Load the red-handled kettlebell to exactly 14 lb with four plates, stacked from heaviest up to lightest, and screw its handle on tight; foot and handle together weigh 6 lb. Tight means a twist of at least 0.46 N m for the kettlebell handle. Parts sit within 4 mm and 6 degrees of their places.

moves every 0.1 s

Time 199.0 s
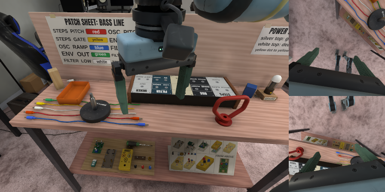C538 R504544304500600499407500463110e579505310 L412543295499600500593501537110e379507227 E478538

hold
L504504507502501500500
L511511517506504501460
L519519528510506502460
L524524536513508502460
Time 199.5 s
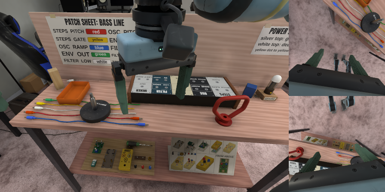C538 R504544304500600499407500463110e579505310 L418549304498599511595499530074e381509231 E478538

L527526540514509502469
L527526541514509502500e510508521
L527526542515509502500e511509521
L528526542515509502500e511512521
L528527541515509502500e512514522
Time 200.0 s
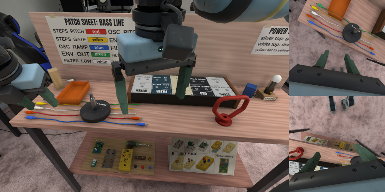C538 R504544304500600499407500463110e579505310 L433563326499593536599497513050e386514243 E478538

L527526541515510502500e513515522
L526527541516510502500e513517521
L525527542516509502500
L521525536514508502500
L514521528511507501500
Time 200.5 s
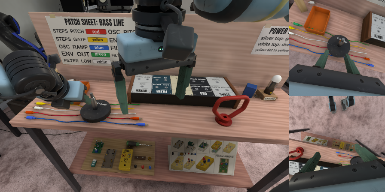C538 R504544304500600499407500463110e579505310 L446578347504581559600499495050e394524254 E478538

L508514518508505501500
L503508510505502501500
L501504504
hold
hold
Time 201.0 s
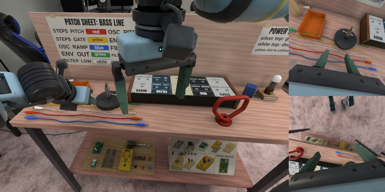C538 R504544304500600499407500463110e579505310 L448581351505577564600500492050e396528257 E478538

hold
hold
L506502512
L513506526
L520509537
L522511542500500500492
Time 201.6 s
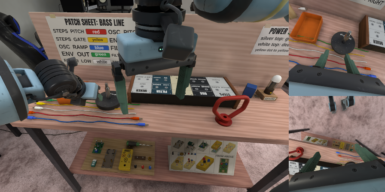C538 R504544304500600499407500463110e579505310 L452583361505577564600500492050e405531263 E478538

L518514539
L510517533501500500500
L504519525
L502518518
L501513511
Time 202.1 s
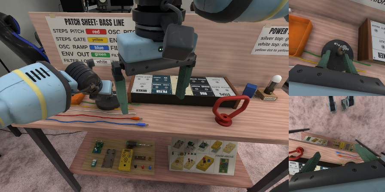C538 R504544304500600499407500463110e579505310 L458592377505577564600500492042e423541272 E478538

L500506506
L499502502
hold
L500500500500500500460
L500500500500500500460
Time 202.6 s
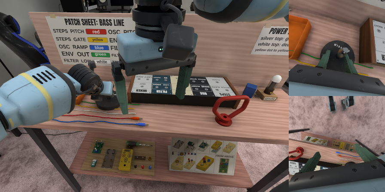C538 R504544304500600499407500463110e579505310 L458594378505577564600500492040e425543273 E478538

L501500500500500500460
hold
hold
hold
L497498501
L497490501
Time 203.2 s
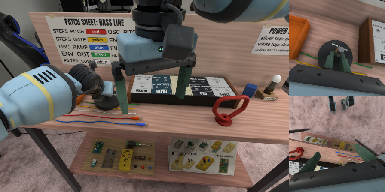C538 R504544304500600499407499463110e579505310 L459594378506577564600500492019e425543273 E478538

L497480501
L498470501
L501465501
L502470498
hold
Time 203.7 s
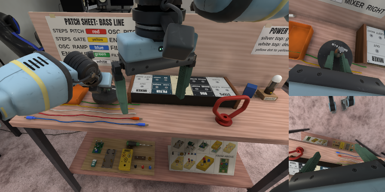C538 R504544304500600499407499463110e579505310 L459584378505578563600500492019e425538272 E478538

L499490499
hold
hold
hold
L501491498503500500500
L501490498
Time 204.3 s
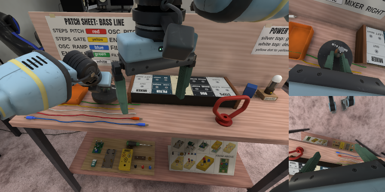C538 R504544304500600499407500463110e580505310 L459584378505577564600500492019e424537272 E478538

hold
hold
hold
L494487488
L486482476
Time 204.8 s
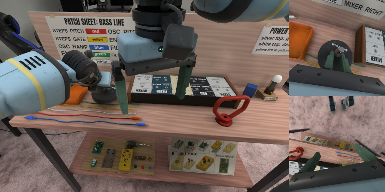C538 R504544304500600499407499463110e579505310 L458583376505577564600500492019e421536271 E478538

L477479463
L474481455
L473482452
L473482452e455481465
L473483452
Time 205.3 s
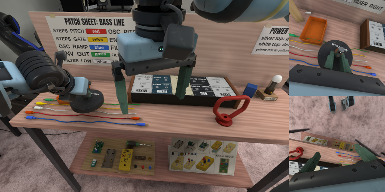C538 R504544304500600499407499463110e580505310 L446577357505577564600500492019e396527256 E478538

L473483452
L473482452
L472482452
L473483452
L473483452e474497453
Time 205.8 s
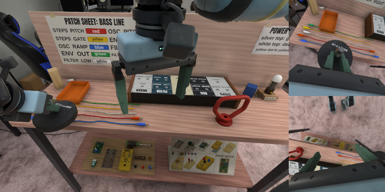C538 R504544304500600499407499463110e580505310 L429571329505577564600500492019e377523234 E478538

L473482453e476497449
L473483452e479502447
L473484452e482508446
L473484454e486509446
L478485461e491508453
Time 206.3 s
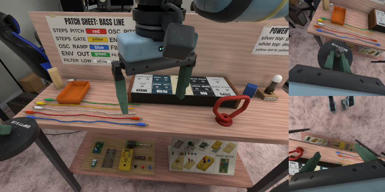C538 R504544304500600499407500463110e580505310 L415565306505577563600500492019e366525206 E478538

L484488470e495508464
L491491482e498506478
L496492491e499503487
L499493495
hold
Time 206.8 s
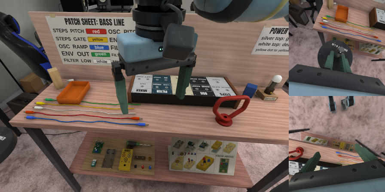C538 R504544304500600499407500463110e580505310 L408563295505577564600500492019e364528195 E478538

hold
hold
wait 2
L501495498
hold
hold
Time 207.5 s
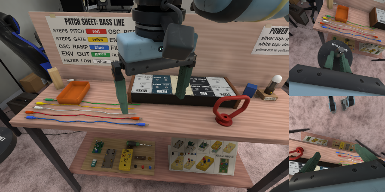C538 R504544304500600499407500463110e580505310 L408563295505577564600500492019e364528195 E478538

L501494499
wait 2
B499499501
B497496505
B494493511
B490488518
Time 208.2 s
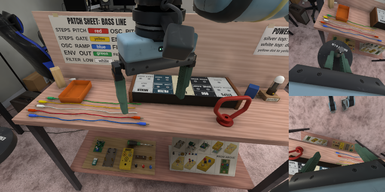C538 R504544304500600499407500463110e580505310 L408564295505577564600500492019e364528196 E478538

B487484524
B484480529
B481477533
B478474538
B476471543
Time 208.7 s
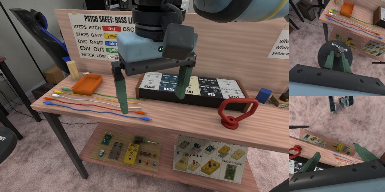C538 R504544304500600499407500463110e580505310 L408563295505577564600500492019e362528198 E478538

B475468547
B473466550
B472464552
B471462554
B470461556
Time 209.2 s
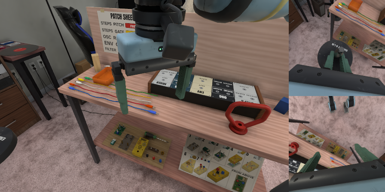C538 R504544304500600499407500463110e580505310 L408563295505577564600500492019e362528199 E478538

B469460557
B469460558
B470461557
B470462556
B471463554
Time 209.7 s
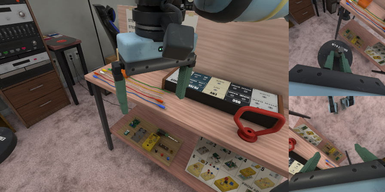C538 R504544304500600499407500463110e580505310 L408563295505577564600500492019e364528195 E478538

B472464552
L501494499501500499500 B474466548
B475469545
L500494499 B477472541
B480475537
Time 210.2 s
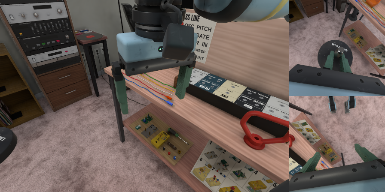C538 R504544304500600499407500463110e579505310 L408563295506577563600499492019e362528198 E478538

B483478532
B485482527
B488486521
B491490516
L500494499502500500500 B495494510
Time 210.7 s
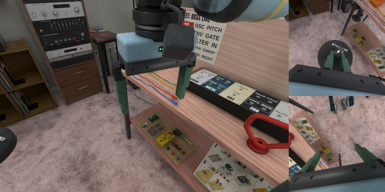C538 R504544304500600499407500463110e579505310 L408563295506577563600499492019e364528196 E478538

B498497504
B497498500
L500495499 B493496499
B488493499
B483490499
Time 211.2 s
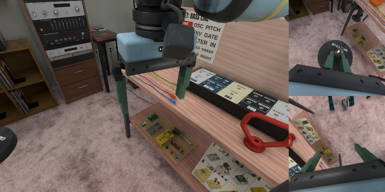C538 R504544304500600499407500464110e579505311 L408564295506577564600499492019e364528195 E478538

B478487498
B474484498
B469482497
B465479497
B461477497
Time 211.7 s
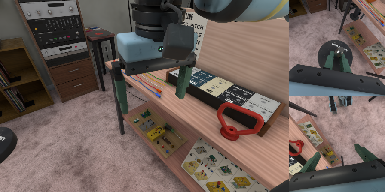C538 R504544304500600499407500463110e578505312 L408564295506577564600499492019e362528196 E478538

B458474497
B454472496
B451471495
B448469495
B445468496
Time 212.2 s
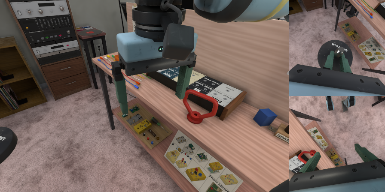C538 R504544304500600499407500463110e577505312 L408564295506577564600499492019e362528197 E478538

B443466496
B441465495
B439464495
B438463495
B438463494
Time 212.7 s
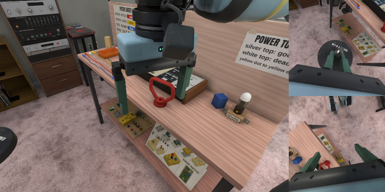C538 R504544304500600499407500463110e576505313 L408564295506577564600499492019e361528197 E478538

B438463494
B437463495
B437463495
B438463495
B440464495
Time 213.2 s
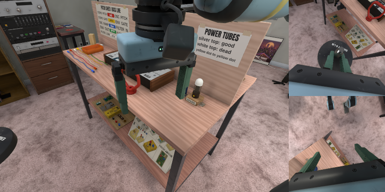C538 R504544304500600499407500463110e576505313 L408563295506577564600499492019e361528197 E478538

B441465495
B443466495
B445467495
B448469496
B451471496
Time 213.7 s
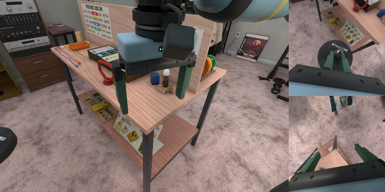C538 R504544304500600499407499463110e577505312 L408563295506577564600499492019e361528197 E478538

B454473496
B457474496
B461476497
B465479497
B470482497
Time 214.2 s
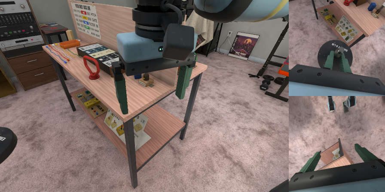C538 R504544304500600499407499463110e578505312 L408563295505577564600499492019e362528196 E478538

B474485498
B478487499
B483490499
B488493499
B493496499
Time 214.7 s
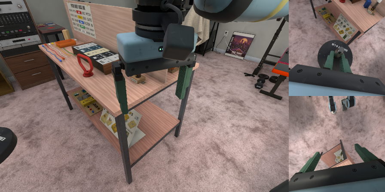C538 R504544304500600499407499463110e579505311 L408563295505577564600499492019e363528195 E478538

hold
B501498500
B502496501
B503493502
B505490502
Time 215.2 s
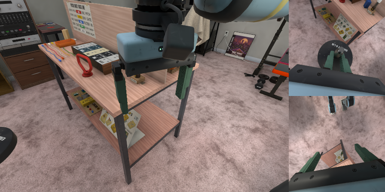C538 R504544304500600499407500463110e579505310 L408563295506577564600499492019e364528195 E478538

B506487503
B508485504
B509483504
B510481505
B512478505
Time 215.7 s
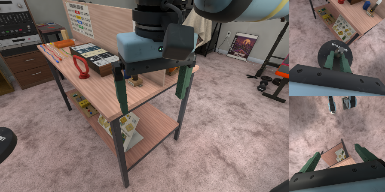C538 R504544304500600499407500463110e579505309 L408563295506577564600499492019e363528194 E478538

B513476506
B514474506
B515472507
B516470508
B517469508
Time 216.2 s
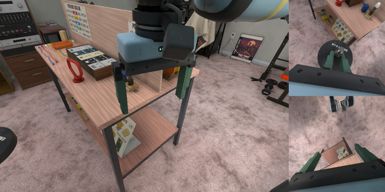C538 R504544304500600499407500463110e579505309 L408563295506577564600499492019e363528194 E478538

B518467508
B519466508
B520464509
B520463509
B520462510
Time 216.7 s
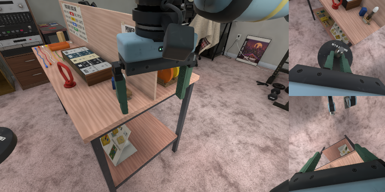C538 R504544304500600499407500463110e579505308 L408563295506577564600499492019e363528193 E478538

B521462510
B522462510
B522461509
B521460509
B521460510
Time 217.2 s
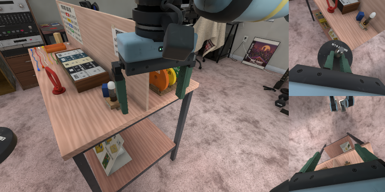C538 R504544304500600499407500463110e578505308 L408564295506577564600499492019e363528193 E478538

B521461510
B521462510
B521462510
B521462509
B520463509
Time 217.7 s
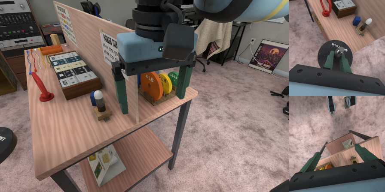C538 R504544304500600499407500463110e578505308 L408563295506577564600499492019e363528193 E478538

B519464509
B519466509
B518467508
B517469508
B516471507
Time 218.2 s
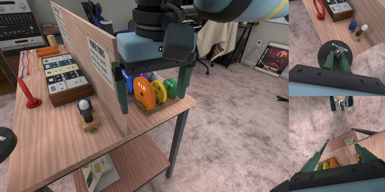C538 R504544304500600499407500463110e579505308 L408563295506577564600499492019e363528194 E478538

B515472507
B514474506
B513476506
B512478505
B510481505
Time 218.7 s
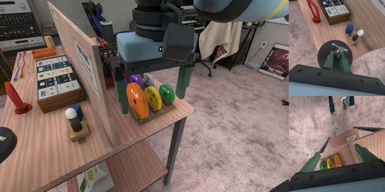C538 R504544304500600499407500463110e580505310 L408563295506577564600499492019e364528195 E478538

B509483504
B508486504
B507488503
B505491502
B503493502
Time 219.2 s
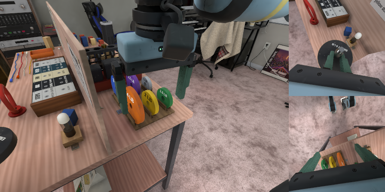C538 R504544304500600499407500463110e579505310 L408563295506577564600499492019e364528194 E478538

B502496501
hold
hold
hold
hold
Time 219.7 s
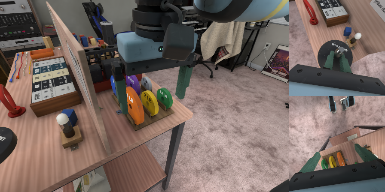C538 R504544304500600499407500463110e580505310 L408563295506577564600499492019e364528195 E478538

hold
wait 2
L501495498 E503501
E522504
L501494498 E552508
E584513
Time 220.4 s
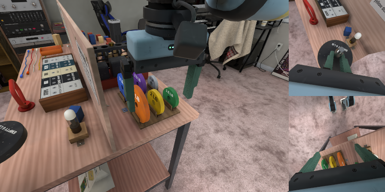C539 R510544304500600499404500471110e586505303 L414564303511577563599499484019e362528206 E483538

L500493498 E603517
E602517
E580513
hold
hold
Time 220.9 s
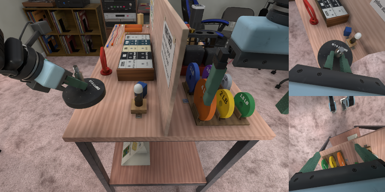C543 R542542292499600499402500518110e610503257 L456562334538577551581499441019e366527271 E510543

hold
hold
hold
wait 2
R500500499500519500460 L501508499501503499500
R500500499500539500460 L503524500501506499500
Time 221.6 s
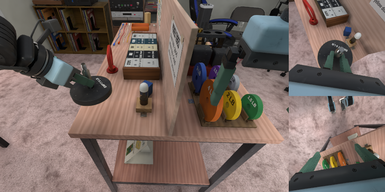C543 R544542291499600499405500531104e611503254 L459563336541576550578499438019e367528275 E511543

R500499499500546500460e498487492 L504539500501508500500
R500499499500546500460e499491494 L505543500502510500500
R501499498500546500468e500498498 L503539499501508500500
R501500499500546500500e501502501 L501529498501505500500
R500499499501546500500e500501501 L501518497
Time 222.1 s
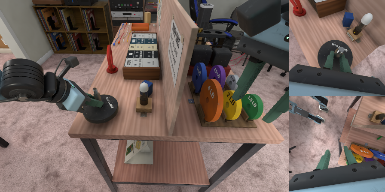C543 R544542291499600499462501593044e610500252 L461587337547576545569500428019e367535277 E511543

R500500498501546500500 L500511497
R501500498500546500500e500500500 L499505497
R501499499500546500500 L500506499500500500525
R500499499500546500500e500502502 L501502499
R500500499500543500500
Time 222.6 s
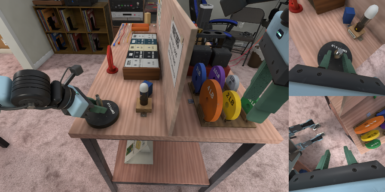C543 R544542291499600500547501588044e610500253 L462592337547576545568501427042e368537278 E511543

R500501500500527500500 L499504498499500500500
L499503499
R500499500500501500500
hold
hold
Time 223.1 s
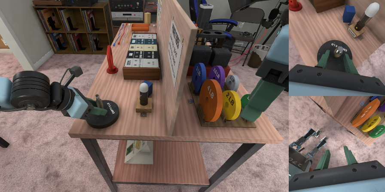C543 R544542291499600499567501575044e610500252 L461592337547577544568500427044e367537278 E511543

hold
L499501500
L499502500
hold
hold
hold
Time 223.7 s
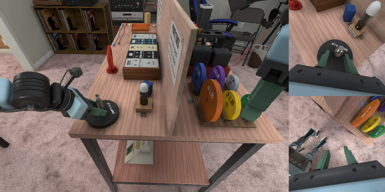C543 R544542291499600499566501575044e610500252 L461593337547577544568500427044e367537278 E511543

R502503512502504501500 L496488497
R504507526503508501500 L492476493
R505510538504512502500 L490470490
R506512545506515502500 L488468489499499500500
R507513549506516502500e492506511 L486471487496495502500
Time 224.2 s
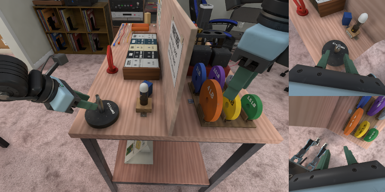C543 R546547309497600507580498560044e609503256 L456579332546577544570500428044e363535271 E511543

R508513550506516503500 L485475485492491504500
R508512550507515503500 L484478485489489505500e499487496
R508513550507515502500 L483480485488487505500
R508513550507516502500 L483481484488487505500
R507513550507516503500 L483481484488487505500e502495502
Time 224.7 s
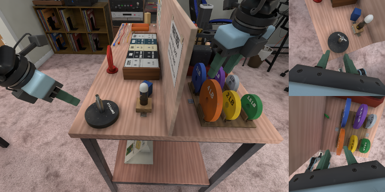C543 R550553333496598518593497536044e602507265 L447569324531588537583494444044e362530268 E511543

R507513550507516503500 L483480484489487505500
R508514549507517502500 L483481484488487505500
R508515546507516502500 L483480484488486506500e504495506
R506515541507515502500 L484480484488486506500e504494506
R504514529506513502500 L484481484488487505500
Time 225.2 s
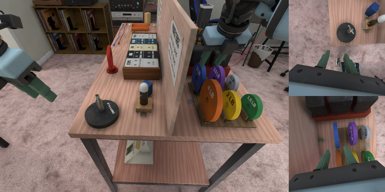C543 R555562360500595531600499504044e591514274 L437556314512597521595494471044e364527270 E511543

R502510518504509502500 L484480483488487505500
R501506509503505501500 L484480483489487505500
R501503504502503500500 L485480484489488505500
R500502501 L487484487491490504500
L491489490493492503500
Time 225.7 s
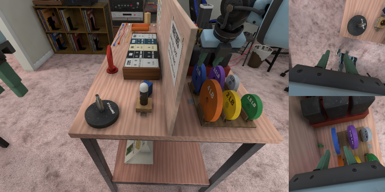C543 R555565364501594534600500497044e589516276 L429547306502600504600499493044e365523271 E511543

L494493494495495502500
L497496497
L499499499499499501500
hold
hold
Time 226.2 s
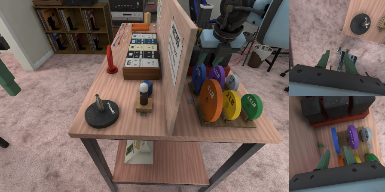C543 R555565364501594534600500497044e589516276 L428545305500600500600500497044e366522271 E511543

R501509507500500500490
R501519512
R501524512
R501521510
R500514506
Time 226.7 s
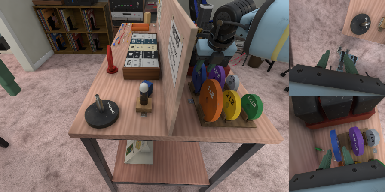C543 R556574369501594534600500497034e586522279 L428545305500600500600500497044e366522271 E511543

R500508503
hold
hold
R500500500500500500466
hold
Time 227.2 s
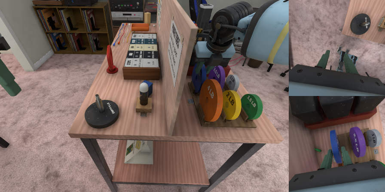C543 R556576369501594534600500497021e585523279 L428545305500600500600500497044e366522271 E511543

hold
hold
R501498500
R501488500
R501476500
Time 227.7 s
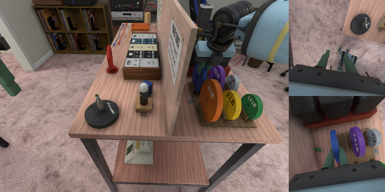C543 R556574369501595533600500497016e585523279 L428545304500600500600500497044e365522271 E511543

R500466500
R500467499
R500479499
R499486499
R499492499
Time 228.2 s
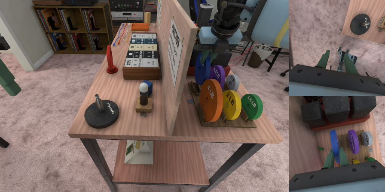C543 R556564369501594533600500497016e583519278 L428545304500600500600500497044e366522271 E511543

hold
hold
hold
R500495499502500500500
hold
hold
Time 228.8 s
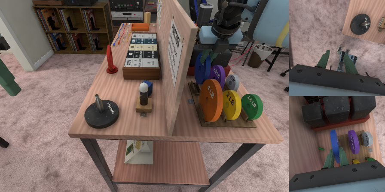C543 R556564369501594534600500497016e584518278 L428545305500600500600500497044e366522271 E511543

R494491495502500505500e508495497
R488487489504499510500e520493492
R484483483505498514500e529493487
R483482477505498517500e535497484
R485483471505498518500e541500478
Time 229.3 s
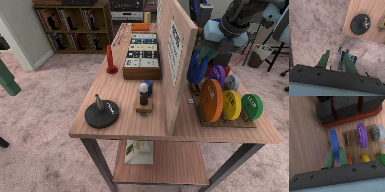C543 R549559361479589539597523500016e595517273 L428545305500600500600500497044e366522271 E511543

R489487464504498519500e544503474
R494489457503498519500
R498490452502497519500
R501494448501497519500
R503497446501497519500
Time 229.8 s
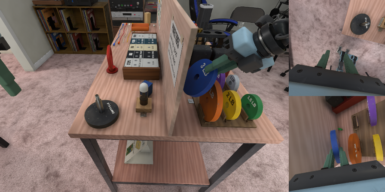C543 R547556337448576540584554505016e619523256 L428545305500600500600500497044e366522271 E511543

R505500445500497519500
R505502445500497518500e534522451
R504504445499497518500e529523451
R501506445499497519500e524524449
R497509447498497520500e518524452
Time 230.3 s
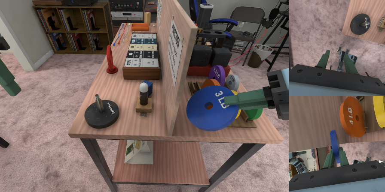C543 R549560307425556534562578507016e636535230 L428545305500600500600500497044e366522271 E511543

R491511451498498520500e513522456
R482512458498499520500e508521466
R473512465498499521500e504517479
R463513474497500521500e499518498
R456512484497502520500
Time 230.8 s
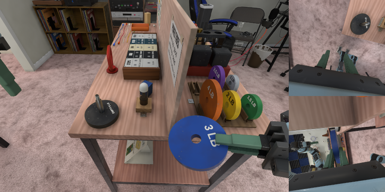C543 R535568289410528532531595503016e640545216 L428545305500600500600500497044e366522271 E511543

R450509494498503519500
R447506503498505517500
R445502510499508516500
R445498515500509514500
R446495518500510512500
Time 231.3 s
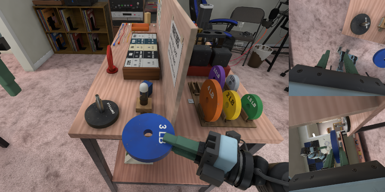C543 R510572294411508544508600498016e630553242 L428545305499600500600501497044e366522271 E511543

R448494521501512510500
R450492523502513509500
R451490525502513507500
R452488528503514506500
R454489530504515504500e438513536
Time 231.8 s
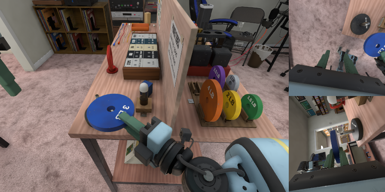C543 R482570310428501570498600497016e602558271 L428545305499600500600501497044e366522271 E511543

R458491533504514502500e440509528
R462492535503512501500e445504521
R470494532503510500500e456503514
R478496525504507500500e468503508
R487496515504503501500e481503503
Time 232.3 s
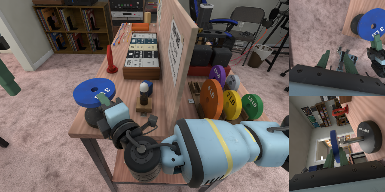C543 R467570327443502582501600498016e576559282 L428545304500600500600500497044e366522271 E511543

R493495506504501502500e491503501
R496495501
hold
hold
hold
R500495499504500503500
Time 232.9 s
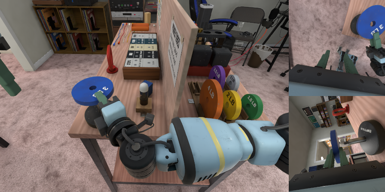C543 R466570328444502583501600499016e573559282 L428545305500600500600500497044e366522271 E511543

hold
R501500501
R502508503503500503500
R503513503
R502512501
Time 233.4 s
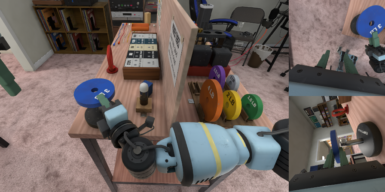C543 R466574329444499583499600500016e574563281 L428545305500600500600500497044e366522271 E511543

R500510499503500502500
R499510499
R500511499e498507498
R500510499e498506498
R500511499e498510497
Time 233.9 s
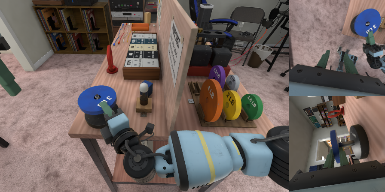C543 R466582329444499583499600501016e573567280 L428545305500600500600500497044e366522271 E511543

R500512500e499512496
R500511499500500500523e499510497
R500504499
hold
hold
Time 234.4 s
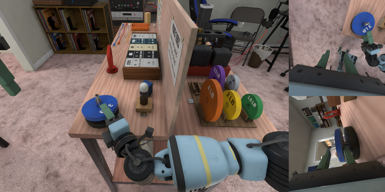C543 R466587329444500583500600500040e573570279 L428545304500600500600500497044e366522271 E511543

R500498500500500500500
R500499501496500497500
R499500502492500494500
R499501502488500492500
R499502502486501491500
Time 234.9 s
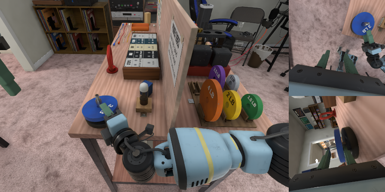C543 R466588329444515582509599487040e573564281 L428545305500600500600500497044e366522271 E511543

R499502502486501491500
R499501501487500491500
R499500499489500492500
R502499495492500494500
R507498488495500497500e505486501
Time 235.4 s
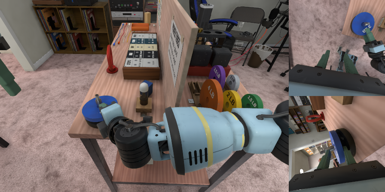C543 R466590329449542575524591466040e570551284 L428545304500600500600500497044e366522271 E511543

R512497482497500499500e512491499
R514498480497500499500e513494498
R512498483497500499500e511493499
R508501489498500499500e506497499
R504503496499500499500
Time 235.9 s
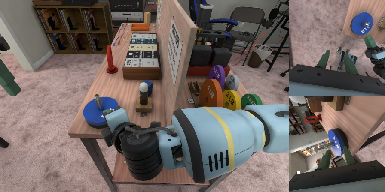C543 R471589321450546573526589462039e574548284 L428545305500600500600500497044e366522271 E511543

R501501499
hold
hold
hold
R509497493499498495500
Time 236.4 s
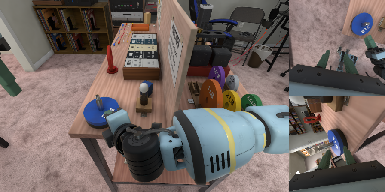C543 R472589321450547573527588461039e575548284 L428545305500600500600500497044e366522271 E511543

R519493485498496490500
R529488481497495487500
R535486479497494484505
R539485480496493483500
R542485482496492483500e529451481
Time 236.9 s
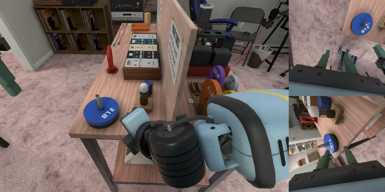C543 R490582310458564564554575461044e586530280 L428545305500600500600500497044e366522271 E511543

R545484484496491483500e531452475
R547484486496491483500
R549483488496491483500
R551482491496490484500
R552482496496490485500e537484463
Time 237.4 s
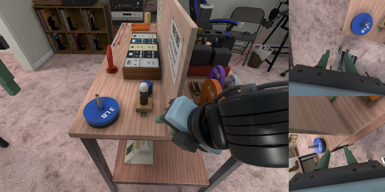C543 R516572303470579553580551469044e604508263 L428545304500600500600500497044e366522271 E511543

R553483502497491485500e536499468
R552483511499491485500e532510474
R550484520499491485500e523509480
R545485528500492486500
R541484534501493488500
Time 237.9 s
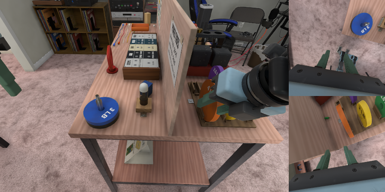C543 R543564313483587547594528483044e619510250 L428545305500600500600500497044e366522271 E511543

R538486539501494489500
R535488543501495489500
R532492545501495490500e492499509
R530494546502496491500e490499511
R529497547502496492500e489504515
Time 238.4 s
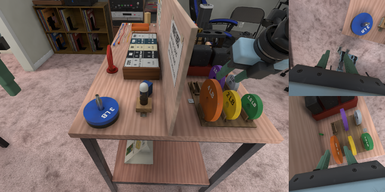C543 R561558337494588547599511492044e617510253 L428545305500600500600500497044e366522271 E511543

R528503547502497493500e487506518
R526511547502497493500e486509519
R524516545503498494500e486513520
R518519536502499496500e487514518
R511519526502499497500e490513514
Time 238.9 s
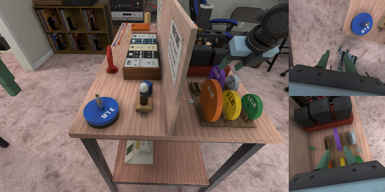C543 R573566359501587549600501496044e610516263 L428545304500600500600500497044e366522271 E511543

R505513515e494508508
R501506508
R500503503
hold
hold
hold
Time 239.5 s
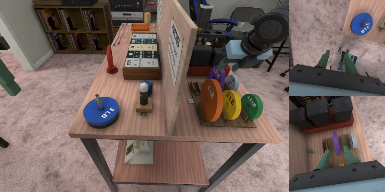C543 R574569362501587550600500497044e608519265 L428545305500600500600500497044e366522271 E511543

R501509504500500500490
R502518508
R502521510
R501517510
R500512507
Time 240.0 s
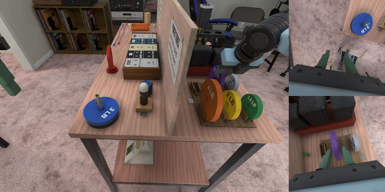C543 R575577366501587550600500497034e606523268 L428545305500600500600500497044e366522271 E511543

R500506504
R500503501
hold
hold
R500500500501501499466
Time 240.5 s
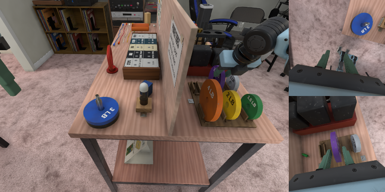C543 R575578367501587550600500497034e605525269 L428545305500600500600500497044e366522271 E511543

hold
R500499500500500500500
hold
R501498500
R501488500
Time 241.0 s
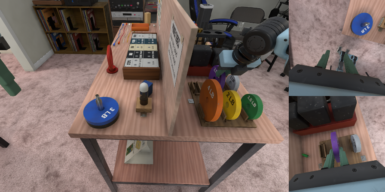C543 R575578367502587550600500497016e605524269 L428545305500600500600500497044e366522271 E511543

R501477500e497487499
R500467500
R500464499
R500476499
hold
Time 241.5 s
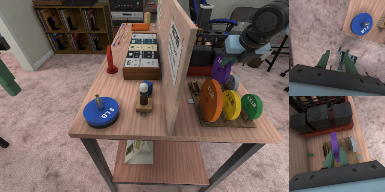C543 R575567367502587549600500496016e604519268 L428545305500600500600500497044e366522271 E511543

hold
hold
R499486489502501503500
R498476477502501506500
R498466467501502509500
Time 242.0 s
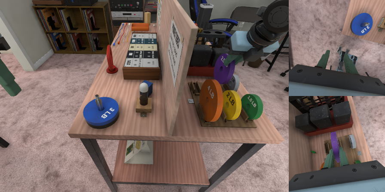C543 R575562361497587550600506495016e608518265 L428545305500600500600500497044e366522271 E511543

R496463461500502510500e525485471
R495462458501503511500e525486469
R493463456500503512500e524489468
R491466454500503512500e522492468
R487469453500503512500
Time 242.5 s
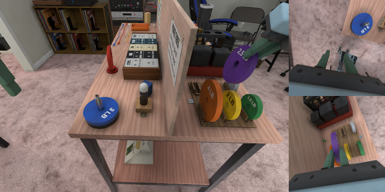C543 R571544338482586548596526489016e621511248 L428545305500600500600500497044e365522271 E511543

R483474452499503512500e519504474
R479476452499503512500e517507477
R476481452499503512500e514510482
R472485453499503512500e512508483
R468489455498503512500e508502485
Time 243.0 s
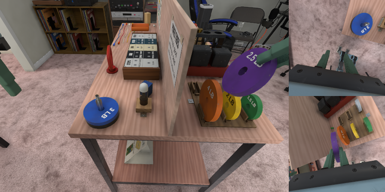C543 R558535312467582547588545482016e629515237 L428545305500600500600500497044e365522271 E511543

R465492456498503512500e506503489
R461495458498503512500e504506496
R458498462498504512500e501502500
R454500468498504513500e496494504
R451501473499504514500e492493510
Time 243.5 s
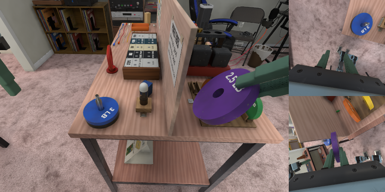C543 R536535293454576546575561474016e629514236 L428545305500600500600500497044e366522271 E511543

R448503482500504515500e487491517
R446505491500504515500e480489525
R446506502500505515500e475490532
R447509510501506515500e470495537
R450511517504506515500e468501538
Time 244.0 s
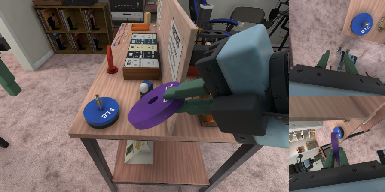C543 R508540293442562553554578468016e618509251 L428545305499600500600501497044e366522271 E511543

R453513521505507514500
R456514525506507514500
R458516528508507514500
R461519530509508515500
R464521530511508515500
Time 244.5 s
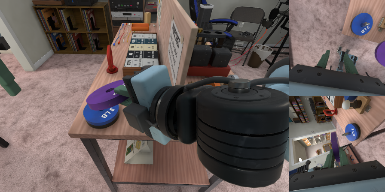C543 R485550308439539569529592473016e598523273 L428545305500600500600500497044e366522271 E511543

R466523530512507514500
R468524529513507514500e465559518
R472526529514506513500e468559510
R475527528514505512500e471556504
R481524524512504509500e476545500
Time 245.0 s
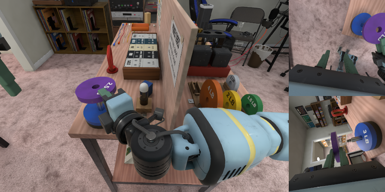C543 R469565325442509581505600493016e580553282 L428545305500600500600500497044e366522271 E511543

R485517517509502507500e482533498
R491508510507501505500
R496502504
R498498501503501502500
hold
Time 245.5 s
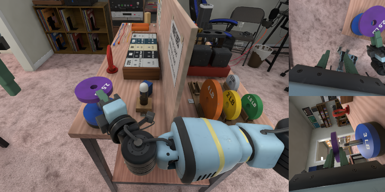C543 R466570329444502583501600499016e574562282 L428545304500600500600500497044e366522271 E511543

hold
hold
R501504499503499502500
R502510498504499503500
R502513499503500503500
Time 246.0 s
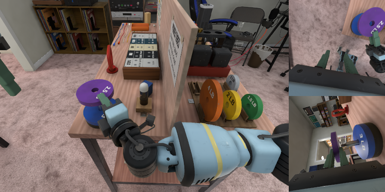C543 R466574329443499582500600501016e575565281 L428545304500600500600500497044e366522271 E511543

R500510499
R499509499
R499509499e498507498
R500509500
R500510500
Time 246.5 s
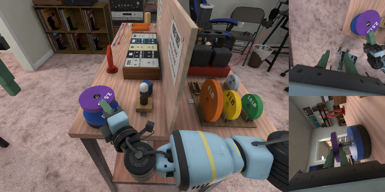C543 R466580329443499582500600501016e574569279 L428545304500600500600500497044e366522271 E511543

R500510499
R500511499501500501515
R500506499
hold
hold
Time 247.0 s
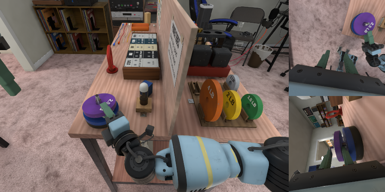C543 R466585329443499582499600501032e574573278 L428545304500600500600500497044e366522271 E511543

R500499499500500500500
R500499500497500498500
R499500500493500495500
R499500501489500492500
R499500501486500491500e496468511
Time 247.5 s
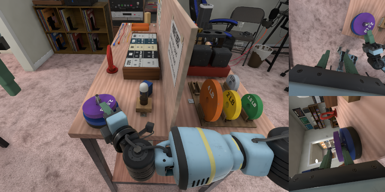C543 R466586329444516581509599487032e573567280 L428545304500600500600500497044e366522271 E511543

R499500501486500491500
R500500499487500491500
R503498494491500494500
R507497488495500497500
R512497482496500498500
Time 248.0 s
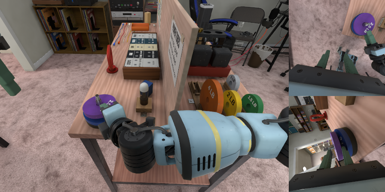C543 R468586327448537577521593470031e573555283 L428545304500600500600500497044e366522271 E511543

R514498480497500498500
R511498485498500498500
R506501492
hold
R501502500
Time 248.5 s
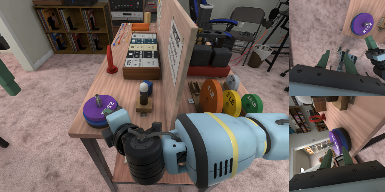C543 R471585321448540576523592467031e576553283 L428545305500600500600500497044e366522271 E511543

R501501500
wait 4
R500501501
hold
hold
hold
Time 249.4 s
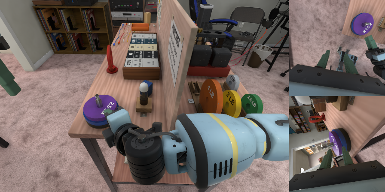C543 R471586322448540576523592467031e576553283 L428545305500600500600500497044e366522271 E511543

R510498491498499496500
R522496483496497492513
R533494478495494488500e527467494
R540494478494493485500e534459490
R543493479493492484500e535456486
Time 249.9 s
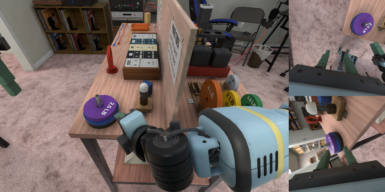C543 R482584314450551570537585464044e588541280 L428545305500600500600500497044e366522271 E511543

R546494481493491485500e538457480 Le500499499
R549494484494490485500
R551491487495489485500
R552494489495490486500
R553493493496490487500
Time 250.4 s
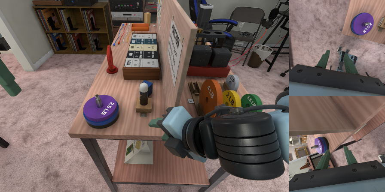C543 R511580305458573554568565465044e609520265 L428545305500600500600500497044e366521271 E511543

R554494497497491487500
R554494502499492487500
R554494507501493487500
R554494510501493488500e526507467
R554495512502494488500e523511470
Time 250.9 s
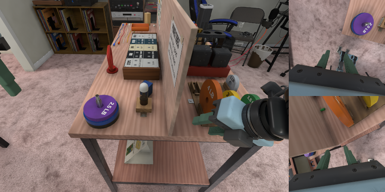C543 R541577306468582547585546476044e625515244 L428545305500600500600500497044e366521271 E511543

R554496515503494488500e519513474
R553496517504495487500e516514478
R553497518504495487500
R552498520505495487500
R552498521505496486500
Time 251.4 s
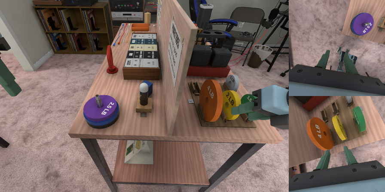C543 R570575315482585550596527488044e633522232 L428545305500600500600500497044e366521271 E511543

R551499521505496485500
R547500521506496485500e502501494
R534502517505497486500
R520502512504498489500
R509502507503499493500
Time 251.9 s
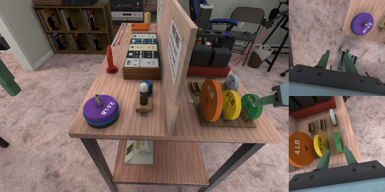C543 R591575325500583557600503496044e635523230 L428545305500600500600500497044e366521271 E511543

R504501503
R501500501500500499500
R500500500
hold
hold
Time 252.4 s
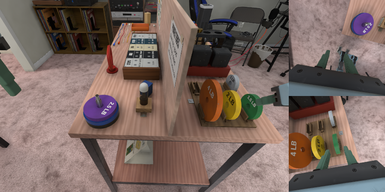C543 R592575326502582557600500496044e634523230 L428545305500600500600500497044e366521271 E511543

R500508505500500500490
R500516510
R500519512
R500515511
R500510507
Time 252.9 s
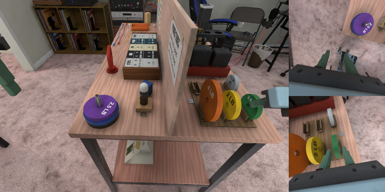C543 R592582330502582557600500496034e633525235 L428545305500600500600500497044e366521271 E511543

R501505503
R500502501
hold
hold
R500499500500499500466
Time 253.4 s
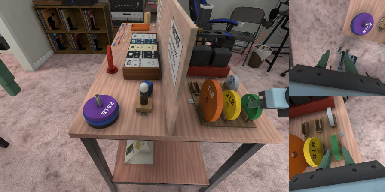C543 R592584331502582557600500496034e633525235 L428545305500600500600500497044e366521271 E511543

hold
hold
hold
R500498500
R500489500
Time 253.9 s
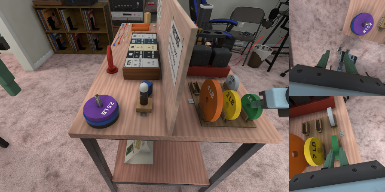C543 R592584331502582557600500497016e633525235 L428545305500600500600500497044e366521271 E511543

R500477500e499490497
R499469501e498486497
R499470500
R500481499
hold
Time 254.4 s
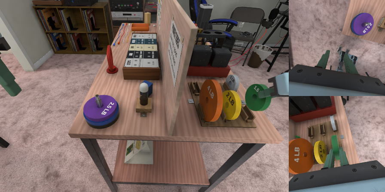C543 R592572331502582557600500497016e632521234 L428545305500600500600500497044e366521271 E511543

hold
hold
R495491489500501502500
R490483478498502505500e506503487
R483476468497503507500e506503485
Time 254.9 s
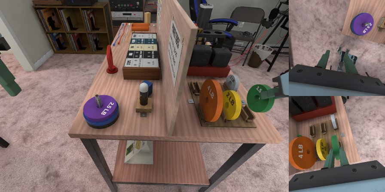C543 R590569326499583555600504496016e633521231 L428545305500600500600500497044e365521271 E511543

R477475462495504509500e505502486
R470475462495504510500e503500490
R465477464495504510500e502502496
R460481467495504511500
R456485470495505511500
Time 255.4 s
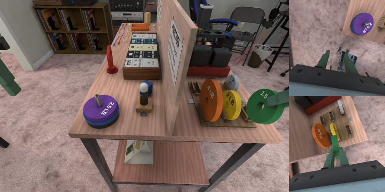C543 R574558307488588547597520487016e635521228 L428545305500600500600500497044e366521271 E511543

R452488474496505511500
R450490477497504511500
R448492480497504511500
R447493483497504511500e484483522
R446495487499504511500e481483524
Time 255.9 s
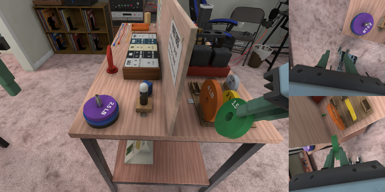C543 R546553295475587542590538477016e629514237 L428545305500600500600500497044e366521271 E511543

R446497489500505512500e479486526
R446499493500505513500e476488528
R445499498501506513500e473488531
R445501503503506514500e469493533
R446502507505506515500e467498533
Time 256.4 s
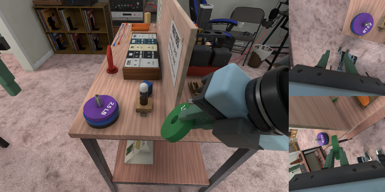C543 R517554293460579547576557469016e615508254 L428545305500600500600500497044e366521271 E511543

R449504513507507515500e467504534
R452505518508507515500e465510534
R456506522509506515500e467518532
R460507524509506515500e469526530
R464507526510506515500
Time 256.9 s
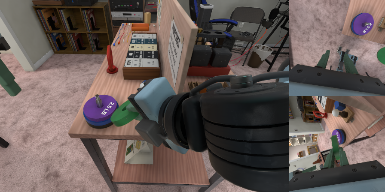C543 R491558304449558563554579470016e596515272 L428545305500600500600500497044e366521271 E511543

R467507526511506515500
R470508526511506515500
R473508526511505515500
R475509526511504515500
R477510525511504516500e480547507
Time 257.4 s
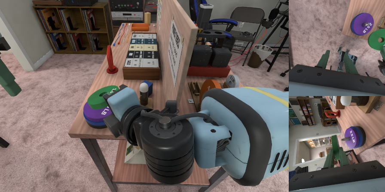C543 R476562316444533576530594482016e583539282 L428545305500600500600500497044e366521271 E511543

R479512526511504516500e480546504
R481513525511503515500
R485512521509502512500
R490509516507502509500
R495505510505501505500
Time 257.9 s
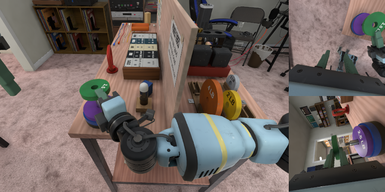C543 R466569329443505582504600497016e574560282 L428545304500600500600500497044e366521271 E511543

R497502504503501503500
hold
R500499500
hold
hold
R501505499502499501500
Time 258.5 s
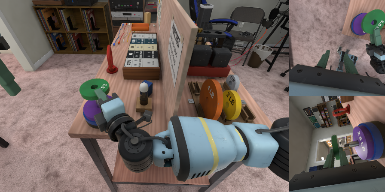C543 R464570331444501583501600499016e572562282 L428545304500600500600500497044e366521271 E511543

R502511498
R502514499
R500511500e499507498
R500511500
R500510499
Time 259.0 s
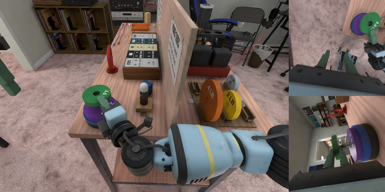C543 R465577331443500582500600500016e573567280 L428545305500600500600500497044e366521271 E511543

R500510499501500501500
R500510500500500501512
R500506500
hold
hold
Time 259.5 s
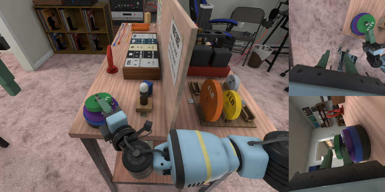C543 R465581331443500582500600500028e572570279 L428545305500600500600500497044e366521271 E511543

hold
R500500500498500498500
R500501500494500495500
R499500501490500493500
R499500501488501492500
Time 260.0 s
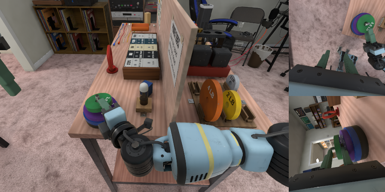C543 R465582331444514582508599489028e572565281 L428545305500600500600500497044e366521271 E511543

R499499500489501493500
R500499498491500494500e498478505
R504498493494500496500
R509498487496500498500
R512497483497500498500
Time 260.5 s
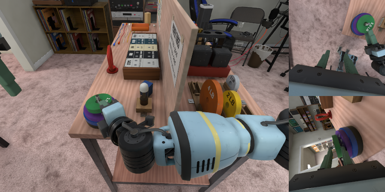C543 R466583329446529579516596475028e573556283 L428545305500600500600500497044e366521271 E511543

R512497483498500498500
R508500488
R504502494
R501502498499500500500
hold
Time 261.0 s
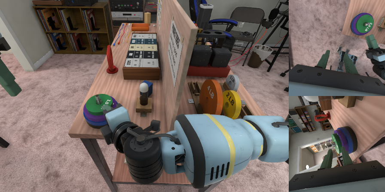C543 R470582323447532578518595473028e576555283 L428545305500600500600500497044e366521271 E511543

R500500500
hold
R502499499500500499500
R510496492498499496500e508483501
R520492483497497492500e517472499
R530487478495495487500
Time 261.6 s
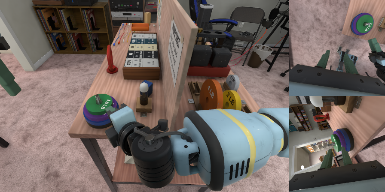C543 R476580318448540575527592471028e580549283 L428545305500600500600500497044e366521271 E511543

R538484476493494485516
R543484478493493484500
R546484480494492484500
R549485483494491485500
R550486485494491485500e542455463
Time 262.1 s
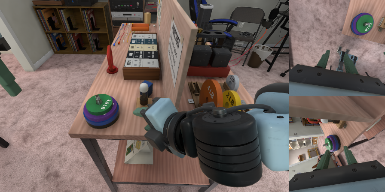C543 R501572307453562562556576467044e600524272 L428545305500600500600500497044e366521271 E511543

R551486487495491486500
R552487491496492487500
R553488497498492487500
R553489503499492487500e532494460
R553490510500494488500e529507466
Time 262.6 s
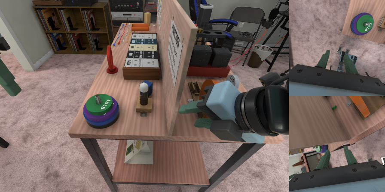C543 R529565305461576552577558474044e620512249 L428545305500600500600500497044e366521271 E511543

R552492517501495489500
R551494523501495489500
R549496527502495488500
R546499530503496488500
R544501533503496489500e503504497
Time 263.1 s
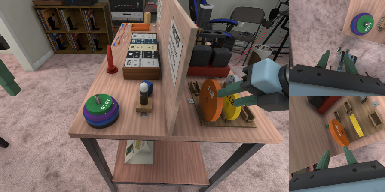C543 R556562319472581552589541483044e629516239 L428545305500600500600500497044e366521271 E511543

R543502536503497489500e499500502
R541504537502497489500
R539507538502497489500
R538509540503497489500
R536512541503497489500e491504517
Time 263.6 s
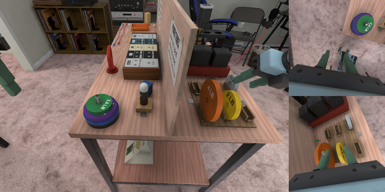C543 R578566340485583554597524490044e627519243 L428545305500600500600500497044e366521271 E511543

R534515541503497489500e488504521
R531518541503497488500e487507522
R527522539503498488500e485509524
R519522532503498489500e486509521
R512518524502498491500e488508517
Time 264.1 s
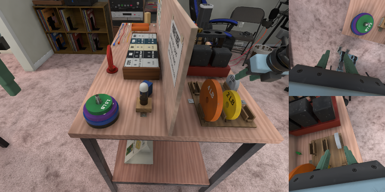C543 R592577359499582557600504496044e620522255 L428545305500600500600500497044e366521271 E511543

R506512515502499495500e492505511
R502507507501500497500
R501502503
hold
hold
hold
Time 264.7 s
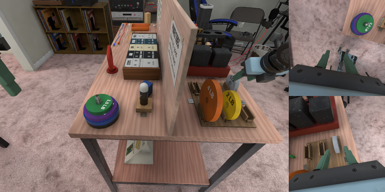C543 R594579362502582557600500496044e618524258 L428545305500600500600500497044e366521271 E511543

R500507506500500500490
R500514512
R500517513
R500513511
R501509507
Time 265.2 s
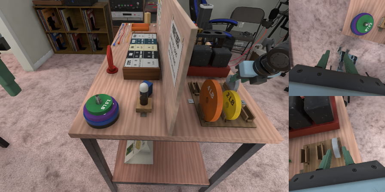C543 R594585367502582557600500496034e614528262 L428545305500600500600500497044e366521271 E511543

R500505503
R500502501
hold
hold
R500500500500500500466
hold
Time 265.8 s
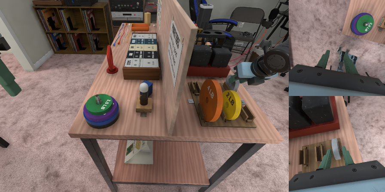C543 R594587368502582557600500496026e614529263 L428545305500600500600500497044e366521271 E511543

hold
hold
R501498500
R501488500
R501477500
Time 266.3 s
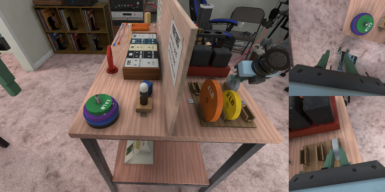C543 R594584368502582557600500496016e614529263 L428545305500600500600500497044e365521271 E511543

R501470500
R500472499e499487498
R500482500e499490498
R499493500501500500500e500496499
Re501499499
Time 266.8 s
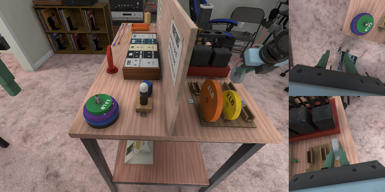C543 R594575368502582557600500496016e613524262 L428545305500600500600500497044e366521271 E511543

hold
hold
R494491490500500502500
R488481479500501504500
R482471469499502506500
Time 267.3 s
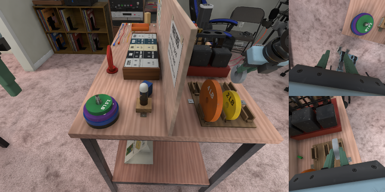C543 R590570362500582557600504495016e616522259 L428545305500600500600500497044e365521271 E511543

R479469462498502508500e515483477
R476468460498501509500e515483474
R475470459498501509500e513486476
R473472458498502509500e512488476
R472475457498503509500
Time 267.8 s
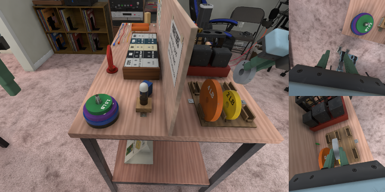C543 R579556342489584554598518492016e623513246 L428545304500600500600500497044e366521271 E511543

R470478456498503509500e511499482
R468481456498502509500e511507486
R467485456497502509500e509507489
R465489457497503510500e506502490
R462491458497503510500e503500494
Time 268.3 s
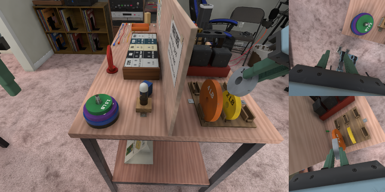C543 R561547319478583551593533485016e628515238 L428545305500600500600500497044e365521271 E511543

R460494459498503510500e501504500
R457497462498503510500e499500503
R455499466498503511500e494493506
R451500471498503512500e489490512
R448501476499504512500e484489519
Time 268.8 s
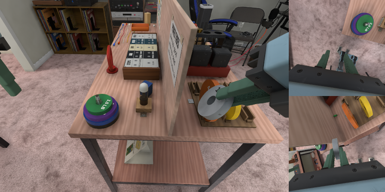C543 R538546300466580550584550478016e626513241 L428545305500600500600500497044e366521271 E511543

R446504484500504513500e479490525
R444506492501505514500e474492531
R445508501502505514500e469495535
R446509508504505514500e465501538
R448511515505506515500e463511540
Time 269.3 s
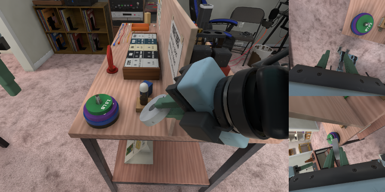C543 R505550298452566558565571473016e611509258 L428545305500600500600500497044e366521271 E511543

R449512520507507516500e461521541
R453513524508507516500e461529538
R457513526509506516500
R462513528510506516500
R466514528510506516500
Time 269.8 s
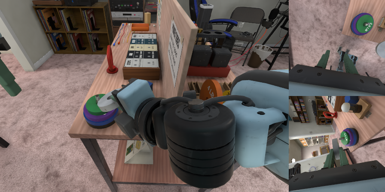C543 R482558312444540573538590479016e591526278 L428545305500600500600500497044e366521271 E511543

R469515528510505516500
R471516528511505516500e474552511
R474518530511505516500e475552506
R478518530510504516500e478551501
R483516526508502513500
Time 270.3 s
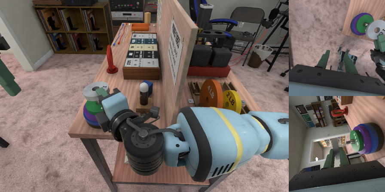C543 R467567327443509582508600495016e577553283 L428545304500600500600500497044e366521271 E511543

R488513520507501510500
R493508513505501506500
R497504507503501503500
hold
hold
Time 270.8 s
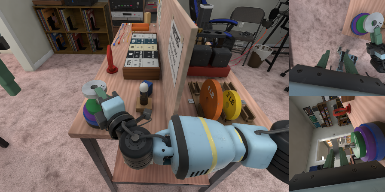C543 R464570332443500582500600500016e572564282 L428545305500600500600500497044e366521271 E511543

hold
R500506501
R501512501500501501500
R501514501
R500512500
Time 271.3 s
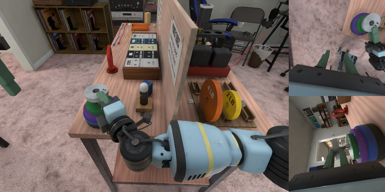C543 R464574333444500583500600500016e572567281 L428545305500600500600500497044e366521271 E511543

R500511500
R500511499501500500511e499505498
R500506499
hold
hold
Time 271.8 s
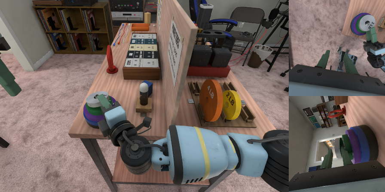C543 R464579333444500583500600500027e572569280 L428545305500600500600500497044e366521271 E511543

R500500500499500500500
R500500501496500498500
R499499501493500495500
R499498501490500493500
R500499499488500492500
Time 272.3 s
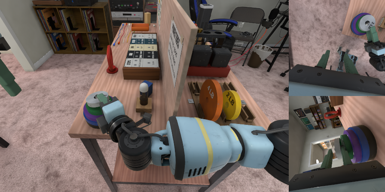C543 R464579333445515582508599488027e571564282 L428545305500600500600500497044e366521271 E511543

R503499495490499493500
R506500491493499495500
R510500486495500497500
R511499483497500498500
R509499487498500499500
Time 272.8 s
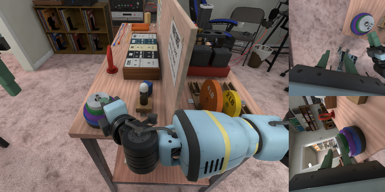C543 R468578327446528579516596477027e575556283 L428545305500600500600500497044e366521271 E511543

R505500493
R502500497
R501500499500500499500
hold
hold
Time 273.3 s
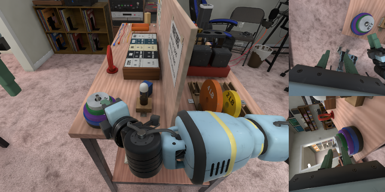C543 R469578325446529579517596476027e576555283 L428545305500600500600500497044e366521271 E511543

R508498491497500498500e506490500 L502508512501497498500
R517495481494500496500e513482499 L504516526502494496500
R526493473491501494500e521476498 L504521538503491496500
R533493469488500493500e526475494 L502522546503488497500
R537493467488500492500e529474491 L496518551501487498500
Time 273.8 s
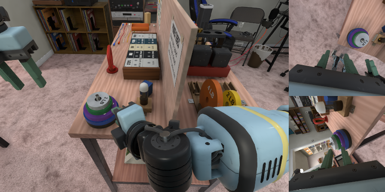C543 R480576314449543575524590464027e585546281 L430553320505600503599495510044e368523275 E511543

R536492468489500492500e527472490 L492513554500486499500
R529494473490500493500 L489511554499486500500
R521496480492500495500 L487509553499486501500
R512498489495500497500 L486507554499486502500
R506499495 L487507554499486502500e529494526
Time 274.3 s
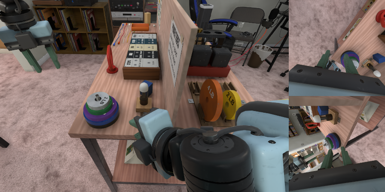C543 R494573302455560566534580451027e595536277 L423559352504600502592496538044e378523287 E511543

L487507551499486502500
R501500499 L487506549499487503500
L489505542499489502500
L492503535500491502500
L494502523501494502500
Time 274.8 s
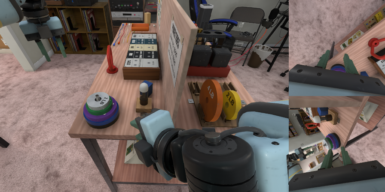C543 R495573301455560566534580451027e596536277 L418562375500600500583500556044e397522300 E511543

L497501512500497501500
L498500505500498500500
hold
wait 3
L501499500
hold
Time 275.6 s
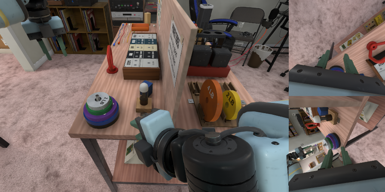C543 R495573301455560566534580451027e596536277 L417562377500600500581500558044e402522302 E511543

hold
hold
B500501499
B500504496
B500508490
B500514484
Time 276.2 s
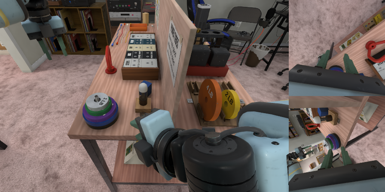C543 R495573301455560566534580451027e596536277 L417562377500600500581500558044e401522302 E511543

B500519478
B500523473
B501526468
B501530464
L500500501 B501533461
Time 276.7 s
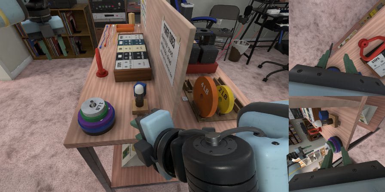C543 R495573301455560566534580451027e596536278 L417562377500600500581500558044e402522301 E511543

B501534459
B501535458
B501536457
B501537457
B501536457
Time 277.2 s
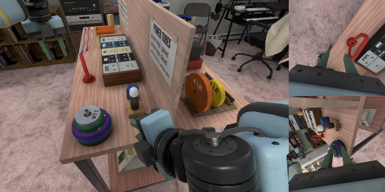C543 R495573301455560566534580451027e597536278 L418562377500600500581500558044e402522301 E511543

B501534459
B501532462
B501529465
B501526469
B500522474
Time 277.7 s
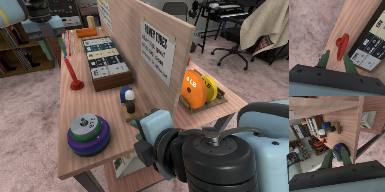C543 R495573301455560566534580451027e596536277 L418562377500600500581500558044e402522301 E511543

B500517479
B500513485
B500508490
hold
hold
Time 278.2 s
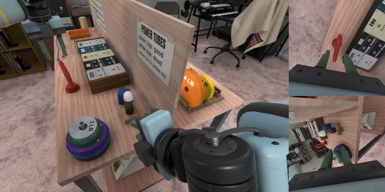C543 R495573301455560566534580451027e596536277 L418562377500600500581500558044e402522302 E511543

hold
L503509499500500500490
L504519499500501500500
L505524499
L505523499
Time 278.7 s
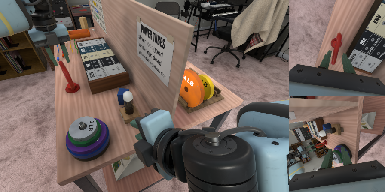C543 R495573301455560566534580451027e596536277 L419570376500600500582500558034e400525302 E511543

L502520499
L500516500
L500510500
L500505500
L500502500
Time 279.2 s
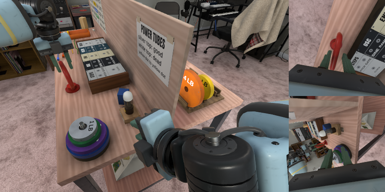C543 R495573301455560566534580451027e596536277 L420576376500600500582500558034e398528302 E511543

hold
hold
L500499500500501500466
hold
hold
hold
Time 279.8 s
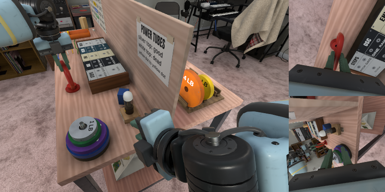C543 R495573301455560566534580451027e596536277 L420576376500600500582500557015e398528302 E511543

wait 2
L500499500
L500490500
L501480500
L501474501
L501474500
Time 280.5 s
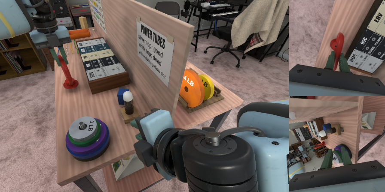C543 R495573301455560566534580451027e596536277 L420570376500600500582500557015e400526302 E511543

L500483500
L500493499
hold
hold
L505494493500495500500
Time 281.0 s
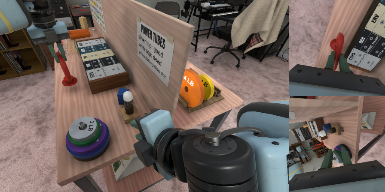C543 R495573301455560566534580451027e596536276 L420566376500600500582500558015e401524302 E511543

L509491485501489500500
L512488478501485500500
L515487474500483499500
L517486472500482499500
L516486472500482500500e485491487
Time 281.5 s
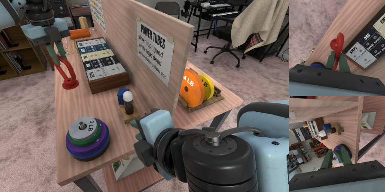C543 R495573301455560566534580451027e596536276 L427561363500600501561499580015e391522296 E511543

L516486472500482500500e488491489
L516486472500481500500e490492490
L516486472500481500500
L516486472500481499500
L516486472500481499500
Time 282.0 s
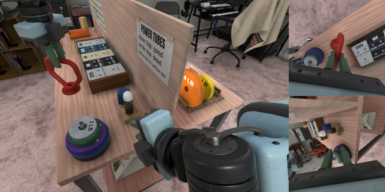C543 R495573301455560566534580451027e596535276 L435554348500600501529499596015e385518291 E511543

L516486472500481500500
L516487472500482500500
L516487473501482500500
L516487473500481500500
L516486472500481500500e500487494
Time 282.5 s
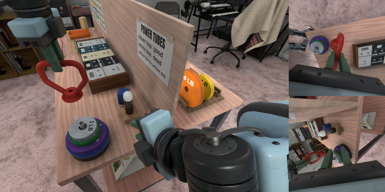C543 R495573301455560566534580451027e596535276 L444548332499600502493498600015e384514288 E511543

L516487472500481500500
L516488472500481500500
L516491473500482499500
L516492473501482500500
L516494472500481500500
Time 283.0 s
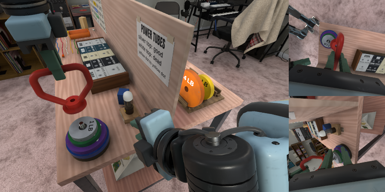C543 R495573301455560566534580451027e596535276 L452544317498600502459497591015e384509286 E511543

L516497473500482500500e504497502
L512502480500486500500
L507505487500491500500
L503505494
L501504498500499500500
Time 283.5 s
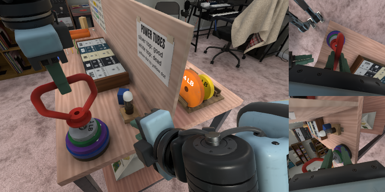C543 R495573301455560566534580451027e596536277 L457547309498600502443497582015e385508287 E511543

hold
hold
hold
L500499499
L500501499
L500503499
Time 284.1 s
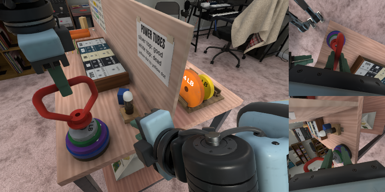C543 R495573301455560566534580451027e596536277 L457548309498600502443497582015e385509287 E511543

L500504498
L500504498500502500500
L500503499500508500500
L500503499500513500500
L501503500500516500500
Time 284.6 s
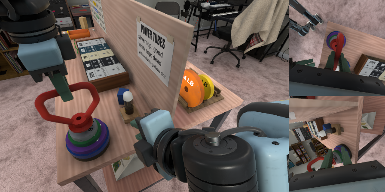C543 R495573301455560566534580451027e596536277 L457551309498600502452497588015e384511287 E511543

L501502500500519500500
L500501500500530500500
L500500499500541499500e497507501
L500501499500546499500
L501500500501546500500e498505501
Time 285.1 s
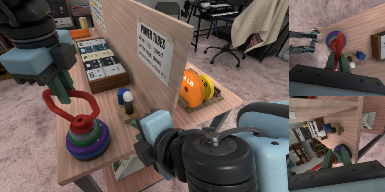C543 R495573301455560566534580451027e596536277 L457553309501600503522497598015e383515289 E511543

L501501500500537500500
L501501500500525500500
L500502500500519499500
L501501500500520499500
L501502500500530500500
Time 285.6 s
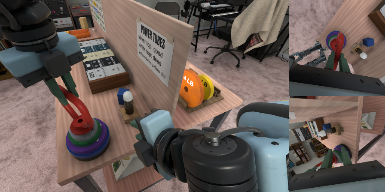C543 R495573301455560566534580451027e596536277 L457554309501600502566498575015e383518290 E511543

L501504500500539500512e499504501
L501504500500529500500e499502500
Le499502500
hold
hold
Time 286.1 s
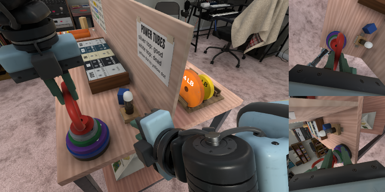C543 R495573301455560566534580451027e596536277 L457554309502600501587498550015e383519290 E511543

hold
hold
hold
hold
hold
hold
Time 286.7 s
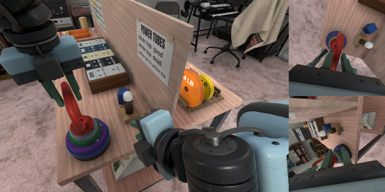C543 R495573301455560566534580451027e596536277 L457555308502600501587498550027e383519290 E511543

L499486500
L496474500
L480480500499496501500
L467495501499492502473
L476514507499490502500
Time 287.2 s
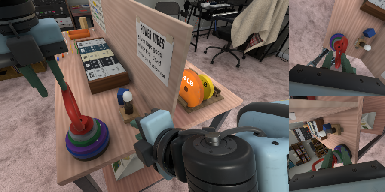C543 R495573301455560566534580451027e596536277 L449548309501600501583499555023e379518286 E511543

L495525514499489501500
L515519521500489501500e513500512
L528506523500490500500
L538501513501490500500
L540501498500490500500
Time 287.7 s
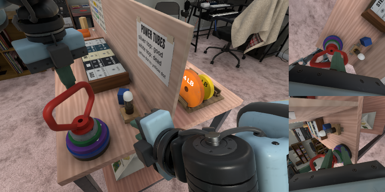C543 R495573301455560566534580451027e596536277 L456555317500600500572500569000e387518293 E511543

L533500480500490499500
L521499466500490500500e509489502
L503499461501490500500e494489492
L486500463500490500500
L472500474499490499500
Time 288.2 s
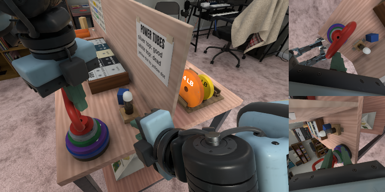C543 R495573301455560566534580451027e596536277 L464555301499600500556500583000e388514292 E511543

L463500489500490500500
L462500506500490500500
L468501521499490500500
L482501534499490500500
L497501540500490501500e509498508
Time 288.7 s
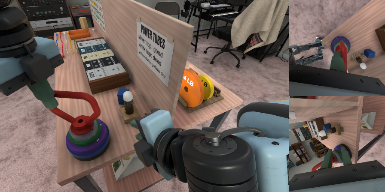C543 R495573301455560566534580451027e596536277 L448555307500600500539500592000e377520284 E511543

L516501535500490501500
L529501526500489500500
L537500510501489500500
L539500492501490500500
L532500476501490500500e518488508
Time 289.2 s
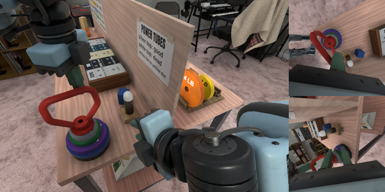C543 R495573301455560566534580451027e596535277 L463555316500600500520500598000e390516294 E511543

L518500465500490500500e505488499
L499499462500490499500
L483500465500490499500
L470500477500490500500
L462500492499490500500
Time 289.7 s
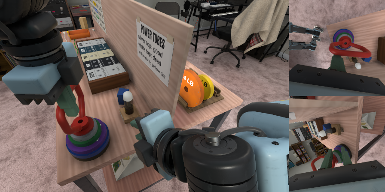C543 R495573301455560566534580451027e596536277 L460556299500600501501499600000e384514289 E511543

L463500510499490500500
L470501525500490500500e483508486
L486501535500490501500
L502500539500490501500
L519501534500490500500
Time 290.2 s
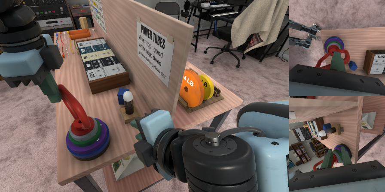C543 R495573301455560566534580451027e596536277 L449556312500600500482500598000e378517285 E511543

L532501522500490500500
L538500505501490500500
L538500488500490500500e525487513
L527500473500490500500e515487505
L514500464500490500500e503490498
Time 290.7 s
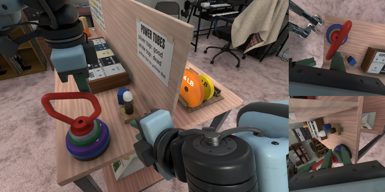C543 R495573301455560566534580451027e596536277 L466556312499600500463500593000e392512293 E511543

L499499464500491499500
L487500470500491499500
L481500480500491500500
L480500487499491500500
L479498494499490500500
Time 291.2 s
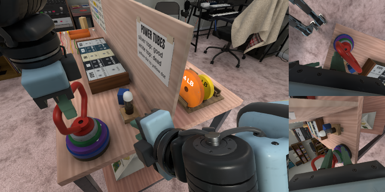C543 R495573301455560566534580451027e596536277 L460556298500600500447500585000e384512288 E511543

L480494499500490500500e486510491
L490481504500490500500
L500470510500490500540
L506475519500491501500
L506488525500493501500
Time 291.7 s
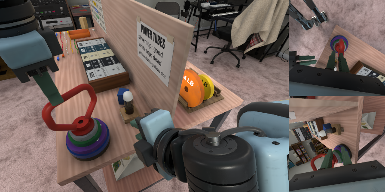C543 R495573301455560566534580451027e596536277 L456546302500600500432500574019e383511286 E511543

L504496521500496500500
L502498511500498500500
L500499504
L500500501
hold
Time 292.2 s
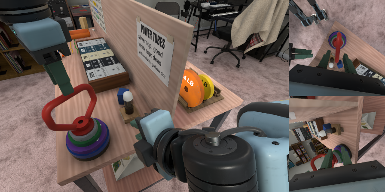C543 R495573301455560566534580451027e596536277 L457545308500600500429500571040e385510288 E511543

hold
L500504500500497500494
L500508500500493500500
L499512500500491500500
L499515500500491500500
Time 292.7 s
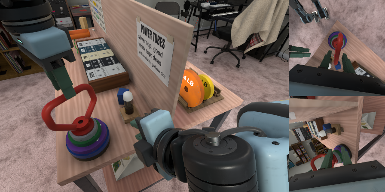C543 R495573301455560566534580451027e596536277 L457548308500600500423500564034e385512288 E511543

L500517500
L500517500e498504500
L500512500
L500506500
hold
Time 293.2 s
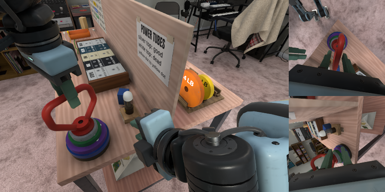C543 R495573301455560566534580451027e596536277 L457555308500600500421500561034e384514288 E511543

L500501500
L500500500500499500466
hold
hold
hold
hold
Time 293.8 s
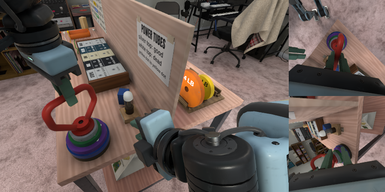C543 R495573301455560566534580451027e596536276 L457555308499600500420499560015e384514288 E511543

hold
L502501499500509500504
L501504499500525500500
L501507499500536500500
L501508499500540500500
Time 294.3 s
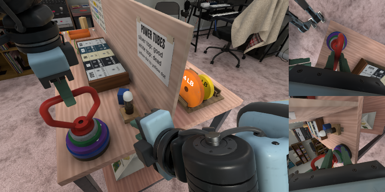C543 R495573301455560566534580451027e596536277 L457555309499600500449499586015e383516289 E511543

L501509499500540500500
L501508499500540500500
L501508499499537500500
L501508499499526500500
L501509498499517500500
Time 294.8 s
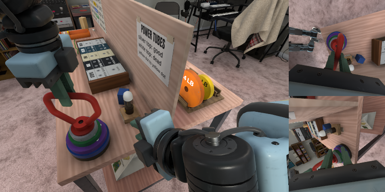C543 R495573301455560566534580451027e596536277 L457555309500600501504499600015e384519291 E511543

L501509498499513500500
L501508498499512500500
L501508498499512500500
L501509498499512500500
L501509498499513500500
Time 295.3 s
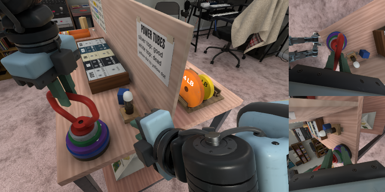C543 R495573301455560566534580451027e596536277 L457555309500600501528499596015e384521291 E511543

L501509498499513500500
L501508498499512500500
L501508498499512500500
L501509498499512500500
L501509498499512500500
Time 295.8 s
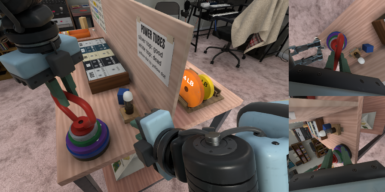C543 R495573301455560566534580451027e596536277 L457555309500600501546499589015e384522292 E511543

L501509498499512500500
L501508498499512500500
L501508498499513500500
L501509498499514500500
L501509498499514500500
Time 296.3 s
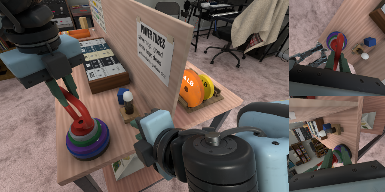C543 R495573301455560566534580451027e596536277 L457555309500600501565499576016e384523292 E511543

L500500500500498500500
L500500500500494500504
hold
hold
hold
L500500500500499500528
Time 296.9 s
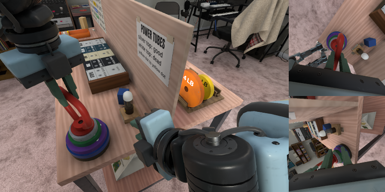C543 R495573301455560566534580451027e596535277 L457555309500600501562499578015e384523292 E511543

hold
hold
hold
L500498501500500500526
L500490501
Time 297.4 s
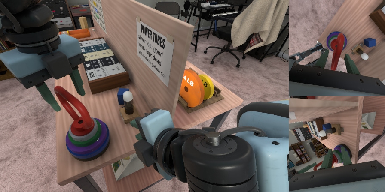C543 R495573301455560566534580451027e596535277 L457555309500600501562499579057e384523292 E511543

L500479499
L499468495
L498462491e503481496
L496461485e502480494
L495465481e501482493
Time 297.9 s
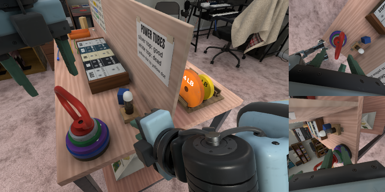C543 R495573301455560566534580451027e596536277 L456540306500600501562499579069e386515291 E511543

L496473483
L497481487
L498490493
hold
hold
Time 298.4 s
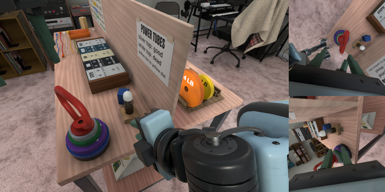C543 R495573301455560566534580451027e596535277 L454529299500600501562499579069e386510289 E511543

hold
hold
hold
hold
hold
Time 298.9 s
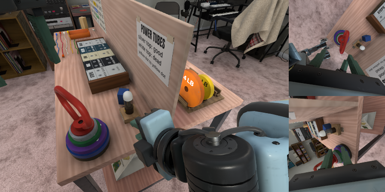C543 R495573301455560566534580451027e596535277 L454529299500600501562499579069e386510289 E511543

hold
hold
hold
hold
hold
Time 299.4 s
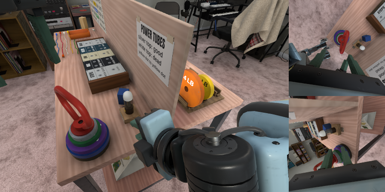C543 R495573301455560566534580451027e596535277 L454529299500600501562499579069e386510289 E511543

done
